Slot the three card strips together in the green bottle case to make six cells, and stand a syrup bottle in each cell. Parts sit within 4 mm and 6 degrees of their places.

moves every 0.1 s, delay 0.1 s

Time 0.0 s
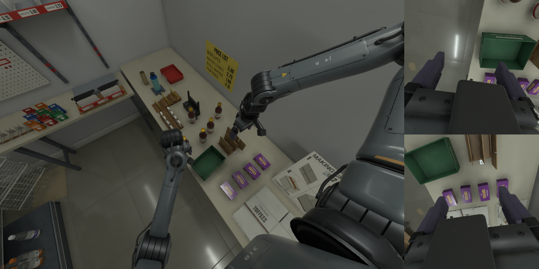C562 R550645331500600500581500558094e601525312 L476662304500600500581500558094e465635220

hold
R500498500 L500498500
R500493500e500493500 L500494500e500493500
R500487500e500487501 L500487500e500486500
R500482501e500481501 L500481500e500481500
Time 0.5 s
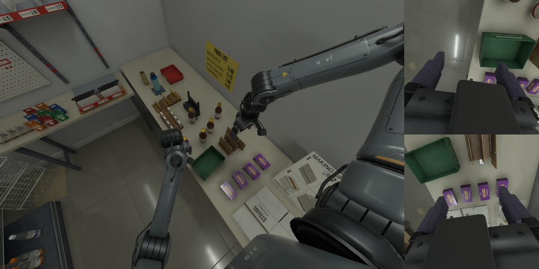C562 R549642331500600500581500558094e601523312 L476660304500600500581500558094e464632221

R500477500e500478499 L500477500e500479501
R500474500e502476497 L500474500e499478502
R500477500e501479499 L500477501e500479501
R500480500e500480500 L500480500e500480500
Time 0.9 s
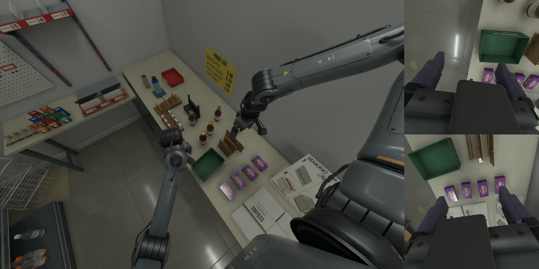C561 R544645334500600500582500558094e596527313 L470662307500600500582500558094e458637224

R500480500e500480500 L500480500e500480500
R500480500e500480500 L500480500e500480500
R500480500e500480500 L500480500e500480500
R500480500e500480500 L500480500e500480500
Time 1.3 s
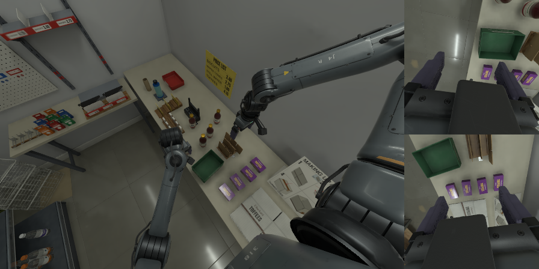C561 R546644333500600500581500558094e599525313 L472661306500600500581500558094e461635223

R500480500e500480500 L500480500e500480500
R500482500e499481501 L500481500e500480499
R500481500e499480501 L500481500e500480500
R500480500e500480500 L500481500e500480500
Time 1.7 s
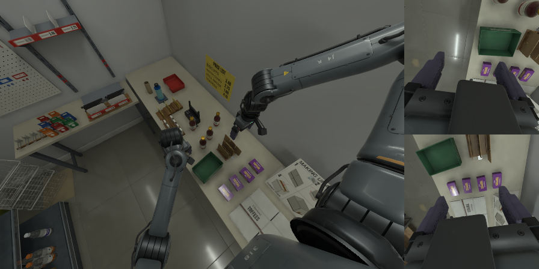C562 R546646334500600500581500559094e598526314 L472663306500600500581500559094e461637223

R500480500e500480500 L500481500e500480500
R500484500e499482502 L500484500e501481499
R500489500e498486503 L500489500e502485498
hold
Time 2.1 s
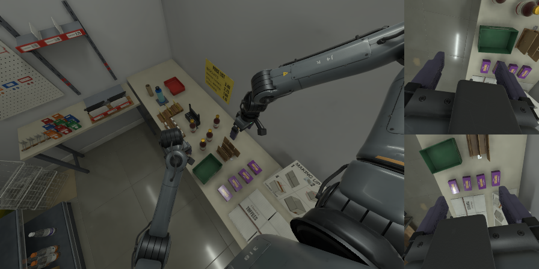C561 R548647339500600500581500559094e600528319 L474664311500600500581500559094e464638228

hold
hold
hold
L500499500
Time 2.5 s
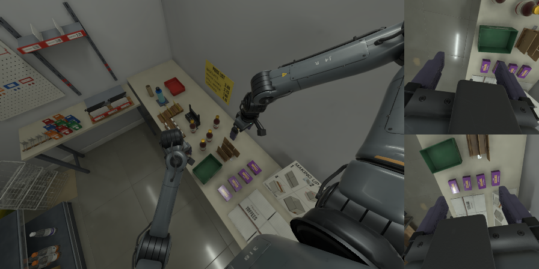C562 R545647332500600500581500559094e597527312 L472665304500600500581500559094e461637220

hold
B502501496
B505503489
B508505481
B511507473
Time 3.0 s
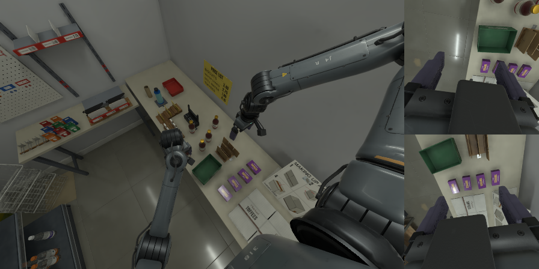C562 R550647330500600500582500557094e602527310 L476665304500600500582500557094e464637221

B515509466
B518511459
B521513452
B524514446
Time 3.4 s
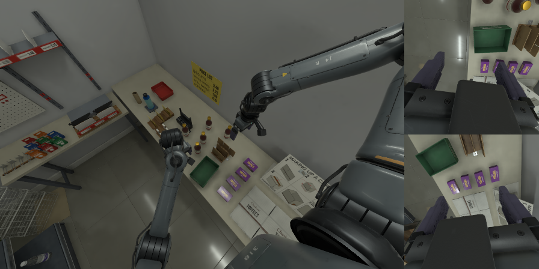C562 R548649333500600500582500557094e599529314 L474666307500600500582500557094e463639222

B527515440
B529516435
B531517431
B532518427
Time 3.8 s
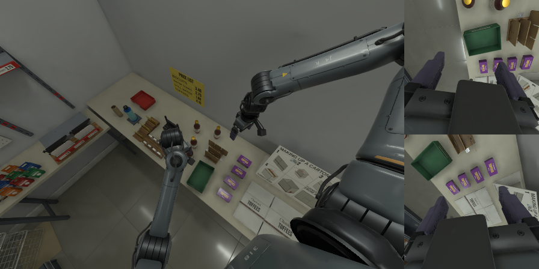C561 R547651331500600500583500556094e597531311 L472669306500600500583500556094e460641220

B534518424
B535519421
B536519420
B536520418
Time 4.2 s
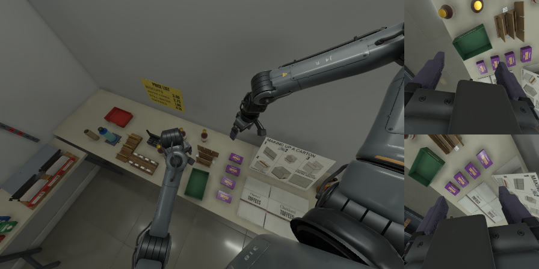C561 R552649329500600500583500555094e601529309 L477666305500600500583500555094e464639219

B536520418
B536519420
B536519421
B535519423
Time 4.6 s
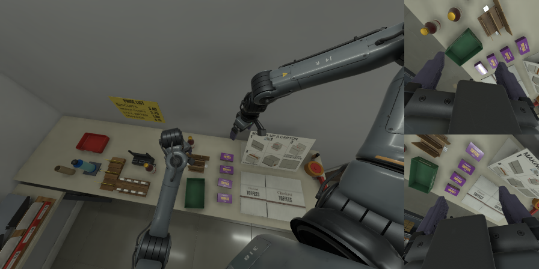C562 R548648332500600500583500556094e598528313 L473666307500600500583500556094e462638221

B533518425
B531517429
B529516433
B527516438
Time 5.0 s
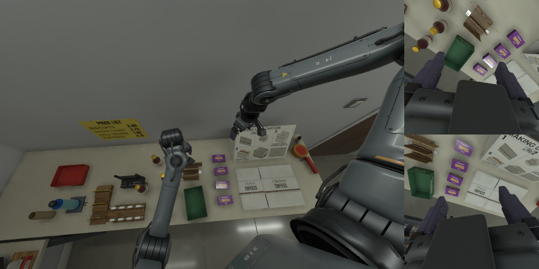C562 R552646332500600500583500555094e603526310 L477663308500600500583500555094e463636224

B525515444
B523513450
B520511455
B516509462
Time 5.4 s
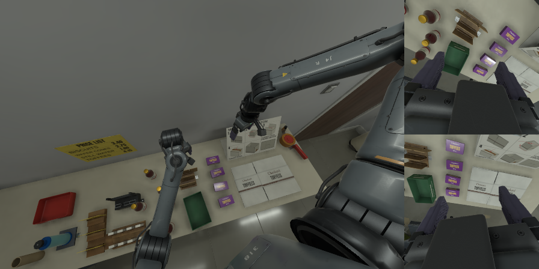C562 R548647333500600500582500557094e599527313 L474664307500600500582500557094e463637221

B512508470
B509506478
B507504486
B503502493
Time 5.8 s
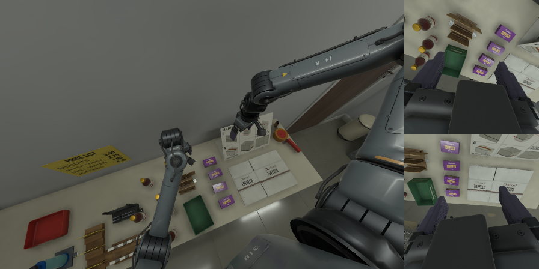C561 R549647334500600500582500558094e600527314 L475664307500600500581500558094e464637223

hold
hold
hold
hold
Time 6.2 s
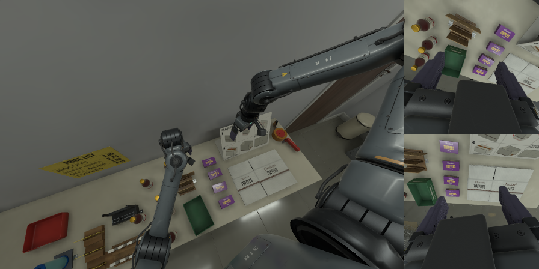C561 R548647334500600500581500558094e600527314 L475664307500600500581500558094e464637223

B503497497
B510491491
B514488488
B510491492
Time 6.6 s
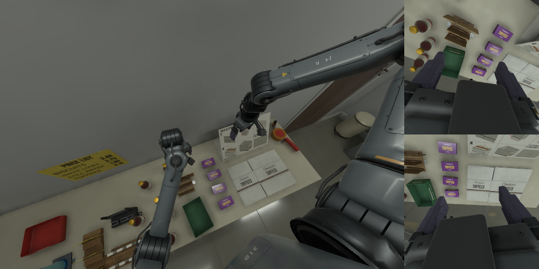C561 R548649334500600500581500559094e600529314 L475666306500600500581500559094e464639221

hold
hold
hold
hold
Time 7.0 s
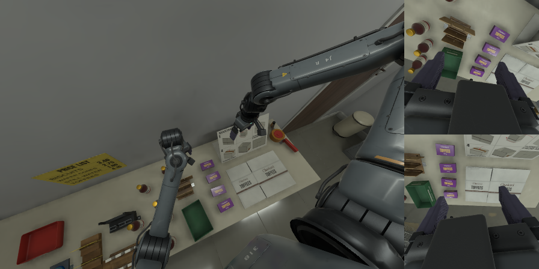C561 R548649335500600500582500558094e600529315 L474666308500600500582500558094e463639224

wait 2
R500501501
R499502501501499502500
R498502502501498503500
R498503503501498504500e510509500
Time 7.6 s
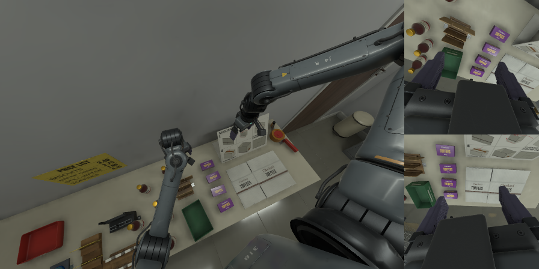C561 R548649335498600501581501559094e602530315 L474666308500600500582500558094e463639224

R497504505502497505500
R497506505502496505500e515514499
R496507506503496506500e516518499
R496507506504496507500e519517497
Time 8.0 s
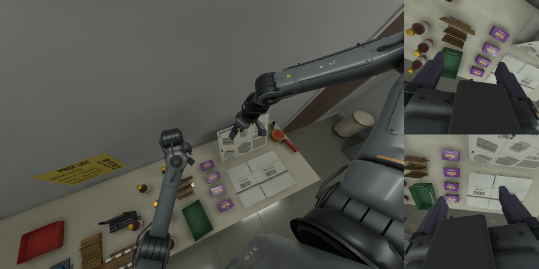C561 R547651337492600503578505562094e606534315 L474666308500600500582500558094e463639224

R496507507504496507500e522519496
R495508508505496508500e523524495
R495509510506496508500e523527494
R496509510507496508500e523528492
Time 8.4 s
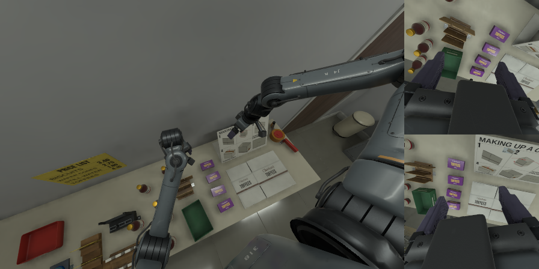C561 R545655340481598508573509567094e615543313 L474666308500600500582500558094e463639224

R496510510508496508500e524532490
R496511510509496507500e525535488
R498512510509497506500e522538487
R498513509510498506500e521540485
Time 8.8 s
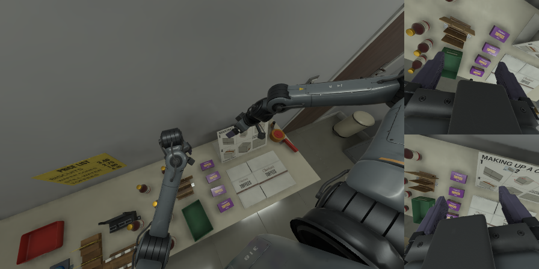C561 R543659345469593518568509573094e625557309 L474666308500600500582500558094e463639224

R499513509510498505500e520542481
R500514508510499504500e518544479
R501516507510500503500e515544477
R502517505510500502500e512545474
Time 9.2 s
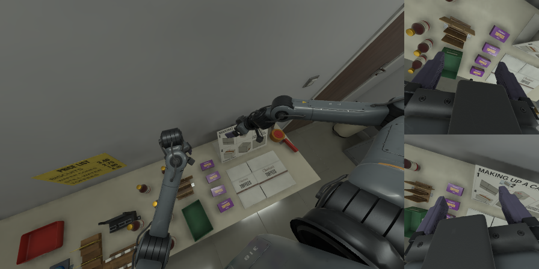C561 R543666349461586532565501576094e635579298 L474666308500600500582500558094e463639224

R502517504509501500500e509548472
R503519501508502499500e505548470
R502520498508502498500e501546469
R503523495506502496500e497546467
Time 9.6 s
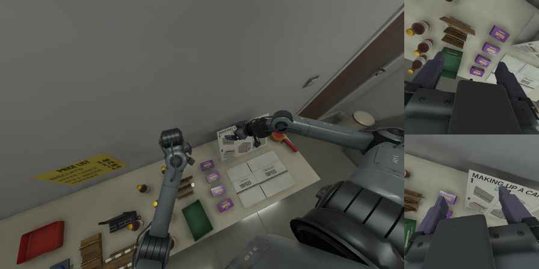C561 R544673350461582543566493575094e637595289 L474666308500600500582500558094e463639224

R503523493505502496500e493544466
R502523490504502495500e490543464
R501524486502502494500e486541464
R498524483500502493500e482538465
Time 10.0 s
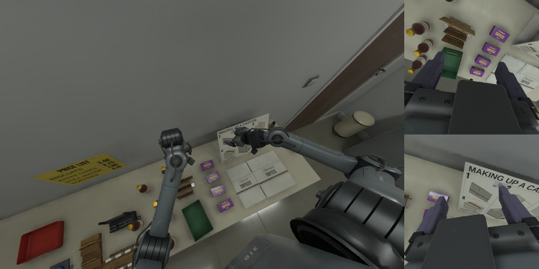C561 R545683347468580550567482572094e635615274 L475666308500600500582500558094e463639224

R497524481498501493500e479536465
R495524478497500493500e477533465
R493523475496500494500e475529465
R490521473495500494500e473526467
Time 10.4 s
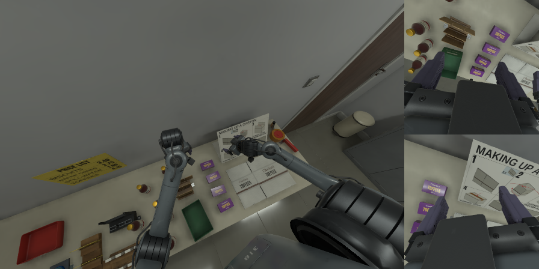C561 R544694339477584549566477571094e625631258 L474666308500600500582500558094e463639224

R488519472494499494500e471523468
R486518471493497495500e470520470
R485516471492497495500e470517472
R485513471492497496500e470515474
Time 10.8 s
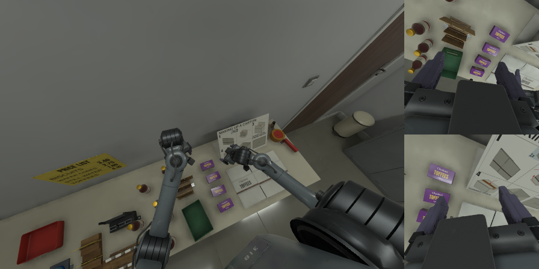C561 R538704325484591538562479576094e609643241 L474666308500600500582500558094e463639224

R483511471492496497500e471512475
R483510472492495497500e471509477
R482507474492496498500e473507480
R483505475492496499500e475506482
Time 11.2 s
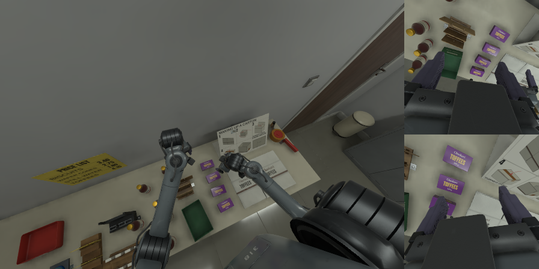C561 R531708314486595528557485581094e599647233 L474666308500600500582500558094e463639224

R484504477493495499500e477504484
R485503480494496500500e479502486
R486502482494497500500e482502488
R489501485495497500500e484501490
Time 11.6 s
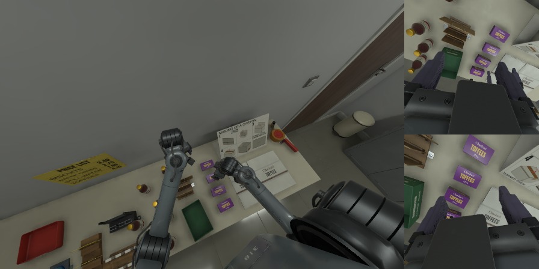C561 R524710303486598516551494586094e589649226 L474666308500600500582500558094e463639224

R490500487496497500500e487500491
R493500491497498500500e491500494
R495500493498499500500
R497500497499499500500
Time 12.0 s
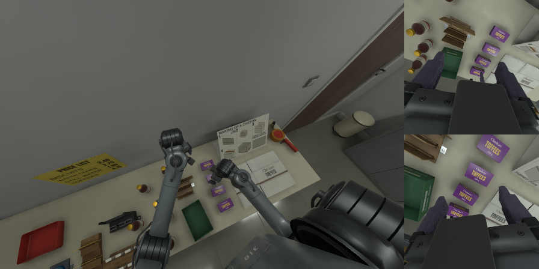C561 R519710297485598509548499588094e583649222 L474666308500600500582500558094e463639224

hold
hold
hold
R493501501500495500460 L496512495500502500466
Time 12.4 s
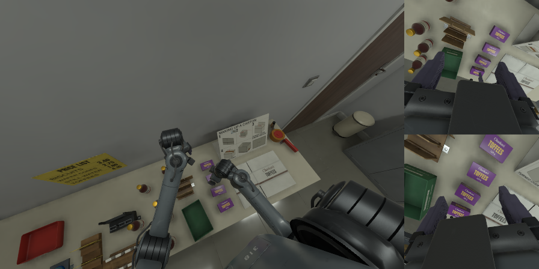C561 R518710297485599508547500588094e582649222 L474666308500600500582500558094e463639224

R485502502500490500460 L491524490500505500500
R479503502500487501460 L487534484500507500500
R477503502500484500500 L484539481501509500500
R475504502500483500460 L481541478501510500500
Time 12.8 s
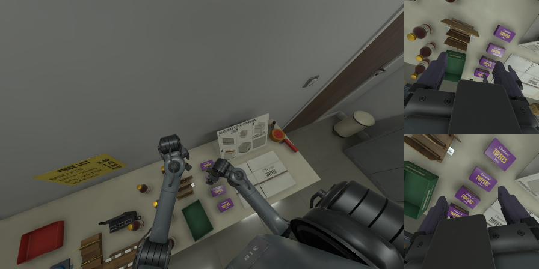C561 R511711298483598506532500595077e577651227 L470678303500600500586500551070e463645215

R475505503500483500460 L480540476501510500500
R476505503500483500471 L479537475501512500500
R476505503500482500500 L480533476501515500500
R473506504500482501500 L484523482501517500500
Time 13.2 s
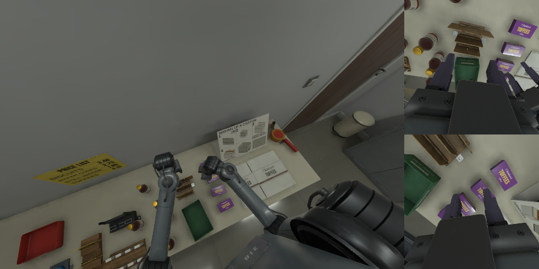C561 R502713299483599502509500600034e571653233 L462693294501600501593499538060e464649204

R468509505500483501500 L490514489501517500500
R464512505500483500500 L492510492501517500500
R463516505500483500500 L493510491501518500500
R472523504500485500500 L493510491501518500500
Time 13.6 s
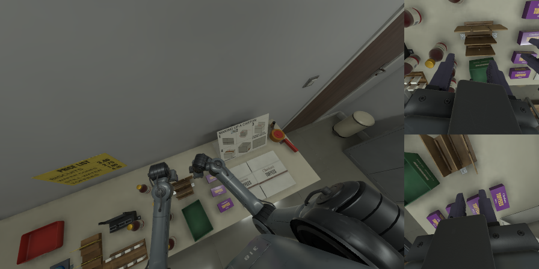C561 R488717301483598497482500598026e563654243 L457701288501600503599498512060e466652197

R484529502500489500500 L493510491500517500500
R495528501500493500500 L492509491501517499500
R499523500500495501500 L492509490501518499500
R500513500 L493509490501518500500
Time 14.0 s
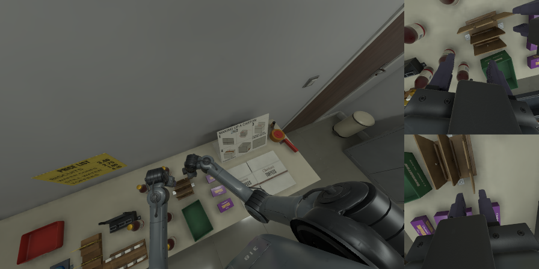C561 R480729302484599494465500594026e558653255 L453705284503600503599498485060e467652193

R501504500 L492509490501517500500
L491509490501517500500
L492509490501518500500
L492509490501518500500
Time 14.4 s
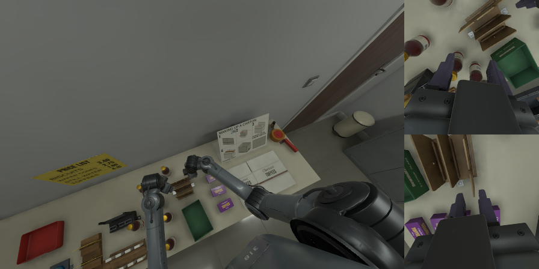C561 R480732302483598493463500593026e558653257 L450709279504600504591498458060e469653189

L491508490501517500500
L491508489501517500500
L491508489501518500500
L491508489501518500500
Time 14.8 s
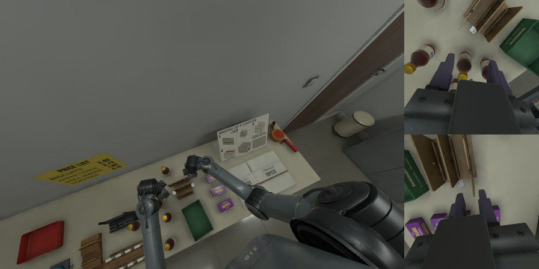C561 R480732302483598494463500593026e559653257 L446713275505600504576499435060e470653186

L491508489501518499500
L491508488500517499500
L491508489500517500500
L491507489501516500500
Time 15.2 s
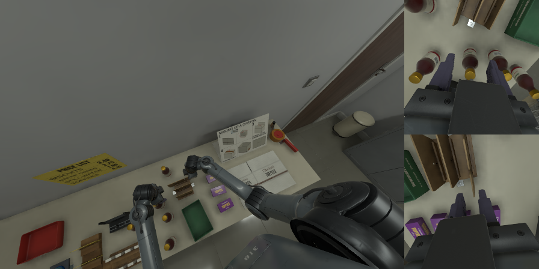C561 R480732302483598494463500593026e559653257 L442717270507600504555499417060e471654185

L492506490501514500500
L496504494501508500500
L498501499500503500500
hold
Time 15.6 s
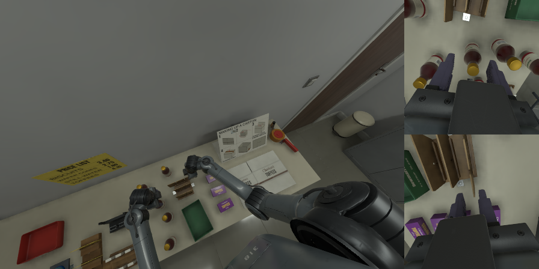C561 R480732302483598493463500593026e559653257 L439719266508600504538500407060e470654184

hold
R499507500
R499514501500500499500
R498518502
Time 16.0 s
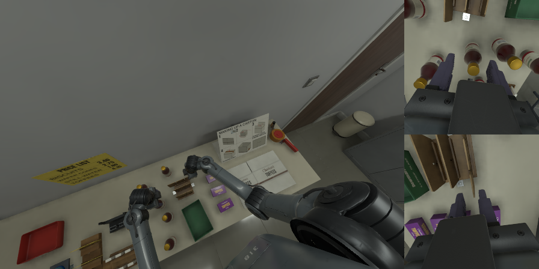C561 R480733302483598493463500593026e558653258 L439719266508600503537500407060e470654184

R498521501 L500500500
R500521500
R501517501
R500515501
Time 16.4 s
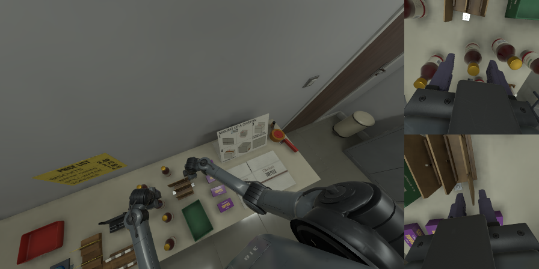C561 R479742302484599493463500593026e556652262 L439719266508600503537500407060e470654184

R500512500
R500507499
hold
hold
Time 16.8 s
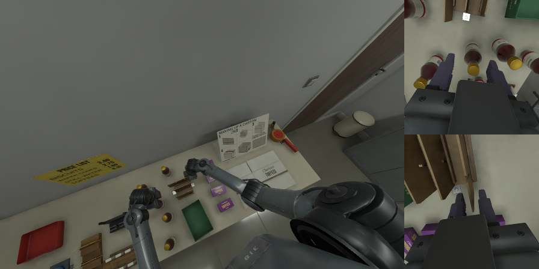C561 R479747302484599493463500593026e555651264 L439719266508600503537500407060e470654184

R500500501500500500474
R500500500
hold
hold
hold
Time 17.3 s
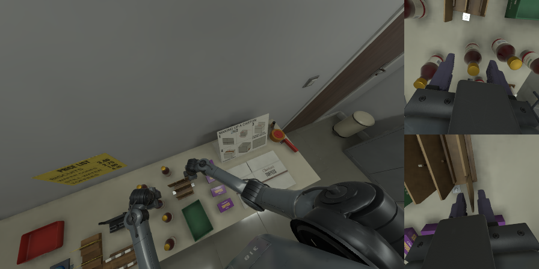C561 R479747302484599493463500593016e555651264 L439719266508600503537500407060e470654184

hold
hold
hold
R500491500
R500481500
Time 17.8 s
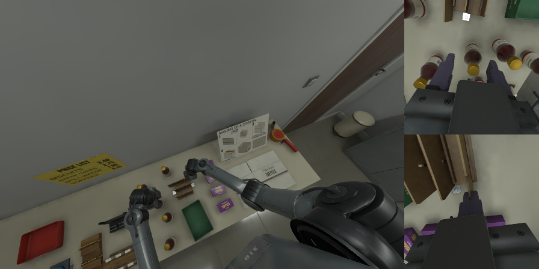C561 R479747302484599493463500593002e555651264 L439719266508600503537500407060e470654184

R501471500
R500461500
R499453500
R499450499500501500500
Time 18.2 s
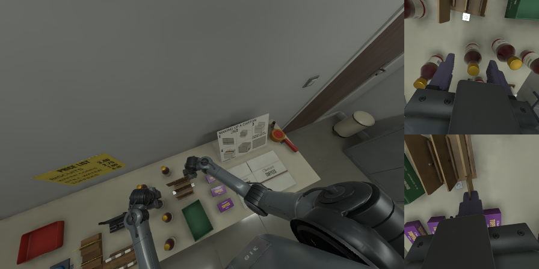C561 R479732302484598494463500593002e558653257 L439719266508600503537500407060e470654184

R502456492500504500500
R505467484500507499500
R507483475499512499500
R508496470499517500500
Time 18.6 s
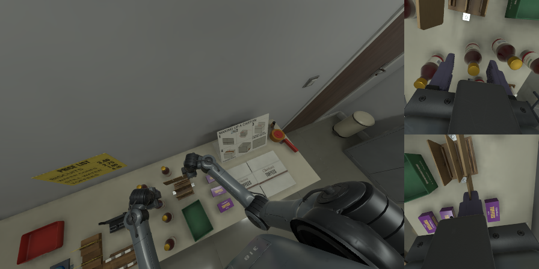C561 R480716299484599495468499595002e558654248 L439719266508600503537500407060e470654184

R509503466500518500500
R510505465500518500500
R510505465500519500500
R510504465500519500500
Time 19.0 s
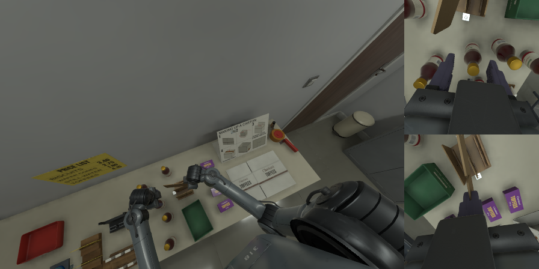C561 R484715285483599499494500600002e570654241 L439719266508600503537500407060e470654184

R510504465500518501500
R510504465500518501500
R510504465500518500500
R510504465500518500500
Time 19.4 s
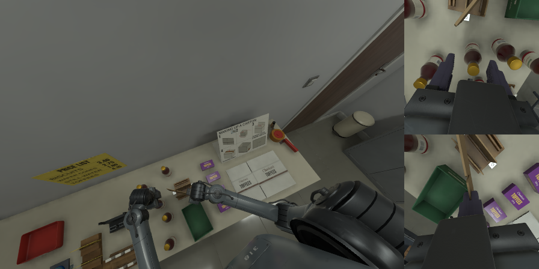C561 R488717269483598504523500597002e585652245 L439719266508600503537500407060e470654184

R509504465500518500500
R510504465499518500500
R510504465499519500500
R511504465500519500500
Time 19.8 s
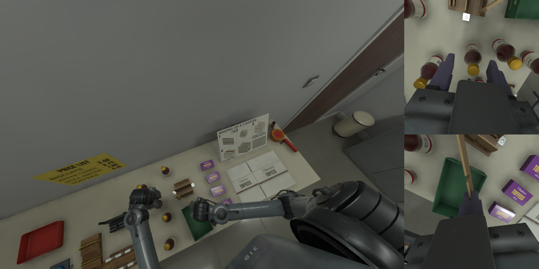C561 R493719253485598509549500587002e590651255 L439719266508600503537500407060e470654184

R511504465500518500500
R511504465500518500500
R510504464500518500500
R510504466500517500500
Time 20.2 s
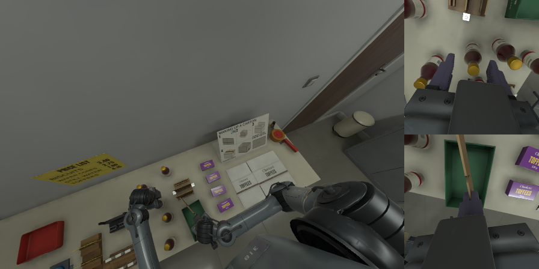C561 R498721236488598513575500566002e581651265 L439719266508600503537500407060e470654184

R509504469499515500500
R508503476500512499500
R505501487500507499500
R501500496
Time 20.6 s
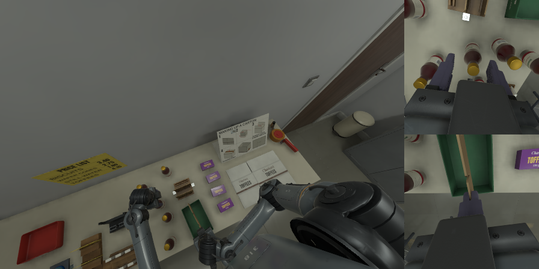C561 R501722225491598515586500551002e575652265 L439719266508600503537500407060e470654184

hold
hold
R497507500500500501500 L507503501500500500466
R496513500500501501500 L515507503
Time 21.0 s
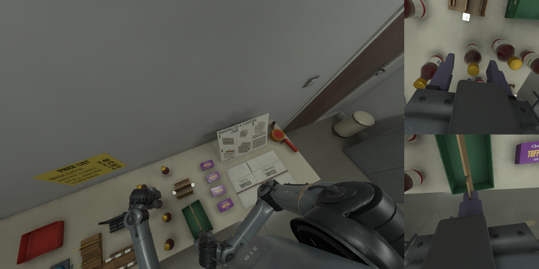C561 R502722224492599515587500549002e574652264 L439719266508600503537500407060e470654184

R498514499 L524512505
R499513500 L531516508
R500515500 L538519509
R500519499 L541522509
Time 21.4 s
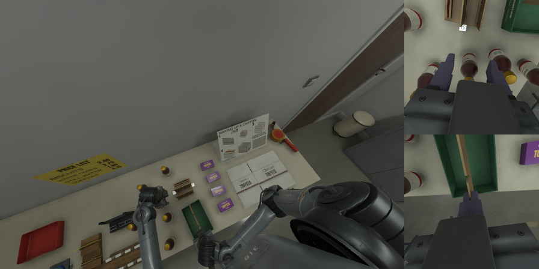C561 R500728224491598515588500548002e576653258 L449724268508600503537500407053e469654182

R500525500 L534527508
R500531501 L523530506
R500529500 L511527503e498500507
R500523499 L504523501e499500506
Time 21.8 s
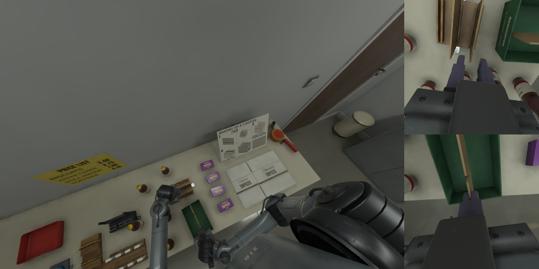C561 R500740224491598515588500548002e578653250 L463736271508600503537500407026e466654185

R500516500 L501519500e497499506
R500510500 L499515500e497498506
R500505500 L499509500
L500503500
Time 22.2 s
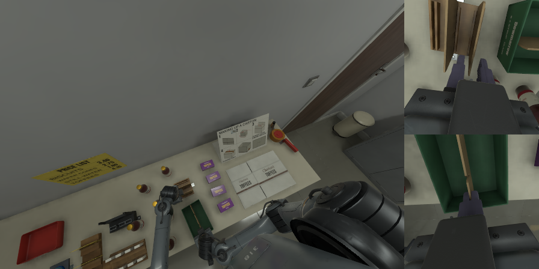C561 R501748223491598515588501548002e578653246 L464745271508600503537500407026e465653188

hold
L500500500500500500474
L500500500
hold
hold
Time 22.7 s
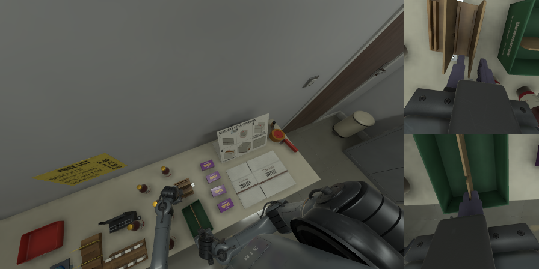C561 R501748223491598515588501548002e578654246 L464746272508600503537500407026e465653188

hold
hold
hold
hold
L500492500
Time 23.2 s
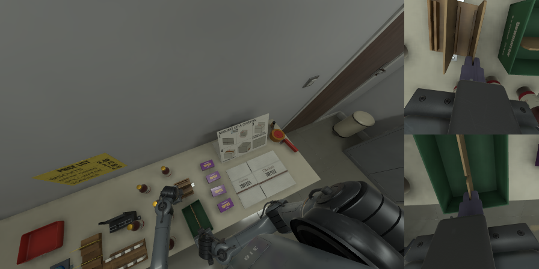C561 R501748224491598515588501548002e578654246 L464746272508600503537500407002e465653188

L500482500
L500472499
L500463499
L500455500
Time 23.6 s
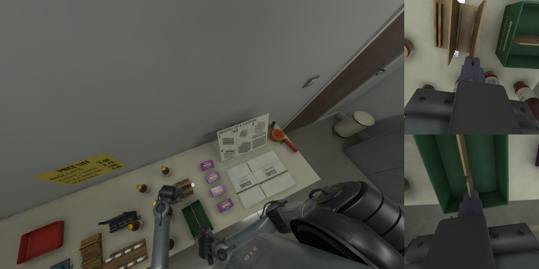C561 R501748224491598515588501548002e578654246 L464734272508600503537500407002e468654184

L502452498500500500500
L508461487500499500500
L516475474500497500500
L522490463499496500500
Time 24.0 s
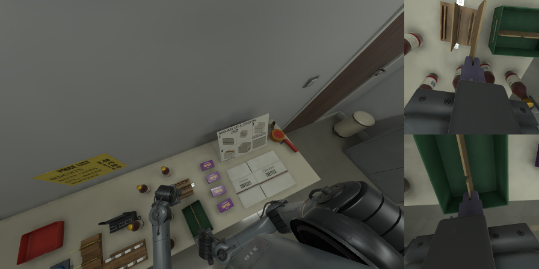C561 R500748224491598515588501548002e578654246 L466718268508600504539501408002e473654179

L526500458499495500500
L526504458500495500500
L524505460500495499500
L519504468500497499500
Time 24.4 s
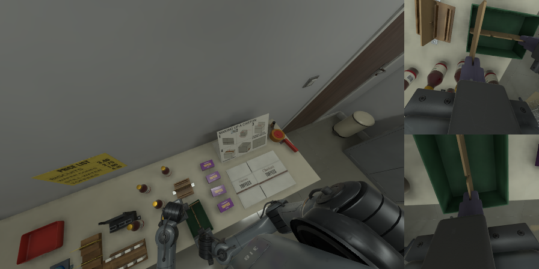C561 R501748223491598515588501548002e578654246 L477717250507600504545501411002e474652160

L514502477500498500500
L507501488
L502501496
hold
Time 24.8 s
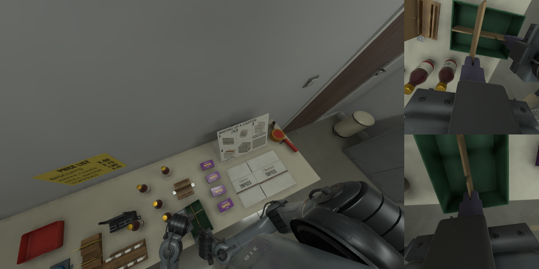C561 R500748223491598515588501548002e578654246 L482718241507600505548501412002e471650150

hold
L500506500
L500512500499500500500
L499515500
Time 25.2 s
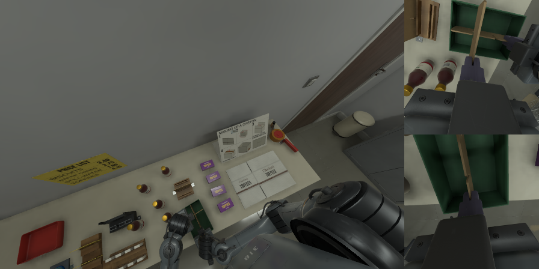C561 R501748224491598515588501548002e578654246 L482720241507600504548500412002e471650150

L499517500
L500518500
L500519500
L500521500
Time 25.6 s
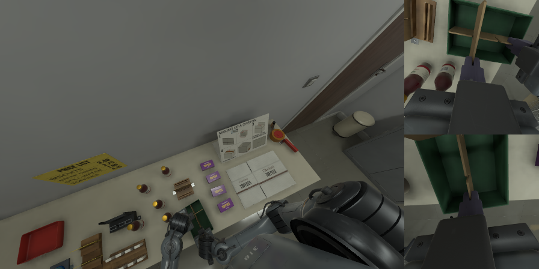C561 R501748224491599515588501548002e578654246 L482727241508600504548500412002e469651152

L500523499e499502504
L500524499e499502505
L500524500e496502507
L499524500500500500500e495502509
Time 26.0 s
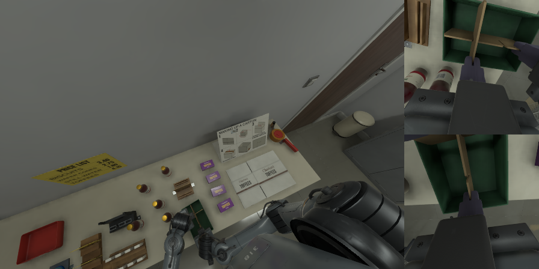C561 R501748223491599515588500548002e578654246 L482737241508600504548500412002e468651154

L500523500
L500518500
R500500500501500500524 L500512500500500500524
L500506500
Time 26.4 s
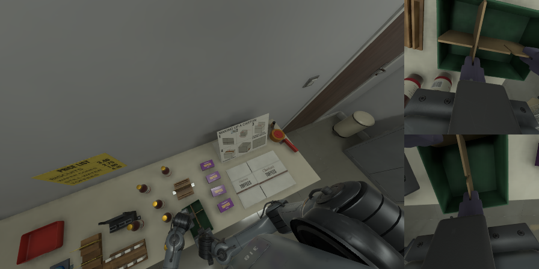C561 R501748223492599515588500548002e577654246 L482746241508600504548499412002e467652158

hold
hold
hold
hold
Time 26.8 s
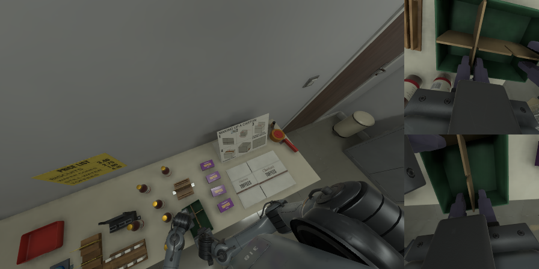C561 R501748223492598516588500548026e577654246 L482746241508600503548499412019e467652159

hold
hold
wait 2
R500492500 L500492500
R501483500 L500483500
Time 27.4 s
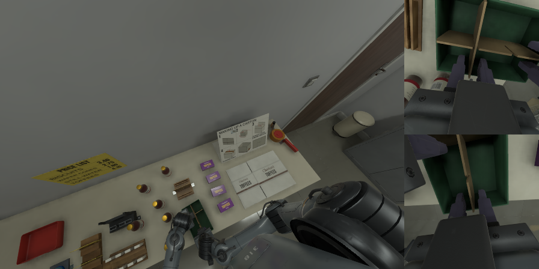C561 R501747224492598516588500548026e577654246 L482746241508600504548499412026e467652159

R505475503 L499474501
R513471506 L498469504
R527475511 L491475518500501500500
R537482516 L483486532500503500500
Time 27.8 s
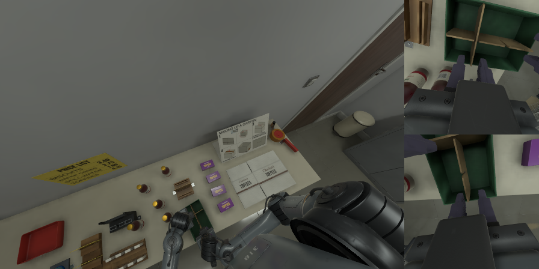C561 R505736225491598515588500548026e581653252 L481734243508600504548499412026e468652155

R542487519 L479495541500504500500
R543488518 L477499542500503500500
R543488517 L477500542500503501500
R540489517500500500500 L477500542500504501500
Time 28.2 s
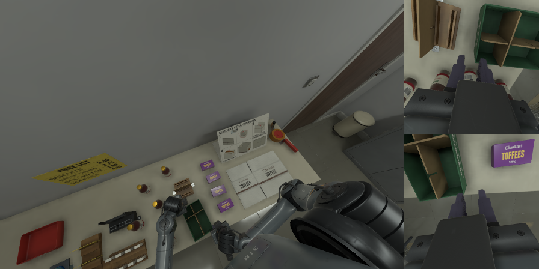C561 R523730233491598516588500548026e595648264 L471732260508600503543500410026e470654170

R534491514 L478501540500504500500
R528493511 L480501537501503500500
R520495508 L484500530501502500500
R512497505 L487500522500501500500
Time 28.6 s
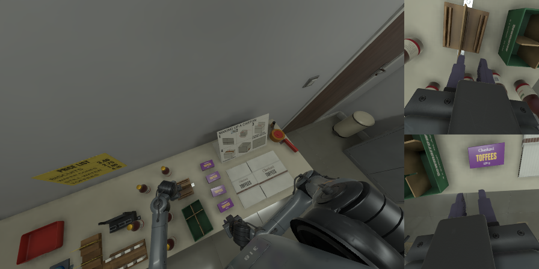C561 R538726239491598515588500548026e609640271 L462733278508600504538500408026e466653188

R506498502 L493500512500501500500
hold
hold
hold
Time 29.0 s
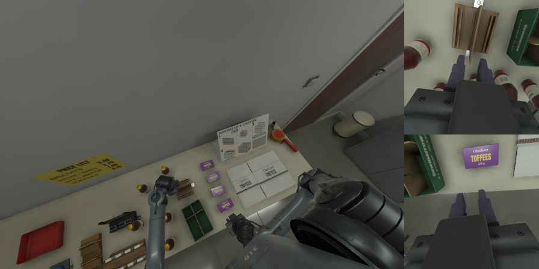C561 R540725239491598515588500548026e611638272 L460733282508600503537500407026e464652195

L500509500
L500517499500500501500
L500521499
L499521500500500500500
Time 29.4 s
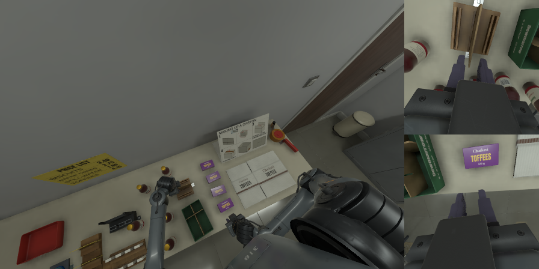C561 R540725239491598516588500548026e611638272 L460739282507600503537500407026e462651197

L499519500e500498508
L500515500
L501509500
hold
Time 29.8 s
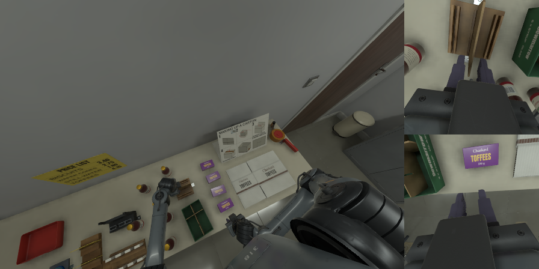C561 R540725239491598516588500548026e611638272 L460745282508600503537500407026e462650200

hold
L500500500500500500474
L500500500
hold
hold
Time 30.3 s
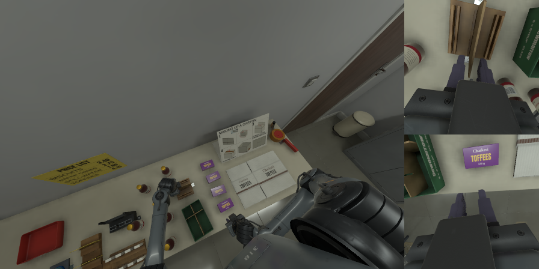C561 R540725239491598516588500548026e611638272 L460746282508600503537500407025e461650200

hold
hold
hold
hold
L500491500
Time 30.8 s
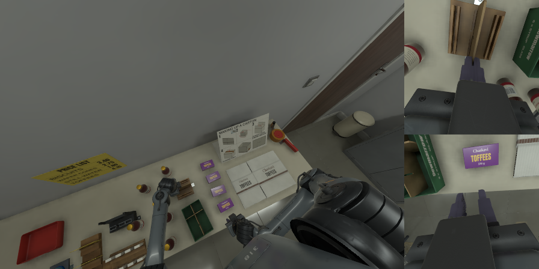C561 R540725239491598515588500548026e611638272 L460745282508600503537500407002e461650200

L500482500
L500471500
L500462500
L500454499
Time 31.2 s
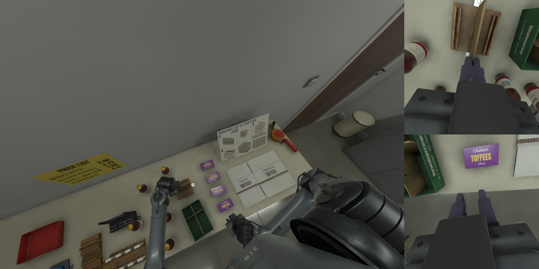C561 R540725239491598515588500548026e611638272 L460735282508600504537500407002e463651196

L502452497
L509461485499499500500
L516475471499498500500
L522490460500497500500
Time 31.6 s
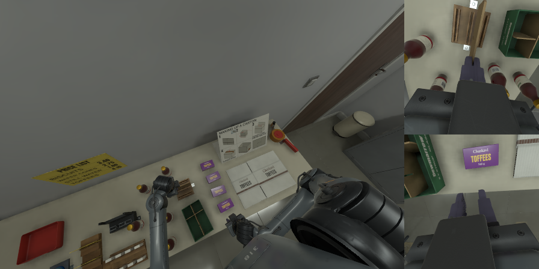C561 R540725239491598515588500548026e611638272 L463716275507600503539500408002e472654185

L525499455500497500500
L526503453
L526503453500497499500
L526503454500496499500
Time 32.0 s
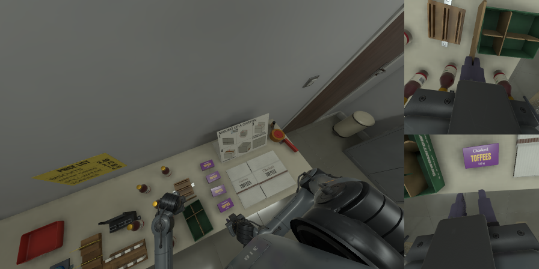C561 R540725239491598515588500548026e611638272 L473716258507600504542501409002e474654170

L526503454
L525503456500498500500
L523503457500497500500
L519502464
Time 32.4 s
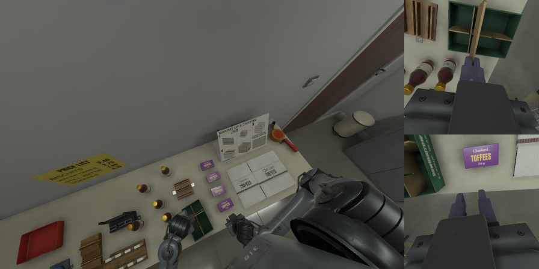C561 R540725239491598515588500548026e611638272 L484717237507600504546501411002e470650149

L515502473499498499500
L508501487
L503500496
hold
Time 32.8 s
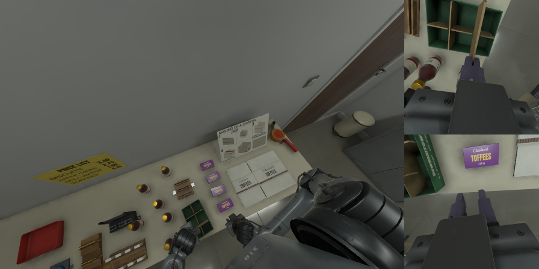C561 R540725240491598515588500548026e611638272 L489718228508600504548500412002e463646140

hold
L500506501
L499513501501501500500
L499516500
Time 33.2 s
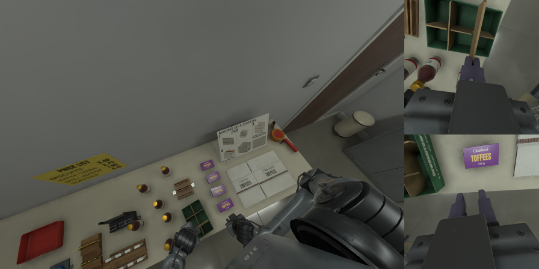C561 R540725239491598516588500548026e611638272 L489720228508600504548500412002e463646140

L499517500
L501517501
L500518500e497502505
L499521500e496502506
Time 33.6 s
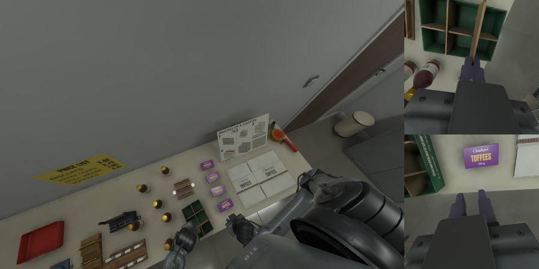C561 R540725239491598516588500548026e611638272 L489727228508600505548500412002e460647142

L500522500500500501500e496503508
L500523500e496503509
L499525500
L499525500
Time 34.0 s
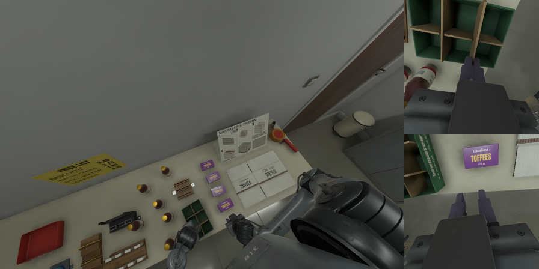C561 R540725239491598516588500548026e611638272 L489737228508600505547500412002e459648145

L500524500
L500518500
L500511500500500500524
L500506500
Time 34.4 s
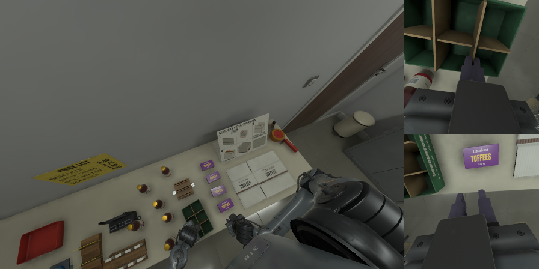C561 R540725239491598516588500548026e611638272 L489746228508600505547500412002e459649149

hold
hold
hold
hold
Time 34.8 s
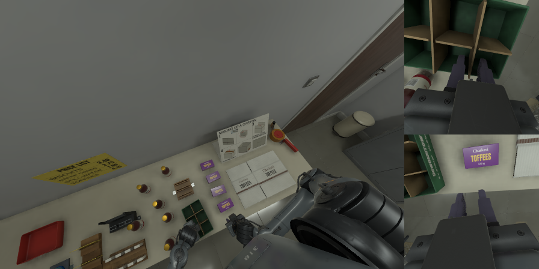C561 R540725239491598515588500548026e611638272 L489747228508600505547500412026e459650150

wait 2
L500490500
L500480500500499500518
L499475500501495500500
L499473501501490500500
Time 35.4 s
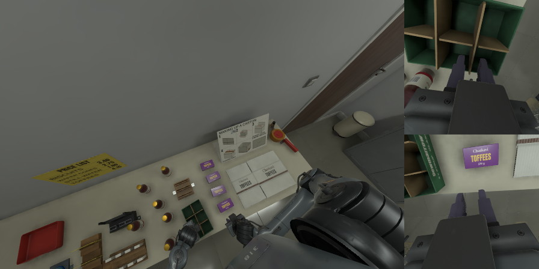C561 R540725239491598515588500548026e611638272 L489741228508600505549501413026e459648146

L498474501502485499500
L495477503502483499500
L490479504502482499500
L487480506503481499500
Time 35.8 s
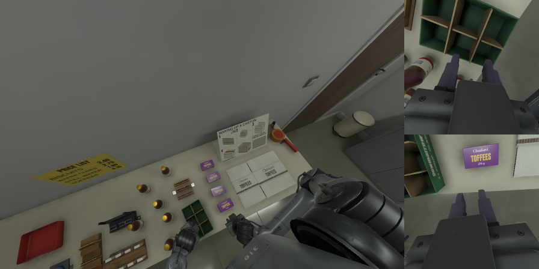C561 R540725239491598515588500548026e611638272 L488731229507599509565502424044e460646142

L487485505503481499500
L486490505503481500500
L486493506503481500500
L486495505503482499500
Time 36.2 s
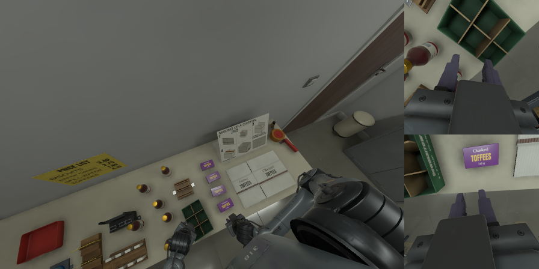C561 R540725239491598515588500548026e611638272 L482724231505599515584504446044e462645137

L484497505503482499500
L481498506503482499500
L478499507503481499500
L476500508502481500500
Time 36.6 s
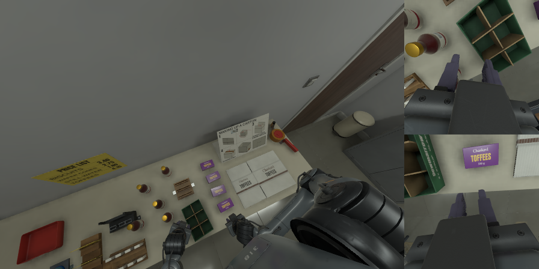C561 R540725239491598515588500548026e611638272 L474722234502598520596504472044e467644135

L475501508502482500500
L474500509503482499500
L475501507503481499500
L475501508503481499500
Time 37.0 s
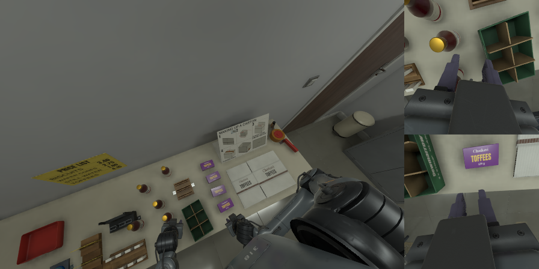C561 R540725239491598516588500548026e611638272 L464722237497597524600503501044e473645137

L475500508503482500500e513504511
L476500507502483500500e511504511
L479500506502485499500e507503510
L482500506502487500500e505503509
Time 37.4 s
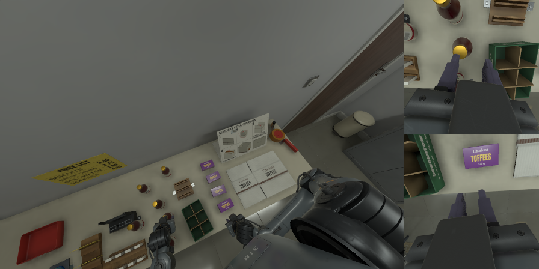C561 R540725239491598516588500548026e611638272 L453723240491596526596502529044e479646141

L489500504501491500500e503502506
L494500502501495500500
hold
L499500500
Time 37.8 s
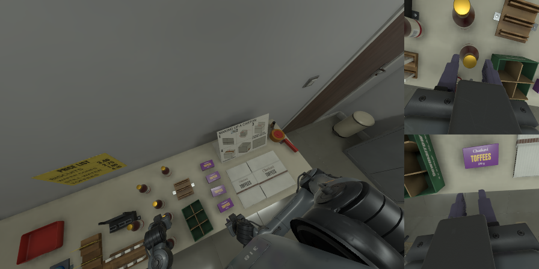C561 R540725239491598515588500548026e611638272 L447723242487596527590500543044e480647145

hold
hold
L500506499
L501513499
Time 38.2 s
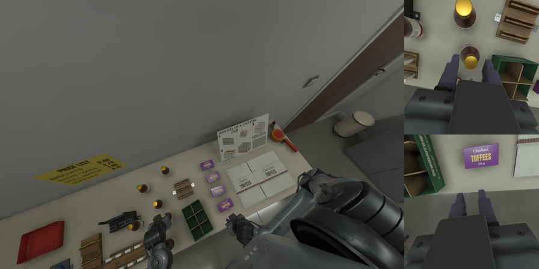C561 R540725239491598515588500548026e611638272 L447723242487595527591500542044e480647144

L501516500
L500517500
L500515499
L500512500
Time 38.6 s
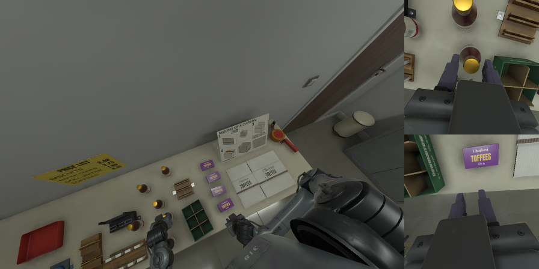C561 R540725239491598516588500548026e611638272 L447730242487596527591500542044e481648146

L500507500
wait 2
L500500500500500500460
L500500500500500500460
L500500500500500500460
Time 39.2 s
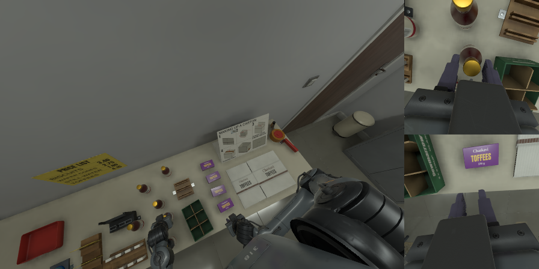C561 R540725239491598516588500548026e611638272 L447733242487596527591500542044e481648147

hold
L500500500500500500468
hold
hold
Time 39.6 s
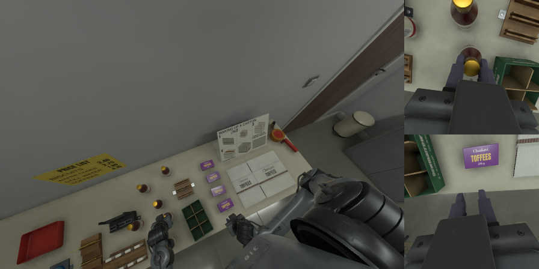C561 R540725239491598515588500548026e611638272 L447733242487595527591500542028e481648147

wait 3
L500491500
L500481500
L500468501
L501458500
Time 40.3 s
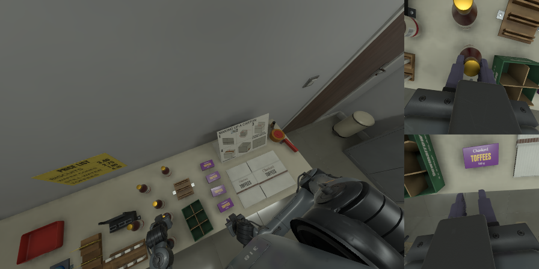C561 R540725239491598515588500548026e611638272 L447727242487596526591500542028e481648146

L506451500
L513452499
L524464497
L532477495
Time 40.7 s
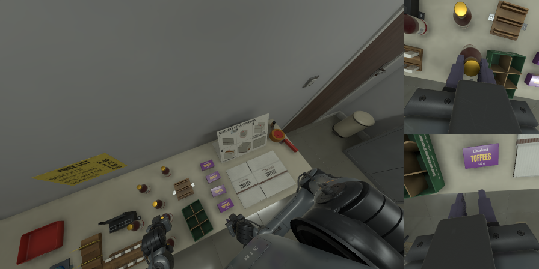C561 R540725239491598515588500548026e611638272 L451707241487596527591500543028e474646140

L535486494e439499508
L532493493e447500520
L532499494e450501531
L530501494e454501543
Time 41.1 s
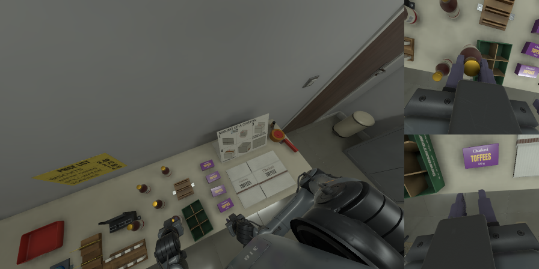C561 R540725239491598516588500548026e611638272 L468702238488595527591500542028e443645147

L528500495e459502552
L527499495e463499561
L525500495e467494568
L525500496500500500500e474490571
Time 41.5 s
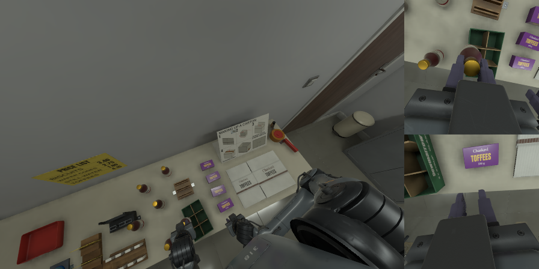C561 R540725239491598516588500548026e611638272 L479703235488596527591500542028e430645165

L532500495e484488576
R500500500 L540501493e500488573
L541500493500500501500e513493556
L539499493e519499536
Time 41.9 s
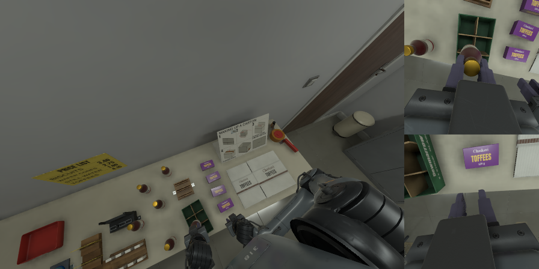C561 R540725240491598516588500548026e611638272 L494704232488596526591500542028e425639196

L531499495e518503521
L522499498e513503511
L512498500
hold
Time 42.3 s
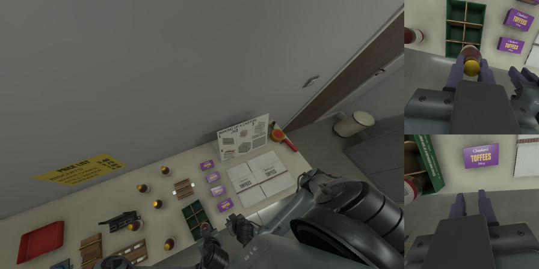C561 R540725239491598516588500548026e611638272 L505704230487596526590500543028e432639207

L501499501
hold
hold
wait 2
L501499501
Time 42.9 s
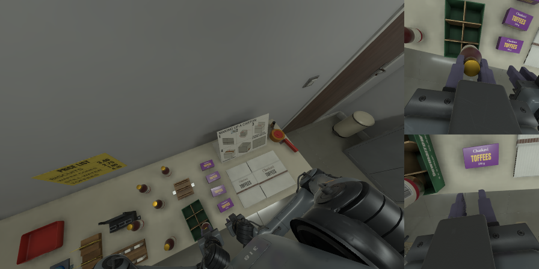C561 R540725239491598515588500548026e611638272 L506704230487596526591500542028e432640207

hold
hold
hold
L501505499
L501512499
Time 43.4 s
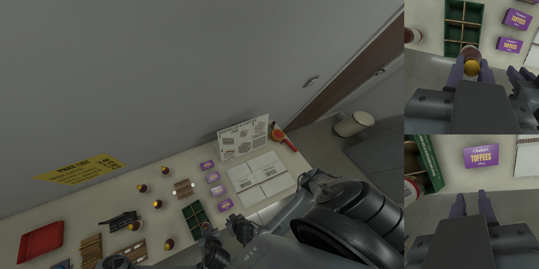C561 R540725239491598516588500548026e611638272 L506704230488596527591500542028e433641206

L501515499
L500517500
L500520500
L500523499
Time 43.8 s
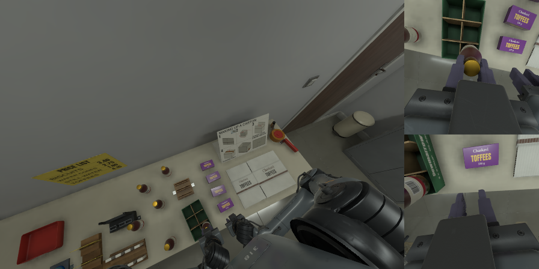C561 R540725239491598515588500548026e611638272 L507710230488596527591500542028e435644198

L500529500
L500533500
L500530499
L500522500
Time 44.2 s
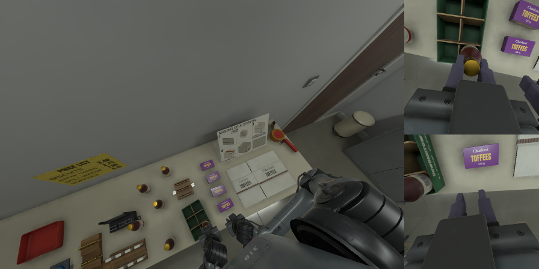C561 R540725239492598515588500548026e611638272 L507725230487596526591500542028e442650176

L499515500
L499510499500500500516
L500505500
hold
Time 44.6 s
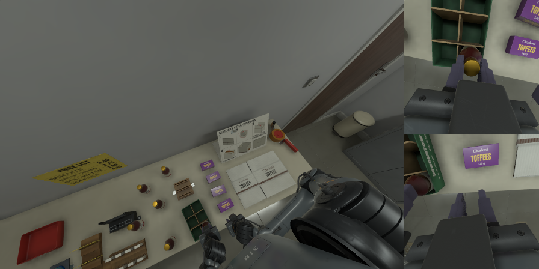C561 R540725239491598515588500548026e611638272 L506732229488596527591500542028e445651172

hold
hold
hold
hold
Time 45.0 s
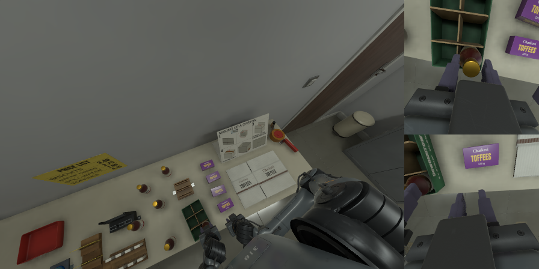C561 R540725239491598516588500548026e611638272 L506732230487596527591500542044e445651172

hold
L500491500
L499481500
L496471500500502500500
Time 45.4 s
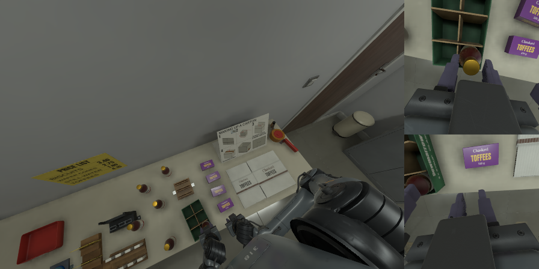C561 R540725239491598515588500548026e611638272 L506729230488596527591500542044e444651173

L491467497500504500500
L476478490500507500500
L462492485499509500500
L455501481499510501500e465479447
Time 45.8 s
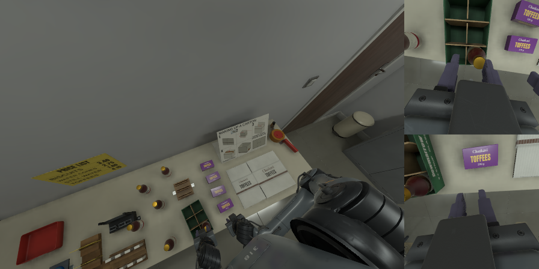C561 R540725240491598516588500548026e611638272 L499718227490596528594500535044e433647178

L454505481500509500500e467473446
L453506482501509500500
L452506481500509500500
L453505481500508500500
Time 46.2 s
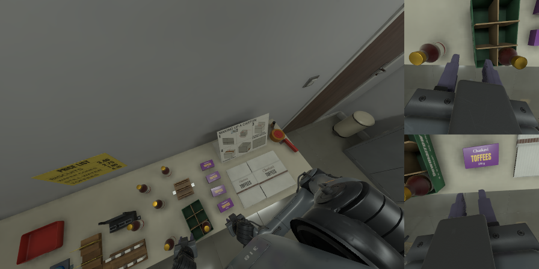C561 R540725239491598515588500548026e611638272 L478720219493596528598500521044e419635155

L455505482500508500500
L462505484500508499500
L469503488500506499500
L479502492500504500500
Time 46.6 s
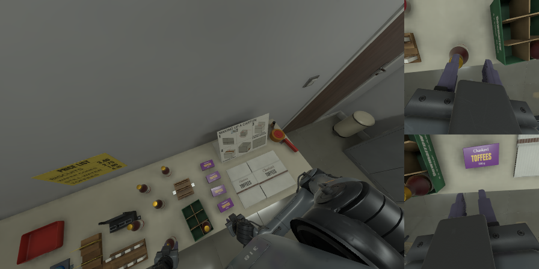C561 R540725239491598515588500548026e611638272 L458722211498596529600500509044e407618142

L487502495e493490500
L494501498500501500500
L498500500
hold
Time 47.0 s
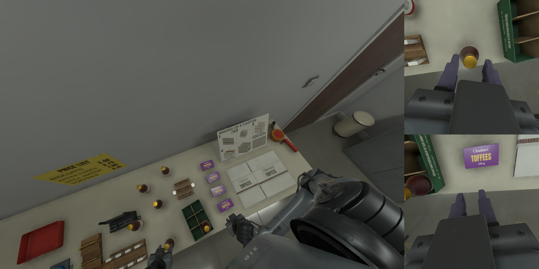C561 R540725239491598516588500548026e611638272 L455723210498596529600500507044e405615142

hold
L500507499
L500514499
L500516499
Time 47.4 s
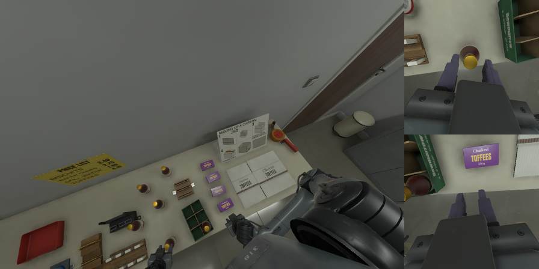C561 R540725239491598515588500548026e611638272 L455725210498596529600500507044e405616143

L500516500
L500515500
L500513500
L500507500
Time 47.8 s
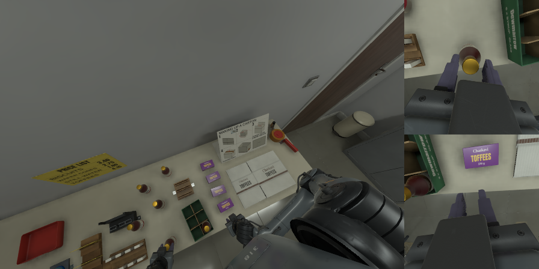C561 R540725239491598516588500548026e611638272 L455732210498596529600500507044e408620144

L500502500
hold
L500500500500500500460
L500500500500500500460
L500500500500500500460
hold
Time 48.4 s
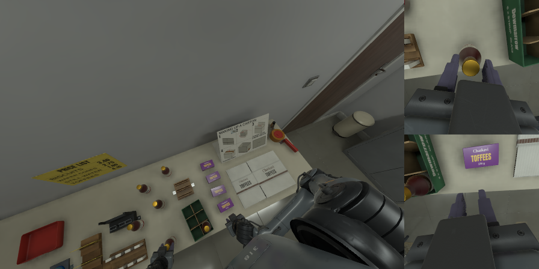C561 R540725239491598516588500548026e611638272 L455733210498596529600500507044e408621144

L500500500500500500460
hold
hold
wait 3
L500492500500501500500
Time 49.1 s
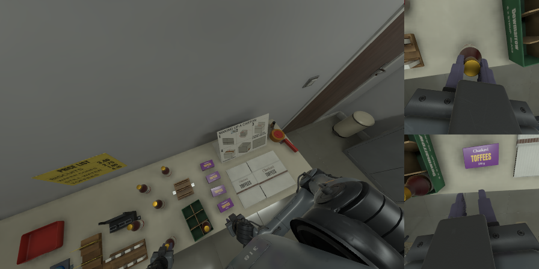C561 R540725239491598515588500548026e611638272 L455733210498596529600500507028e408621144

L500482500500502500500
L499470501500503500500
L500460501500504500500
L504454504501505500500
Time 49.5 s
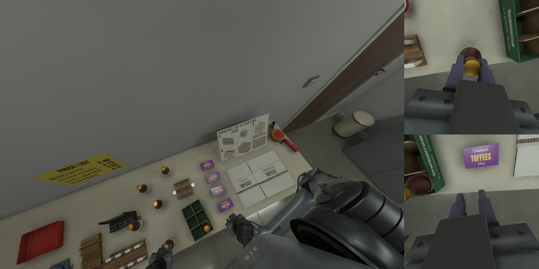C561 R540725239491598515588500548026e611638272 L455726209499596529600500504028e406617143

L510453508501506500500
L521461515500508500500e494497508
L530471524500510500500
L537484530501510500500
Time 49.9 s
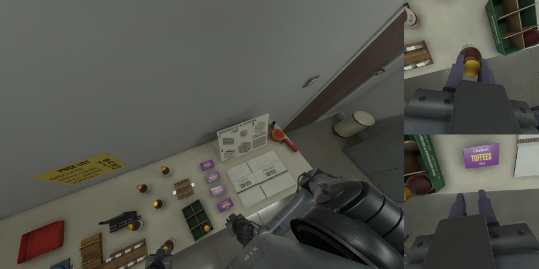C561 R540725239491598515588500548026e611638272 L461705214502596528600500492028e402613144

L540494531501510499500
L542499531500510499500
L541500532500509500500
L541500532501508500500
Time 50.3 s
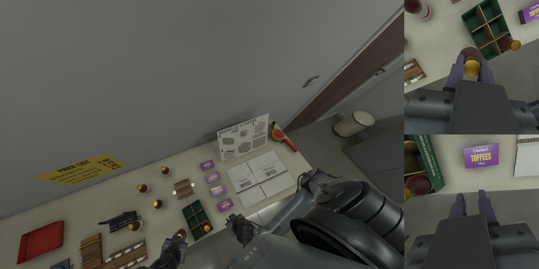C561 R540725239491598516588500548026e611638272 L479703227506596528597500477028e412631158

L539500530501508499500e534534531
L534500525500508499500e533527527
L528500521500507500500e530521521
L520499515500504500500e521513514
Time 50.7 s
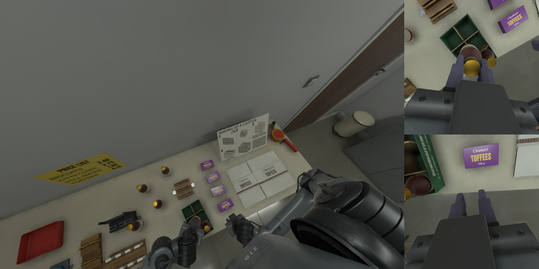C561 R540725240491598516588500548026e611638272 L494703239510596527594500467028e423641168

L512499509500502500500e513508508
L506499504e506504503
Le501501500
hold
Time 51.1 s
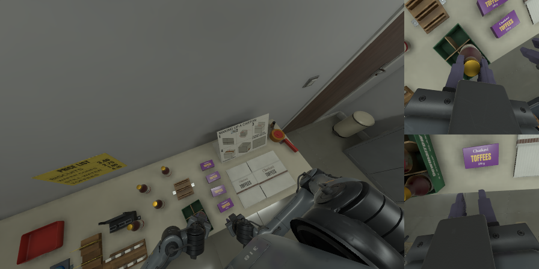C561 R540725239491598516588500548026e611638272 L500704243511596527593500463028e430645173

hold
hold
L499505500500501499500
L499512499
L498516499
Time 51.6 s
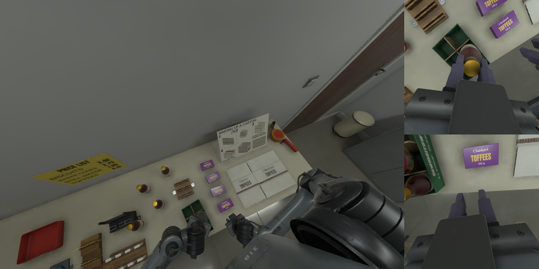C561 R540725239491598515588500548026e611638272 L500705243512596527592499462028e429645173

L499517499
L500520500
L499524500
L500529499
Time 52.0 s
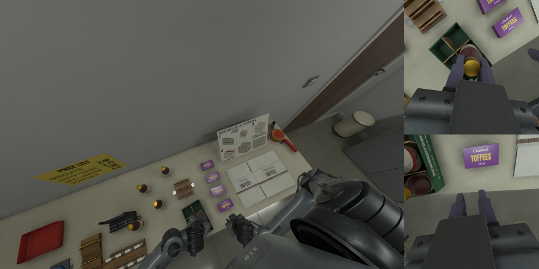C561 R540725239491598516588500548026e611638272 L500713243512596527592499462028e424642177

L500532499
L500529500
L500522500e502501508
L499515499
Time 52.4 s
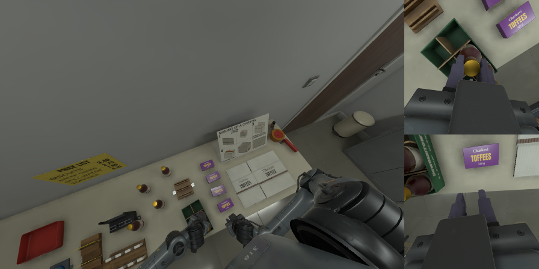C561 R540725239491598516588500548026e611638272 L500727243512596527592499462028e424642181

L499510500500499500516
L501505499
L501500499
hold
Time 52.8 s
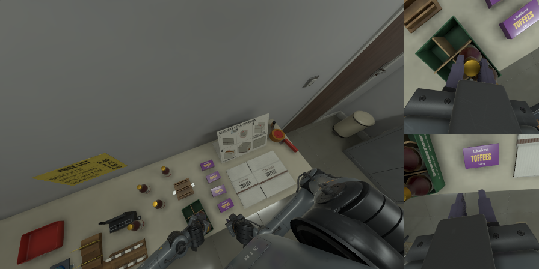C561 R540725239491598516588500548026e611638272 L500732243512596527593499463028e425642183

hold
hold
hold
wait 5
L499491499
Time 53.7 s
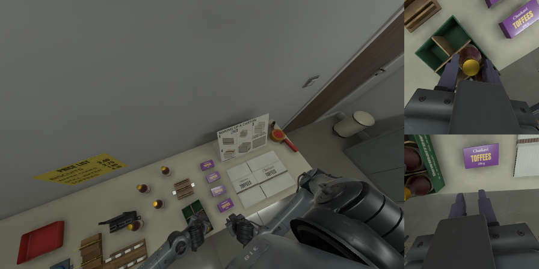C561 R540725239491598515588500548026e611638272 L500732243512596527593499462044e425642183

L499481500
L495471501
L488466503
L471477507e484490490
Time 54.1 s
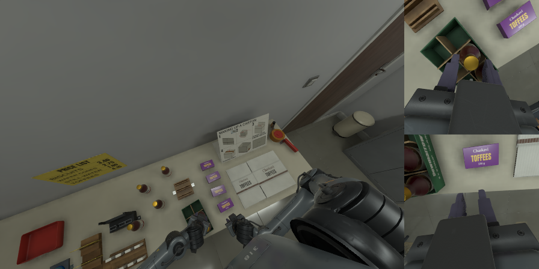C561 R540725240491598516588500548026e611638272 L498722243512596527593499462044e422641178

L456493511
L448501514
L448504513
L448505512
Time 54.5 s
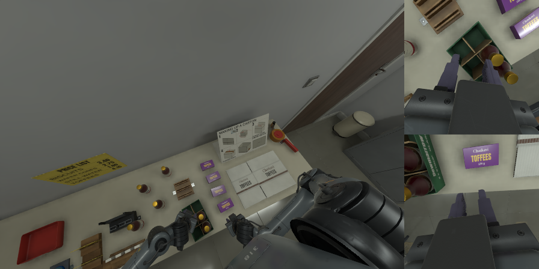C561 R540725239491598515588500548026e611638272 L482718247512596527593499463044e415636176

L448505513e481483499
L448505513
L448504513500500501500
L450504512
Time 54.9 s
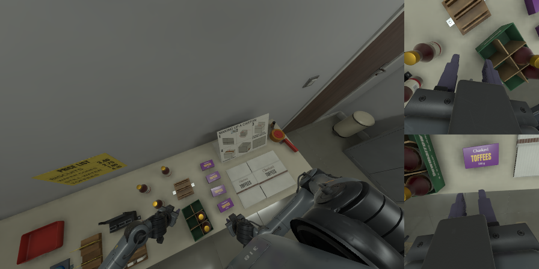C561 R540725239491598516588500548026e611638272 L459720253512596527593499462044e407629175

L453504512
L459504510
L467503508
L479502505
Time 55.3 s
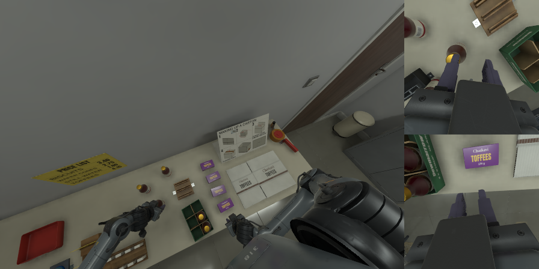C561 R540725239491598516588500548026e611638272 L438722258511596527593500462044e403624176

L488501503
L494501502
L498500501
hold
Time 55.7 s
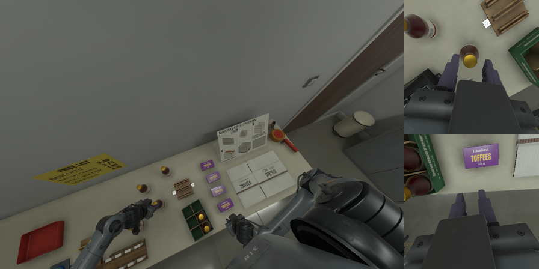C561 R540725239491598516588500548026e611638272 L431723260511596527593500462044e402623177

hold
L500506500
L500513500
L501516500
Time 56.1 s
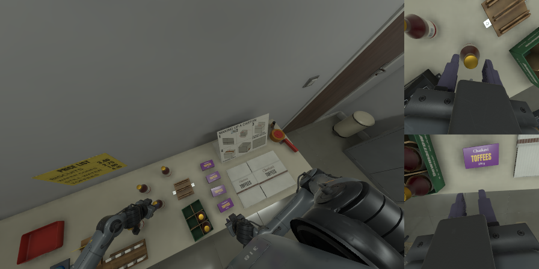C561 R540725239491598516588500548026e611638272 L431725260511596527593500463044e403624177

L500516500
L500515500
L500513500e503503504
L500507500e500500503
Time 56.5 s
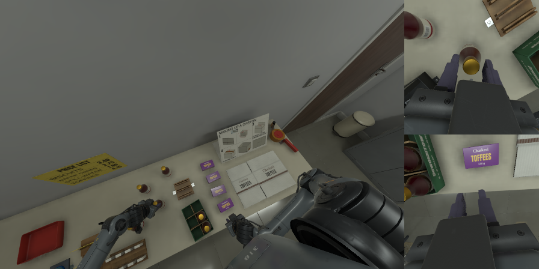C561 R540725239491598516588500548026e611638272 L432732260511596527593500462044e405626179

hold
hold
L500500499500500500460
L500500500500500500460
L500500500500500500460
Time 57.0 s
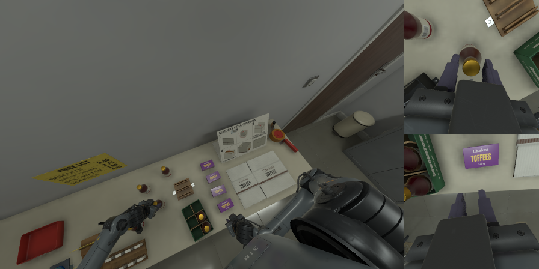C561 R540725239491598516588500548026e611638272 L431733260511596527593500462044e405626179

hold
L500500500500500500469
hold
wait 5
L500491500
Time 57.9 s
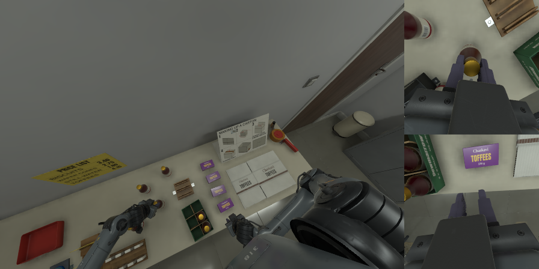C561 R540725239491598516588500548026e611638272 L431733260511596527593500462028e405626179

L500480500
L499466501
L500456500
L506451497
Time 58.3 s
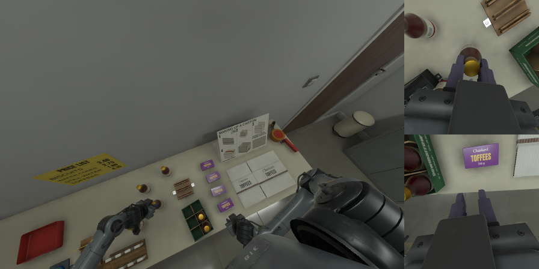C561 R540725239491598515588500548026e611638272 L432722260511596527593500462028e402623177

L515452492
L528463485
L538475479e498496489
L545488474e502502490
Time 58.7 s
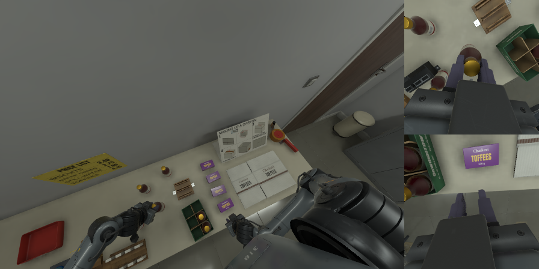C561 R540725239491598515588500548026e611638272 L443703253511596527593500462028e398618171

L546496472e507508490
L547501471e510512490
L547501473e511513492
L547500473e512514493
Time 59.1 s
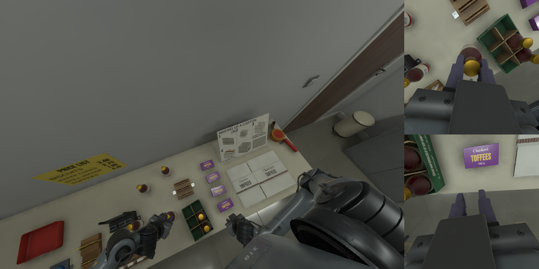C561 R540725239491598515588500548026e611638272 L461703242511596527593500463028e401621168

L547500472e514514492
L546501472e515514491
L544500473e513512493
L539500477e509509498
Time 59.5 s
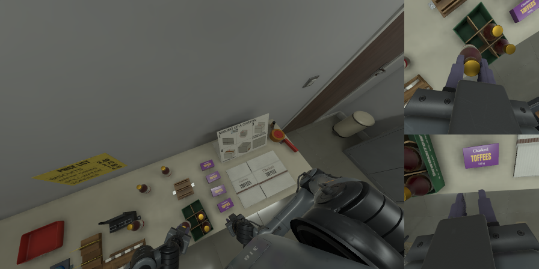C561 R540725239491598515588500548026e611638272 L483703229511596527593500463028e408629164

L531500482500500499500
L521500488
L513499492
L505499496
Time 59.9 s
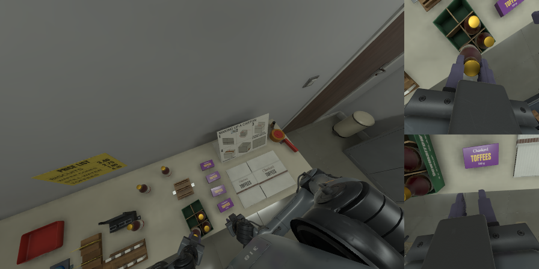C561 R540725239491598515588500548026e611638272 L493704223511596527593500463028e410631166

hold
hold
L500505500
L500512500
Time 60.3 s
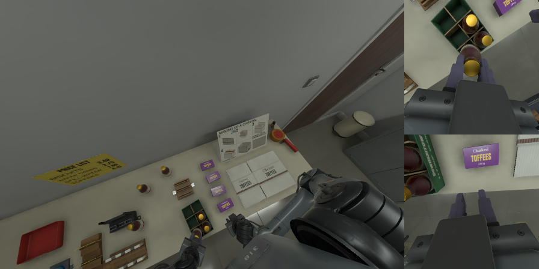C561 R540725239491598515588500548026e611638272 L494705222512596527593499463028e410631167

L499515501
L499517500
L500520499
L500523500e504505510
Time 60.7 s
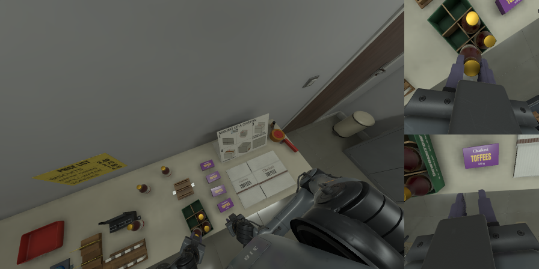C561 R540725239491598516588500548026e611638272 L494712222512596527593499463028e410631169

L500529500e506506511
L499533500
L500528499
L500521499
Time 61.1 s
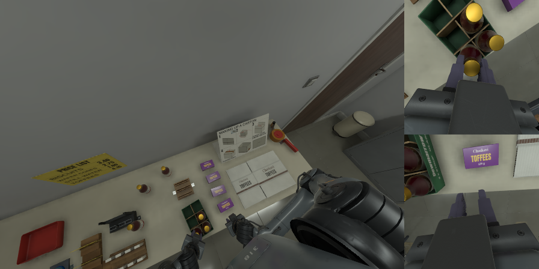C561 R540725239491598516588500548026e611638272 L494727222512596527593499462028e414634173

L500514500
L500510500500500501516
hold
L500500499
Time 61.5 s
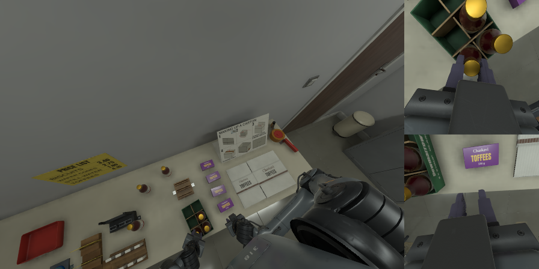C561 R540725239491598515588500548026e611638272 L494732223511596527593500463028e415636174

L499500499
hold
hold
hold
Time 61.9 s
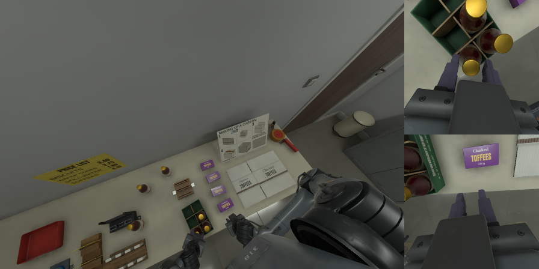C561 R540725239491598516588500548026e611638272 L494732223511596527593500463044e415636174

hold
L500491500
L499480500
L495470501e487489495
L487466501500499500500e483485491
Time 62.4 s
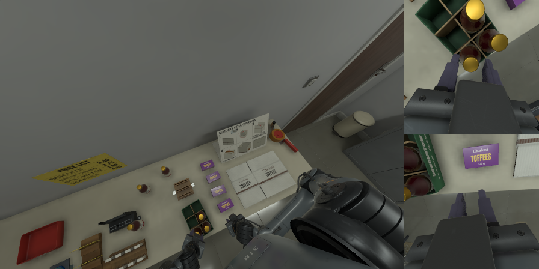C561 R540725239491598515588500548026e611638272 L493726222511596527593500463044e414635173

L470477503500497500500e480480485
L454492504500497500500e478475481
L447501505500497500500e479473483
L446503505500497500500e481474485
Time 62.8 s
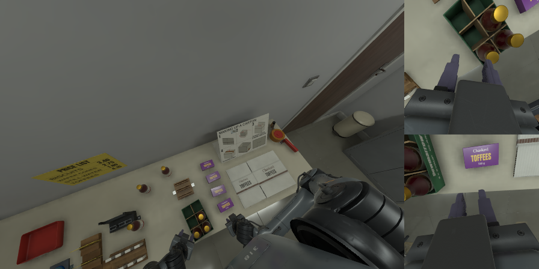C561 R540725239491598515588500548026e611638272 L478718224510596528594500466044e405626167

L447504505500498500500e483475487
L446504505500498500500
L446503505500497500500
L447503504500497500500
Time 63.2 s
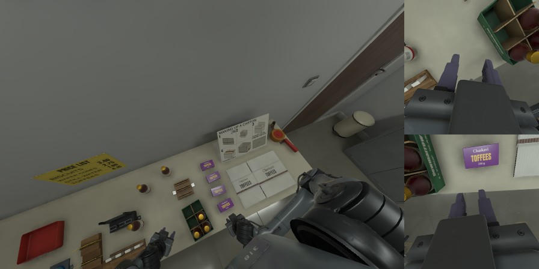C561 R540725239491598515588500548026e611638272 L451720227509596528595500470044e397613160

L447503505500498500500
L447504505500498500500
L446504505500497500500
L447503505500497500500
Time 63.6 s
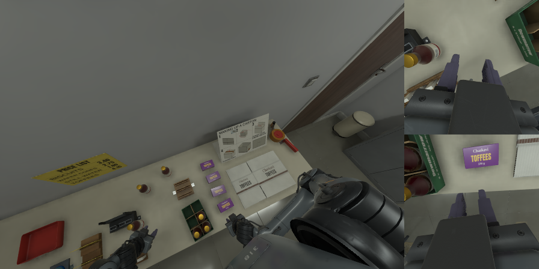C561 R540725239491598515588500548026e611638272 L428721229508596528597500474044e394606157

L449503505500498500500e494490503
L452503504500498500500
L461502504500498500500
L472502502
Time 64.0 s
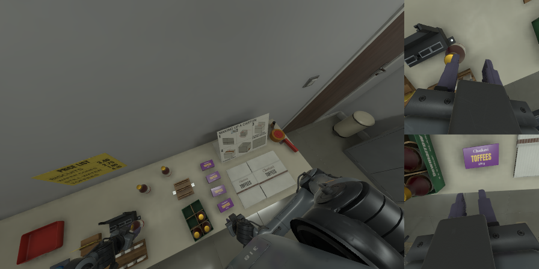C561 R540725239491598515588500548026e611638272 L407722231507596529597500477044e392602158

L482501502500499501500
L489501501
hold
L499500500
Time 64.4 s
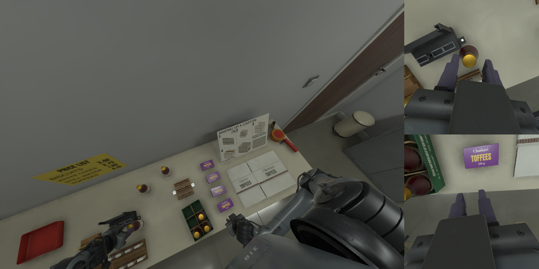C561 R540725239491598516588500548026e611638272 L401723232506596529598500478044e391602159

hold
hold
L499507501
L499513501
L500516501
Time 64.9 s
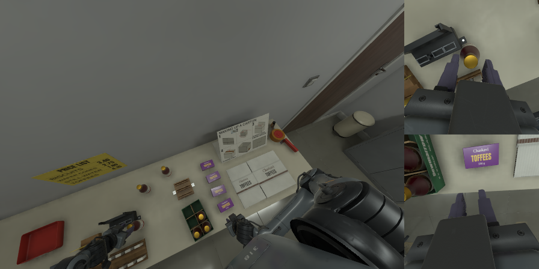C561 R540725239491598516588500548026e611638272 L401725232506596529598500478044e392604160

L499516500
L500516500
L500513500
L500507500
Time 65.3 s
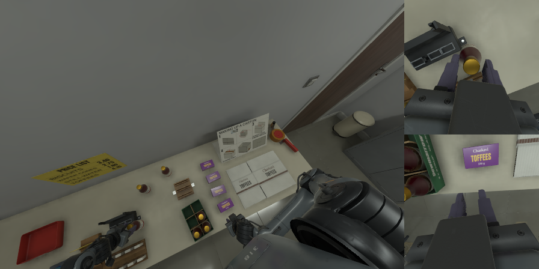C561 R540725239491598516588500548026e611638272 L401731232506596529597500478044e393607162

hold
hold
L500500500500500500460
L500500500500500500460
L500500500500500500460
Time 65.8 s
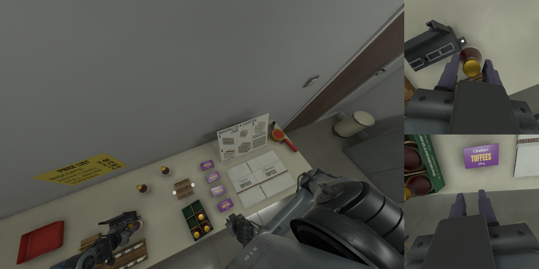C561 R540725239491598516588500548026e611638272 L401733232506596529598500478044e394608163

hold
L500500500500500500470
hold
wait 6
L500491500
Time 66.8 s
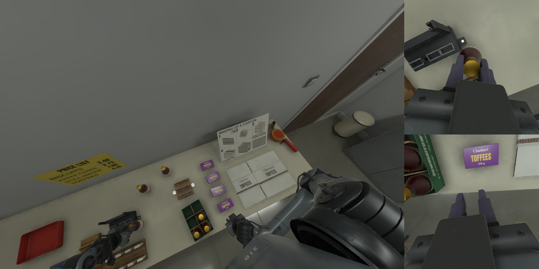C561 R540725239491598516588500548026e611638272 L401733232506596529598500478028e394609163

L500480500
L499466502
L501455501e491472486
L507450501e493472484
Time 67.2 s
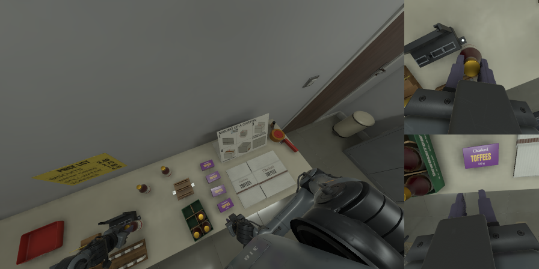C561 R540725239491598515588500548026e611638272 L401722232506596528598500478028e392604159

L517451502e496477484
L533463502
L545476504
L553489503500500499500
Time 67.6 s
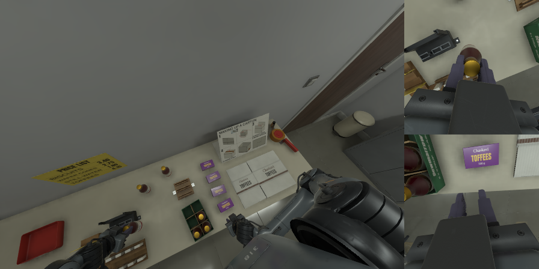C561 R540725239491598515588500548026e611638272 L412704232506596528598501478028e390594153

L555497504
L555500503
L555500503
L555500504e506523522
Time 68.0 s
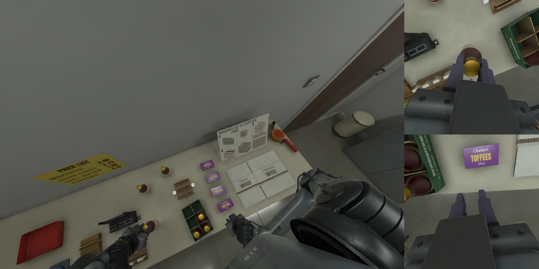C561 R540725239491598515588500548026e611638272 L436702234506596528598501478028e391600157

L555500503e508525525
L555500503e511528526
L554500502e515530526
L553500503e519531527
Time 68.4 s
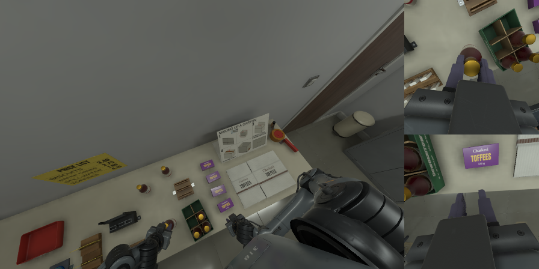C561 R540725239491598516588500548026e611638272 L460703235506596528598501478028e395612168

L551500504e522531527
L544500503e522527523
L534499502
L522499501500500499500
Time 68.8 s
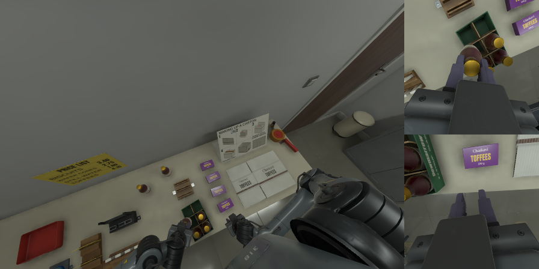C561 R540725239492598516588500548026e611638272 L481703236506596528598500478028e404625179

L513499501
L505499500
hold
L500499500
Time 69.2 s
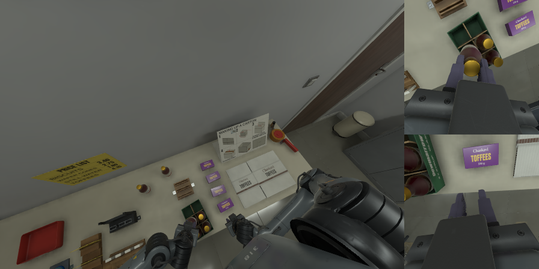C561 R540725239491598516588500548026e611638272 L486703236507596528598500478028e408630182

hold
L500500499
L499505499
L499511498
L499515499
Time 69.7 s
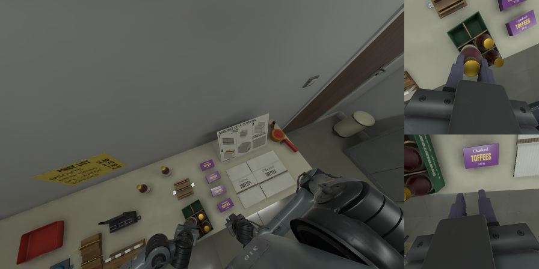C561 R540725239491598515588500548026e611638272 L486705236507596529598500478028e408629182

L500517499e499498508
L500520500e500499510
L500523500e502500508
L500529499e505503508
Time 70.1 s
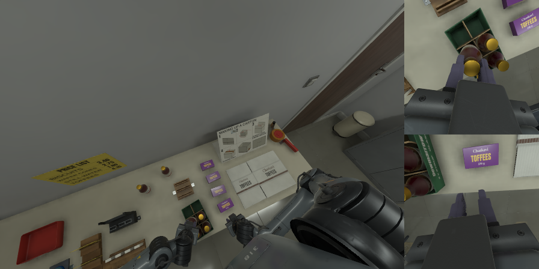C561 R540725239491598516588500548026e611638272 L486714236507596529598500478028e407628185

L500533499e508506509
L500529499e508506507
L500522499
L499515499
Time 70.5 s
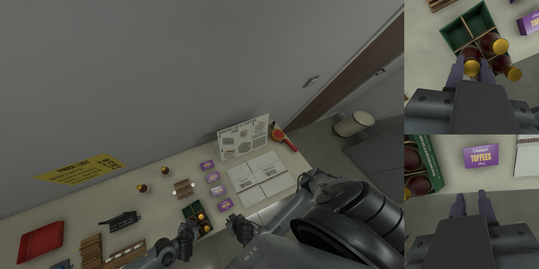C561 R540725239491598516588500548026e611638272 L486728236507596529598500478028e410630188

L500510500500500501516
L500505500
hold
hold
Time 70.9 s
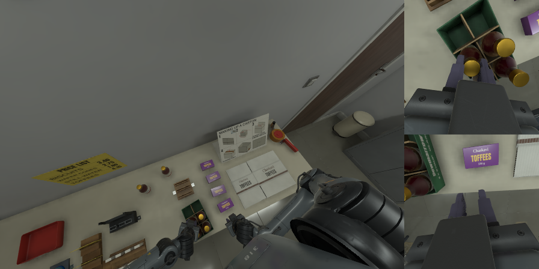C561 R540725239491598515588500548026e611638272 L486732236506596529598501478028e412632189

hold
hold
hold
hold
L500490500
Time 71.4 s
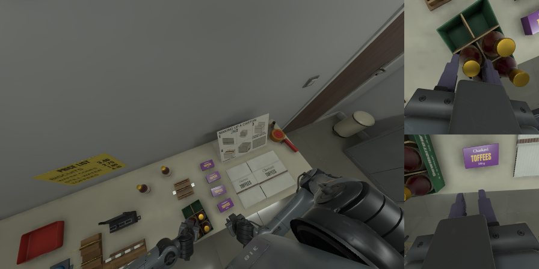C561 R540725239491598515588500548026e611638272 L486732236506596529598500478044e412632189

L499480501
L496470505500499500500e491492495
L493466511500497500500e491492494
L484477525500495500500e496496498
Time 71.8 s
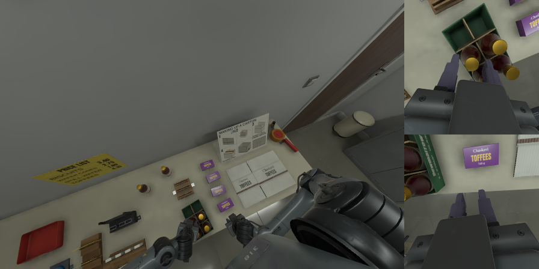C561 R540725239491598515588500548026e611638272 L485722237506596529598500479044e409630188

L476492537500494500500e500499505
L471500544500494500500e501500512
L471503545500494500500e502499517
L471504545500495500500e503498519
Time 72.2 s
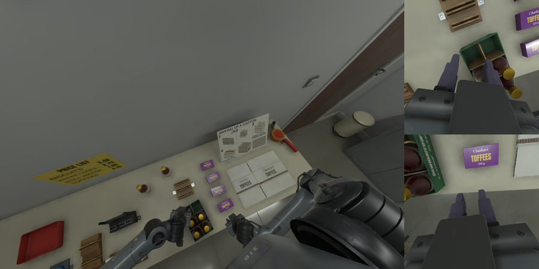C561 R540725239491598516588500548026e611638272 L474718254503596529599500488044e408629189

L471503545500495500500e504497520
L470503545500494500500e505497522
L470503545500494500500e506497524
L470503545500495500500
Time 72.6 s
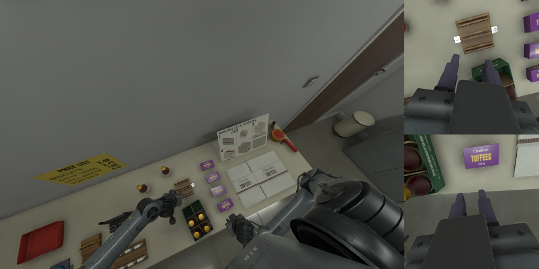C561 R540725239491598516588500548026e611638272 L462720274501596529600500497044e410628198

L471503544500495500500
L471503544500495500500
L472503544500495500500
L472502543500495501500e514492532
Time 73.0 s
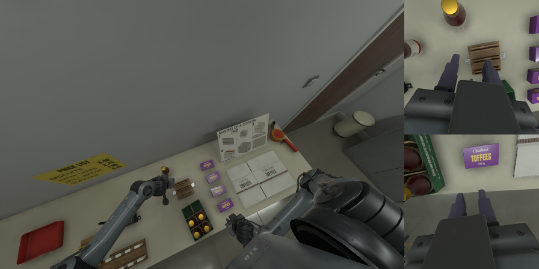C561 R540725239491598516588500548026e611638272 L447721296499596529600500505044e416626213

L474503540500495501500e516491532
L478502533501496500500e516493526
L484501523501497500500e512494519
L489501514500498500500e510496514
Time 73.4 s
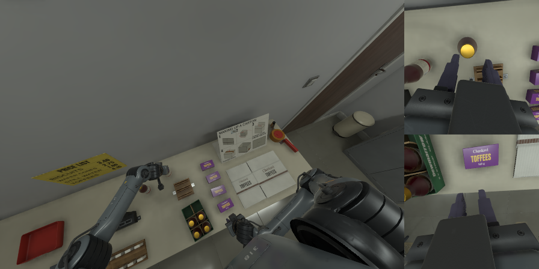C561 R540725239491598516588500548026e611638272 L438723311497596529599500511044e423622225

L493501509500498501500
L497501504
L500500501500500500500
hold
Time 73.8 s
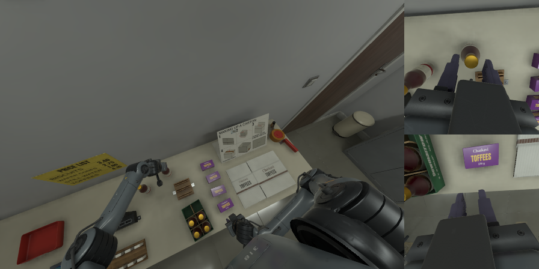C561 R540725239491598516588500548026e611638272 L436723313496596529599500513044e425622227

hold
L500507499
L501514500
L501517500
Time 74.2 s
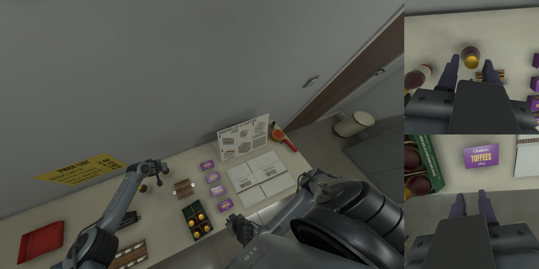C561 R540725239491598515588500548026e611638272 L436726313496596529599500513044e427623228

L501516500
L500515500
L500513500
L500508500
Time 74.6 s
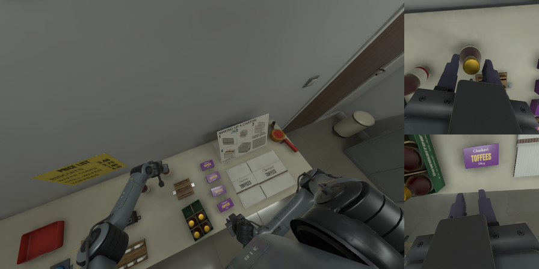C561 R540725239491598516588500548026e611638272 L436732313496596529599500513044e433625230

hold
hold
L499499500500500500460
L499500500500500500460
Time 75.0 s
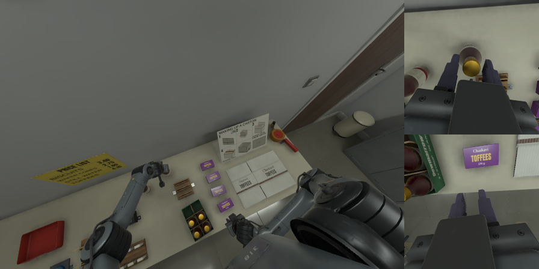C561 R540725239491598516588500548026e611638272 L436733313496596529599500513044e433625230

L500500500500500500460
hold
L500500500500500500471
hold
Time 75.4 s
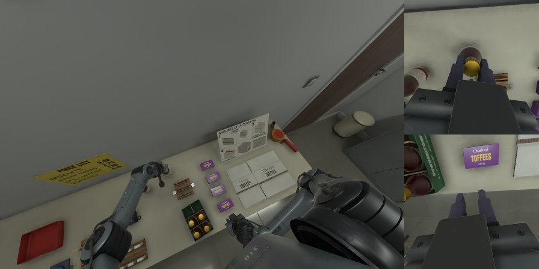C561 R540725239491598515588500548026e611638272 L436733313496596529599500513028e434625230

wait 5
L500491500500501500500
L500481500500502500500
L499468502500503500500
L500459501500504500500
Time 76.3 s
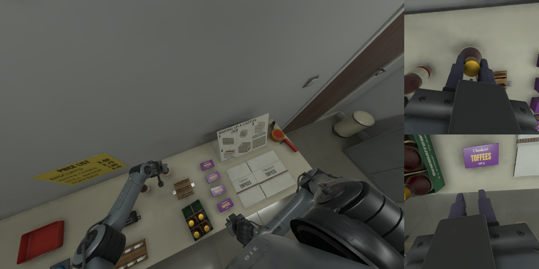C561 R540725239491598515588500548026e611638272 L436728313497596529599500511028e430624229

L504453497501504500500e469486488
L510452491501505500500e470486486
L519460481500508500500e476491483
L528472472500510499500e481497481
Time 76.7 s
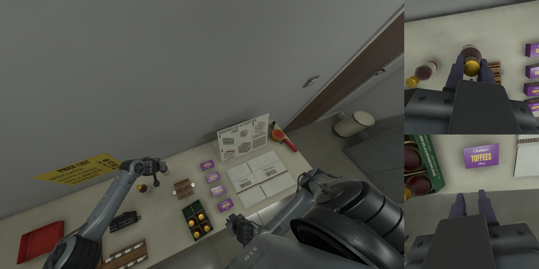C561 R540725239491598515588500548026e611638272 L439708310498596529600501503028e417618223

L535485466500510499500
L538495464500510500500
L539500463500509500500
L537501463500509499500
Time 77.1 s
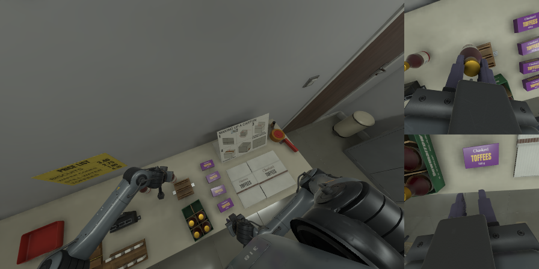C561 R540725239491598515588500548026e611638272 L455702295503596529599501488028e411619215

L537500463500509499500e498507486
L537500463500508500500e500506490
L538500463500508500500e503508491
L537500463500509500500e504509491
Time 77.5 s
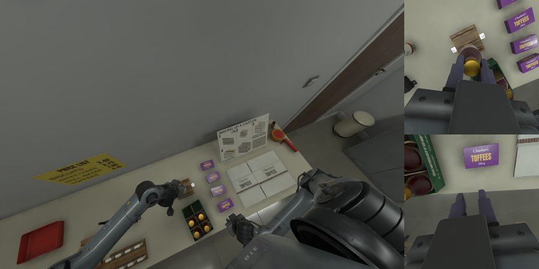C561 R540725239491598515588500548026e611638272 L471703278507596529597501475028e411623209

L536500464500509499500e506510491
L534500466500508499500e507510493
L529500471500506500500e507508496
L523500477500505500500
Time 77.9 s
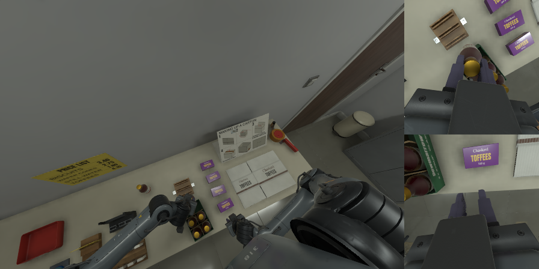C561 R540725239491598515588500548026e611638272 L486703263510596528593500463028e413627205

L516500485499504499500
L509499491
L504499496500501500500
hold
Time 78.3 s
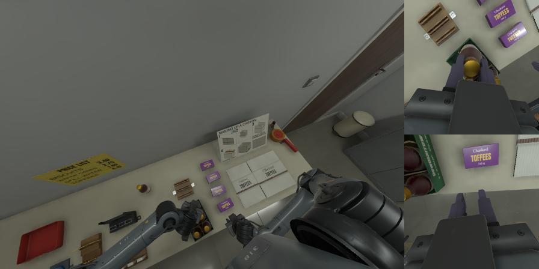C561 R540725239491598515588500548026e611638272 L492704257512596526591500459028e415630204

L500499500
hold
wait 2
L500505500
L500512500501500500500
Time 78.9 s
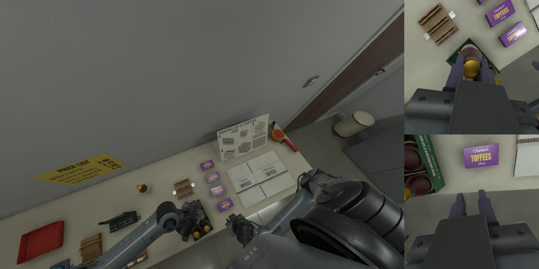C561 R540725239491598515588500548026e611638272 L492704256512596526591500459028e415630204

L500516499
L499517500
L499520500
L499523500e502501502
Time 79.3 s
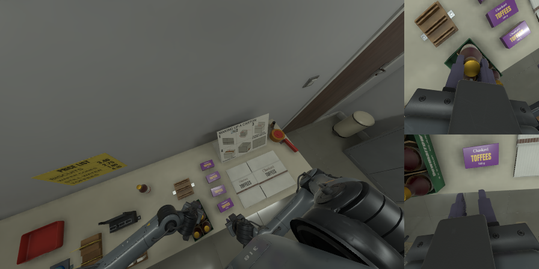C561 R540725239491598516588500548026e611638272 L492712257512595527591500459028e416631202

L500529499e504503503
L500533500e507505502
L500529499e508505502
L500522500
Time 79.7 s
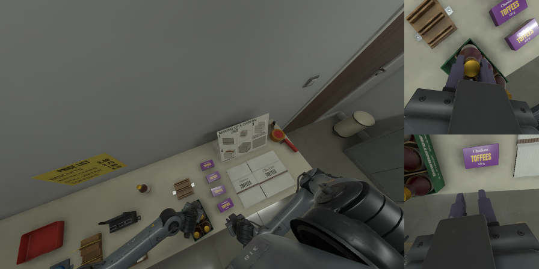C561 R540725239491598515588500548026e611638272 L492725256512595527591500459028e418632203

L500515500
L501509499500500500516
L500504500
hold
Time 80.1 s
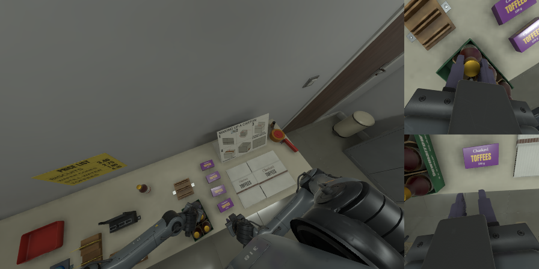C561 R540725239491598516588500548026e611638272 L493732256512595527591500459028e420634203

hold
hold
hold
hold
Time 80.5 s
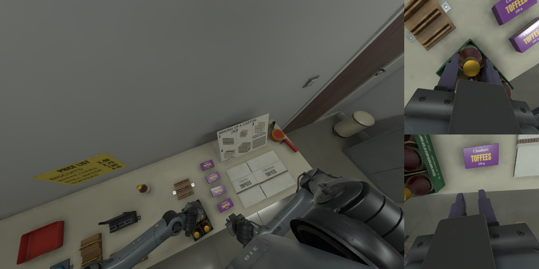C561 R540725239491598515588500548026e611638272 L493732257512595527591500459044e420634203

hold
L500491499
L499480500
L494470502500498500500e489492498
L487466505500496500500
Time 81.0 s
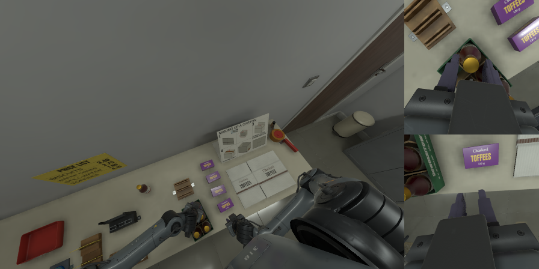C561 R540725239491598515588500548026e611638272 L492727256512595527591500459044e418633202

L470477509499494500500
L456493512499493500500
L449501515500492500500
L448503516500492500500e482485492
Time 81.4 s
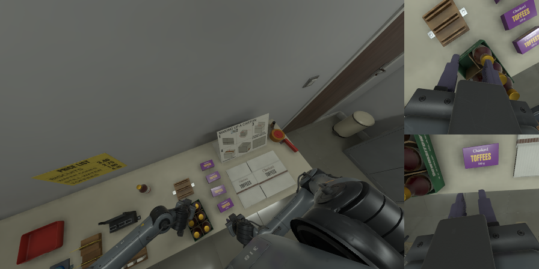C561 R540725239491598515588500548026e611638272 L477718261509596528595500468044e409627197

L448503516500493500500e484485494
L447503516500493500500e487487494
L448504515500493500500e489488494
L448504516500493500500e491490496
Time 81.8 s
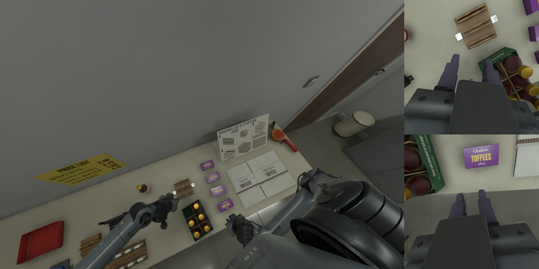C561 R540725239491598515588500548026e611638272 L454719268506596528598500479044e403621195

L448503516500493500500e492491499
L447503515500493501500e494492500
L448503515500493501500e496493503
L449503515500493500500e497493506
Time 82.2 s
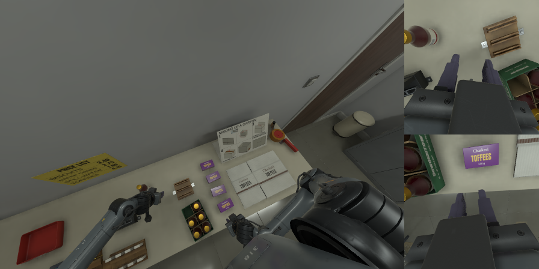C561 R540725239491598515588500548026e611638272 L434720274503596529599500488044e401618195

L450503515500493500500
L453503514500493500500
L463503511500495500500
L472502508500496500500
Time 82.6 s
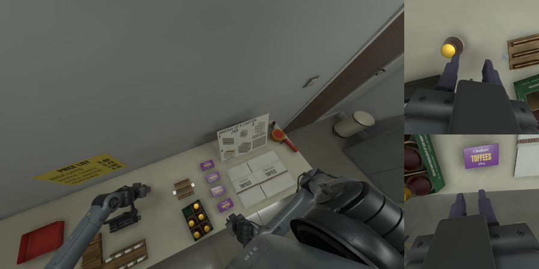C561 R540725239491598516588500548026e611638272 L410722282500596529600500500044e400616199

L482501505
L489500504500499501500
L495500502
hold
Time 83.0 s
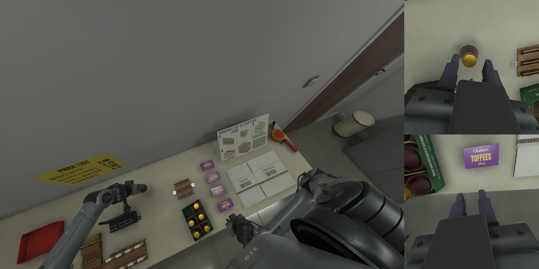C561 R540725239491598516588500548026e611638272 L403723284499596529600500503044e401615201

hold
L500507500
L500513500
L501517499
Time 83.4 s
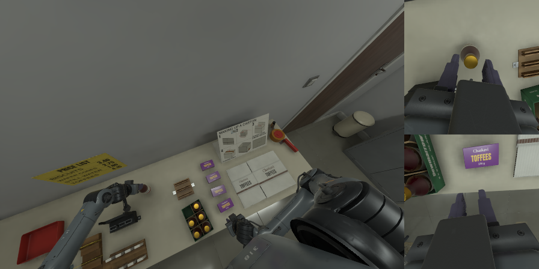C561 R540725239491598516588500548026e611638272 L402724284499596529600500503044e402616201

L500517499
L500515499
L500512501
L500507500
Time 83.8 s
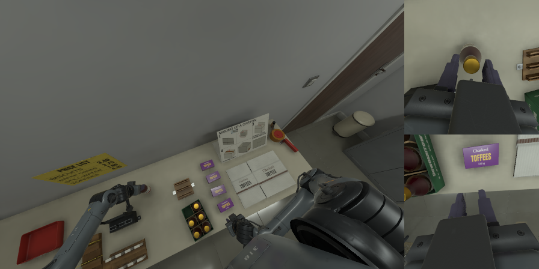C561 R540725239491598516588500548026e611638272 L402731284499596529600500503044e405619204

hold
hold
L499500500500500500460
L500500500500500500460
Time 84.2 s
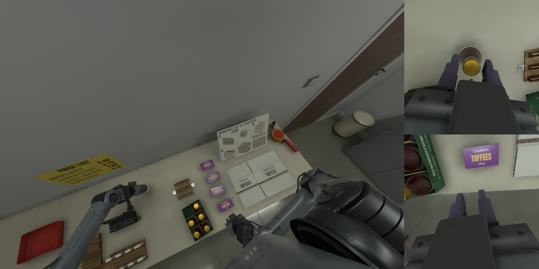C561 R540725239491598516588500548026e611638272 L402733284499596529600500503044e406620204

L500500500500500500460
hold
hold
L500500500500500500469
hold
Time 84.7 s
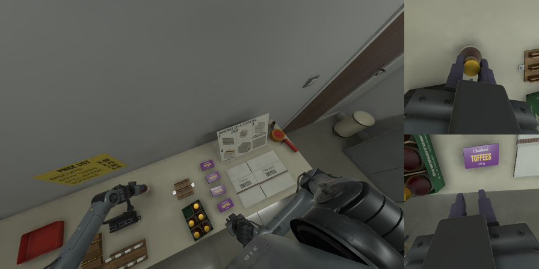C561 R540725239491598515588500548026e611638272 L402733284499596529600500503028e406620204

hold
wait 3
L500491500
L500480500500501500500e488488494
L499466502501502500500e482482490
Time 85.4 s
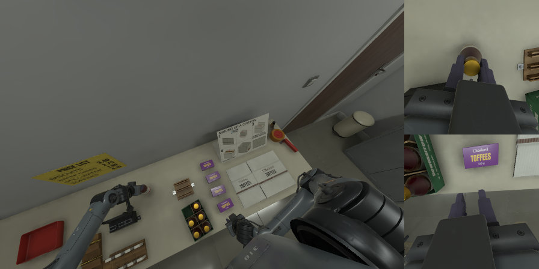C561 R540725239491598515588500548026e611638272 L403729284499596529600500502028e404618203

L500456501501503500500e480479486
L507451498500503499500e481478483
L515452494500503499500e483480483
L528462488501505500500e487486482
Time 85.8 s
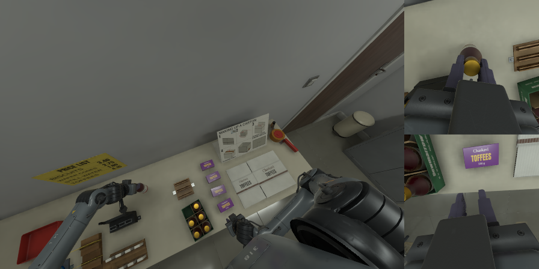C561 R540725239491598515588500548026e611638272 L405712283500596529600500499028e397611198

L540474483501507500500e492493483
L548488480500508499500e497500487
L550497479500507499500e501505491
L550500478500506500500e503507493
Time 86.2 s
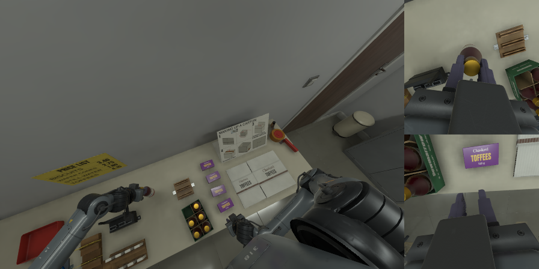C561 R540725239491598515588500548026e611638272 L422702275503596529599500488028e393607191

L550500478500506500500e504508496
L550500479500506499500e505510498
L550500479500506499500e506511500
L549500478500506500500e508512502
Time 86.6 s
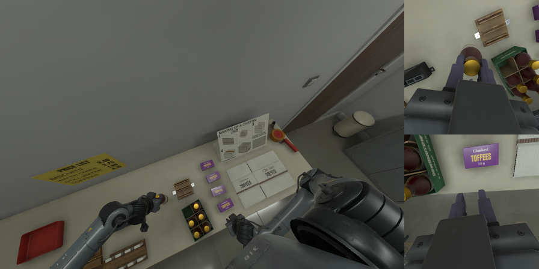C561 R540725239491598515588500548026e611638272 L444703265506596529598500479028e395611189

L550500478500505500500e510514504
L549500479500505499500e511515506
L547500479500506499500e512515507
L539500482500505499500e512513507
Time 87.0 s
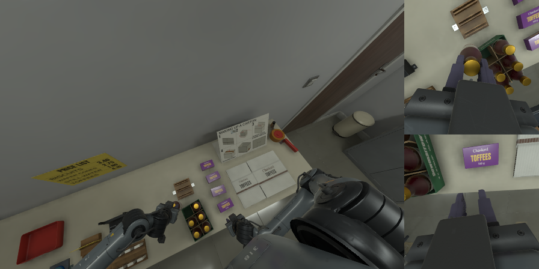C561 R540725239491598515588500548026e611638272 L466703255508596528596501471028e399617191

L531499487500504499500
L520499491
L512499494500501500500
L505499498500501500500
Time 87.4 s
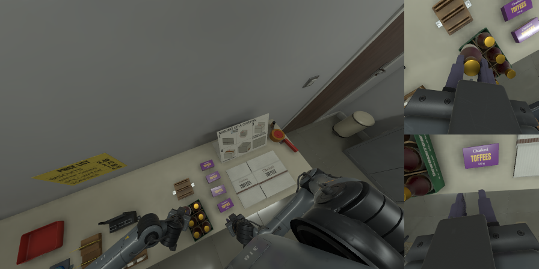C561 R540725239491598515588500548026e611638272 L479703249510596528594500467028e404623193

L501499500
hold
hold
L499505499
L499512499
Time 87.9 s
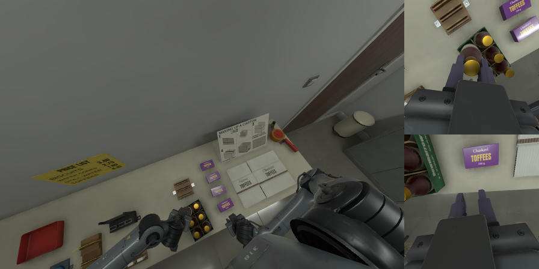C561 R540725239491598515588500548026e611638272 L479703249510596528594500466028e405623193

L500516498
L500517499
L499519500e503503501
L499523500e504504502
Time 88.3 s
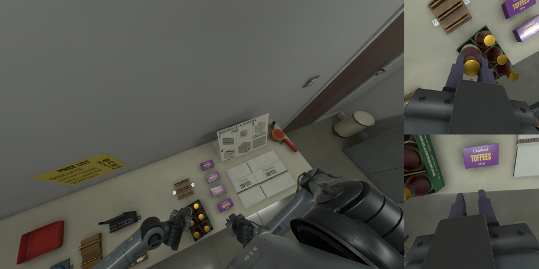C561 R540725239491598515588500548026e611638272 L479710249510596528594500466028e405625192

L500529500e507506502
L500533499e509508503
L500530499
L500522500
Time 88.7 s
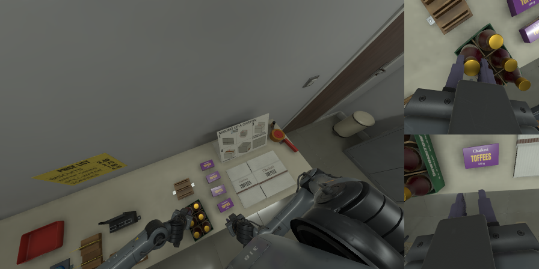C561 R540725239491598516588500548026e611638272 L479725249510596528594500466028e409628193

L500515500
L500510500500500500516
L500504500
hold
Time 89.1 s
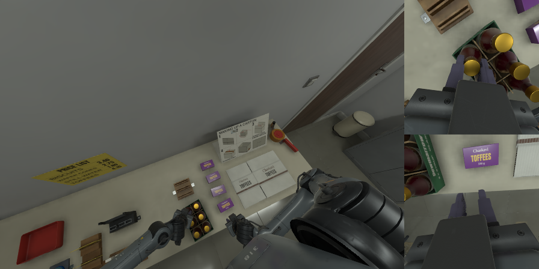C561 R540725239491598515588500548026e611638272 L479732249510596528594500466028e411630193

hold
hold
hold
hold
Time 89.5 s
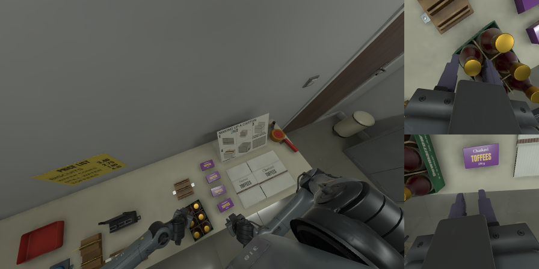C561 R540725239491598516588500548026e611638272 L479732249510596528594500466044e411630193

hold
L500491500
L500481499
L497470499e489489497
L492464497e485485494
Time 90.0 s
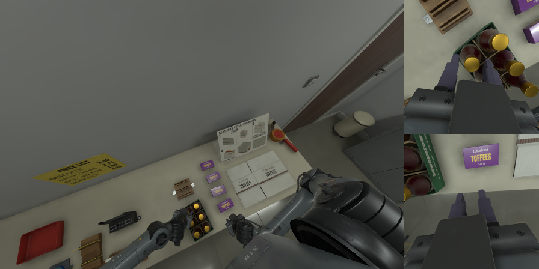C561 R540725239491598515588500548026e611638272 L479726249510596528594500466044e409629192

L477468492e479480485
L463478484
L455487481
L454494480
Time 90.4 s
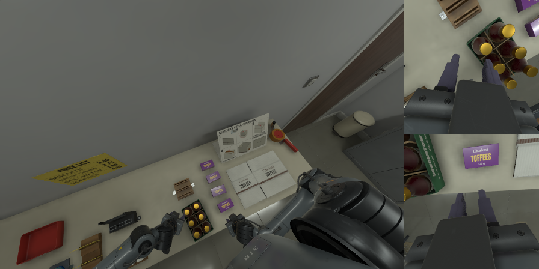C561 R540725239491598515588500548026e611638272 L467713244510596528594500466044e400620185

L459497483
L465498485e488478475
L474499490e492484484
L482499493e496490490
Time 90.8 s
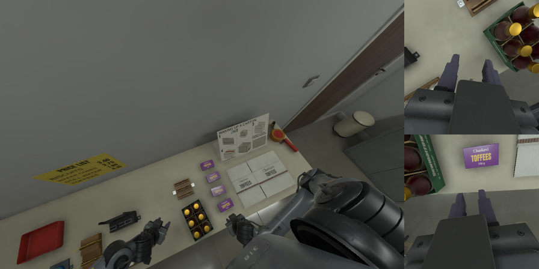C561 R540725239491598515588500548026e611638272 L450712237510596528594500466044e393609172

L492500496
hold
hold
L500500500
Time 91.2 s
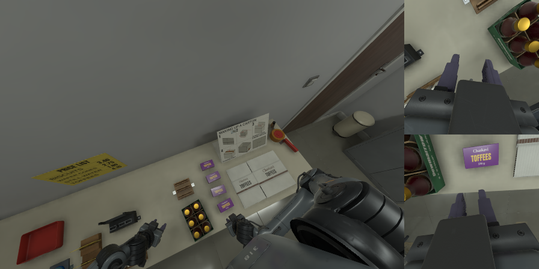C561 R540725239491598516588500548026e611638272 L446712236510596528594500466044e392606169

hold
hold
hold
hold
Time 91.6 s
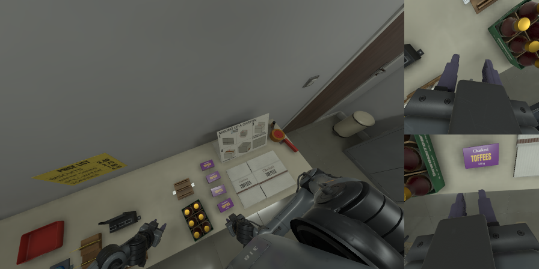C561 R540725239491598516588500548026e611638272 L446712236510596528594500466044e392606169

hold
hold
hold
hold
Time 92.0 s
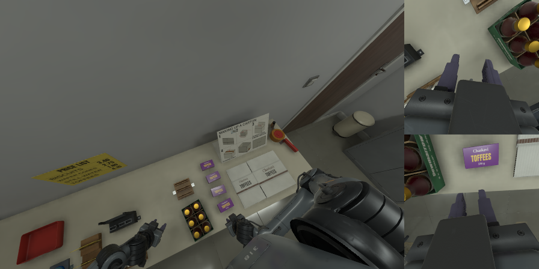C561 R540725239491598516588500548026e611638272 L446712236510596528594500466044e392606169

done
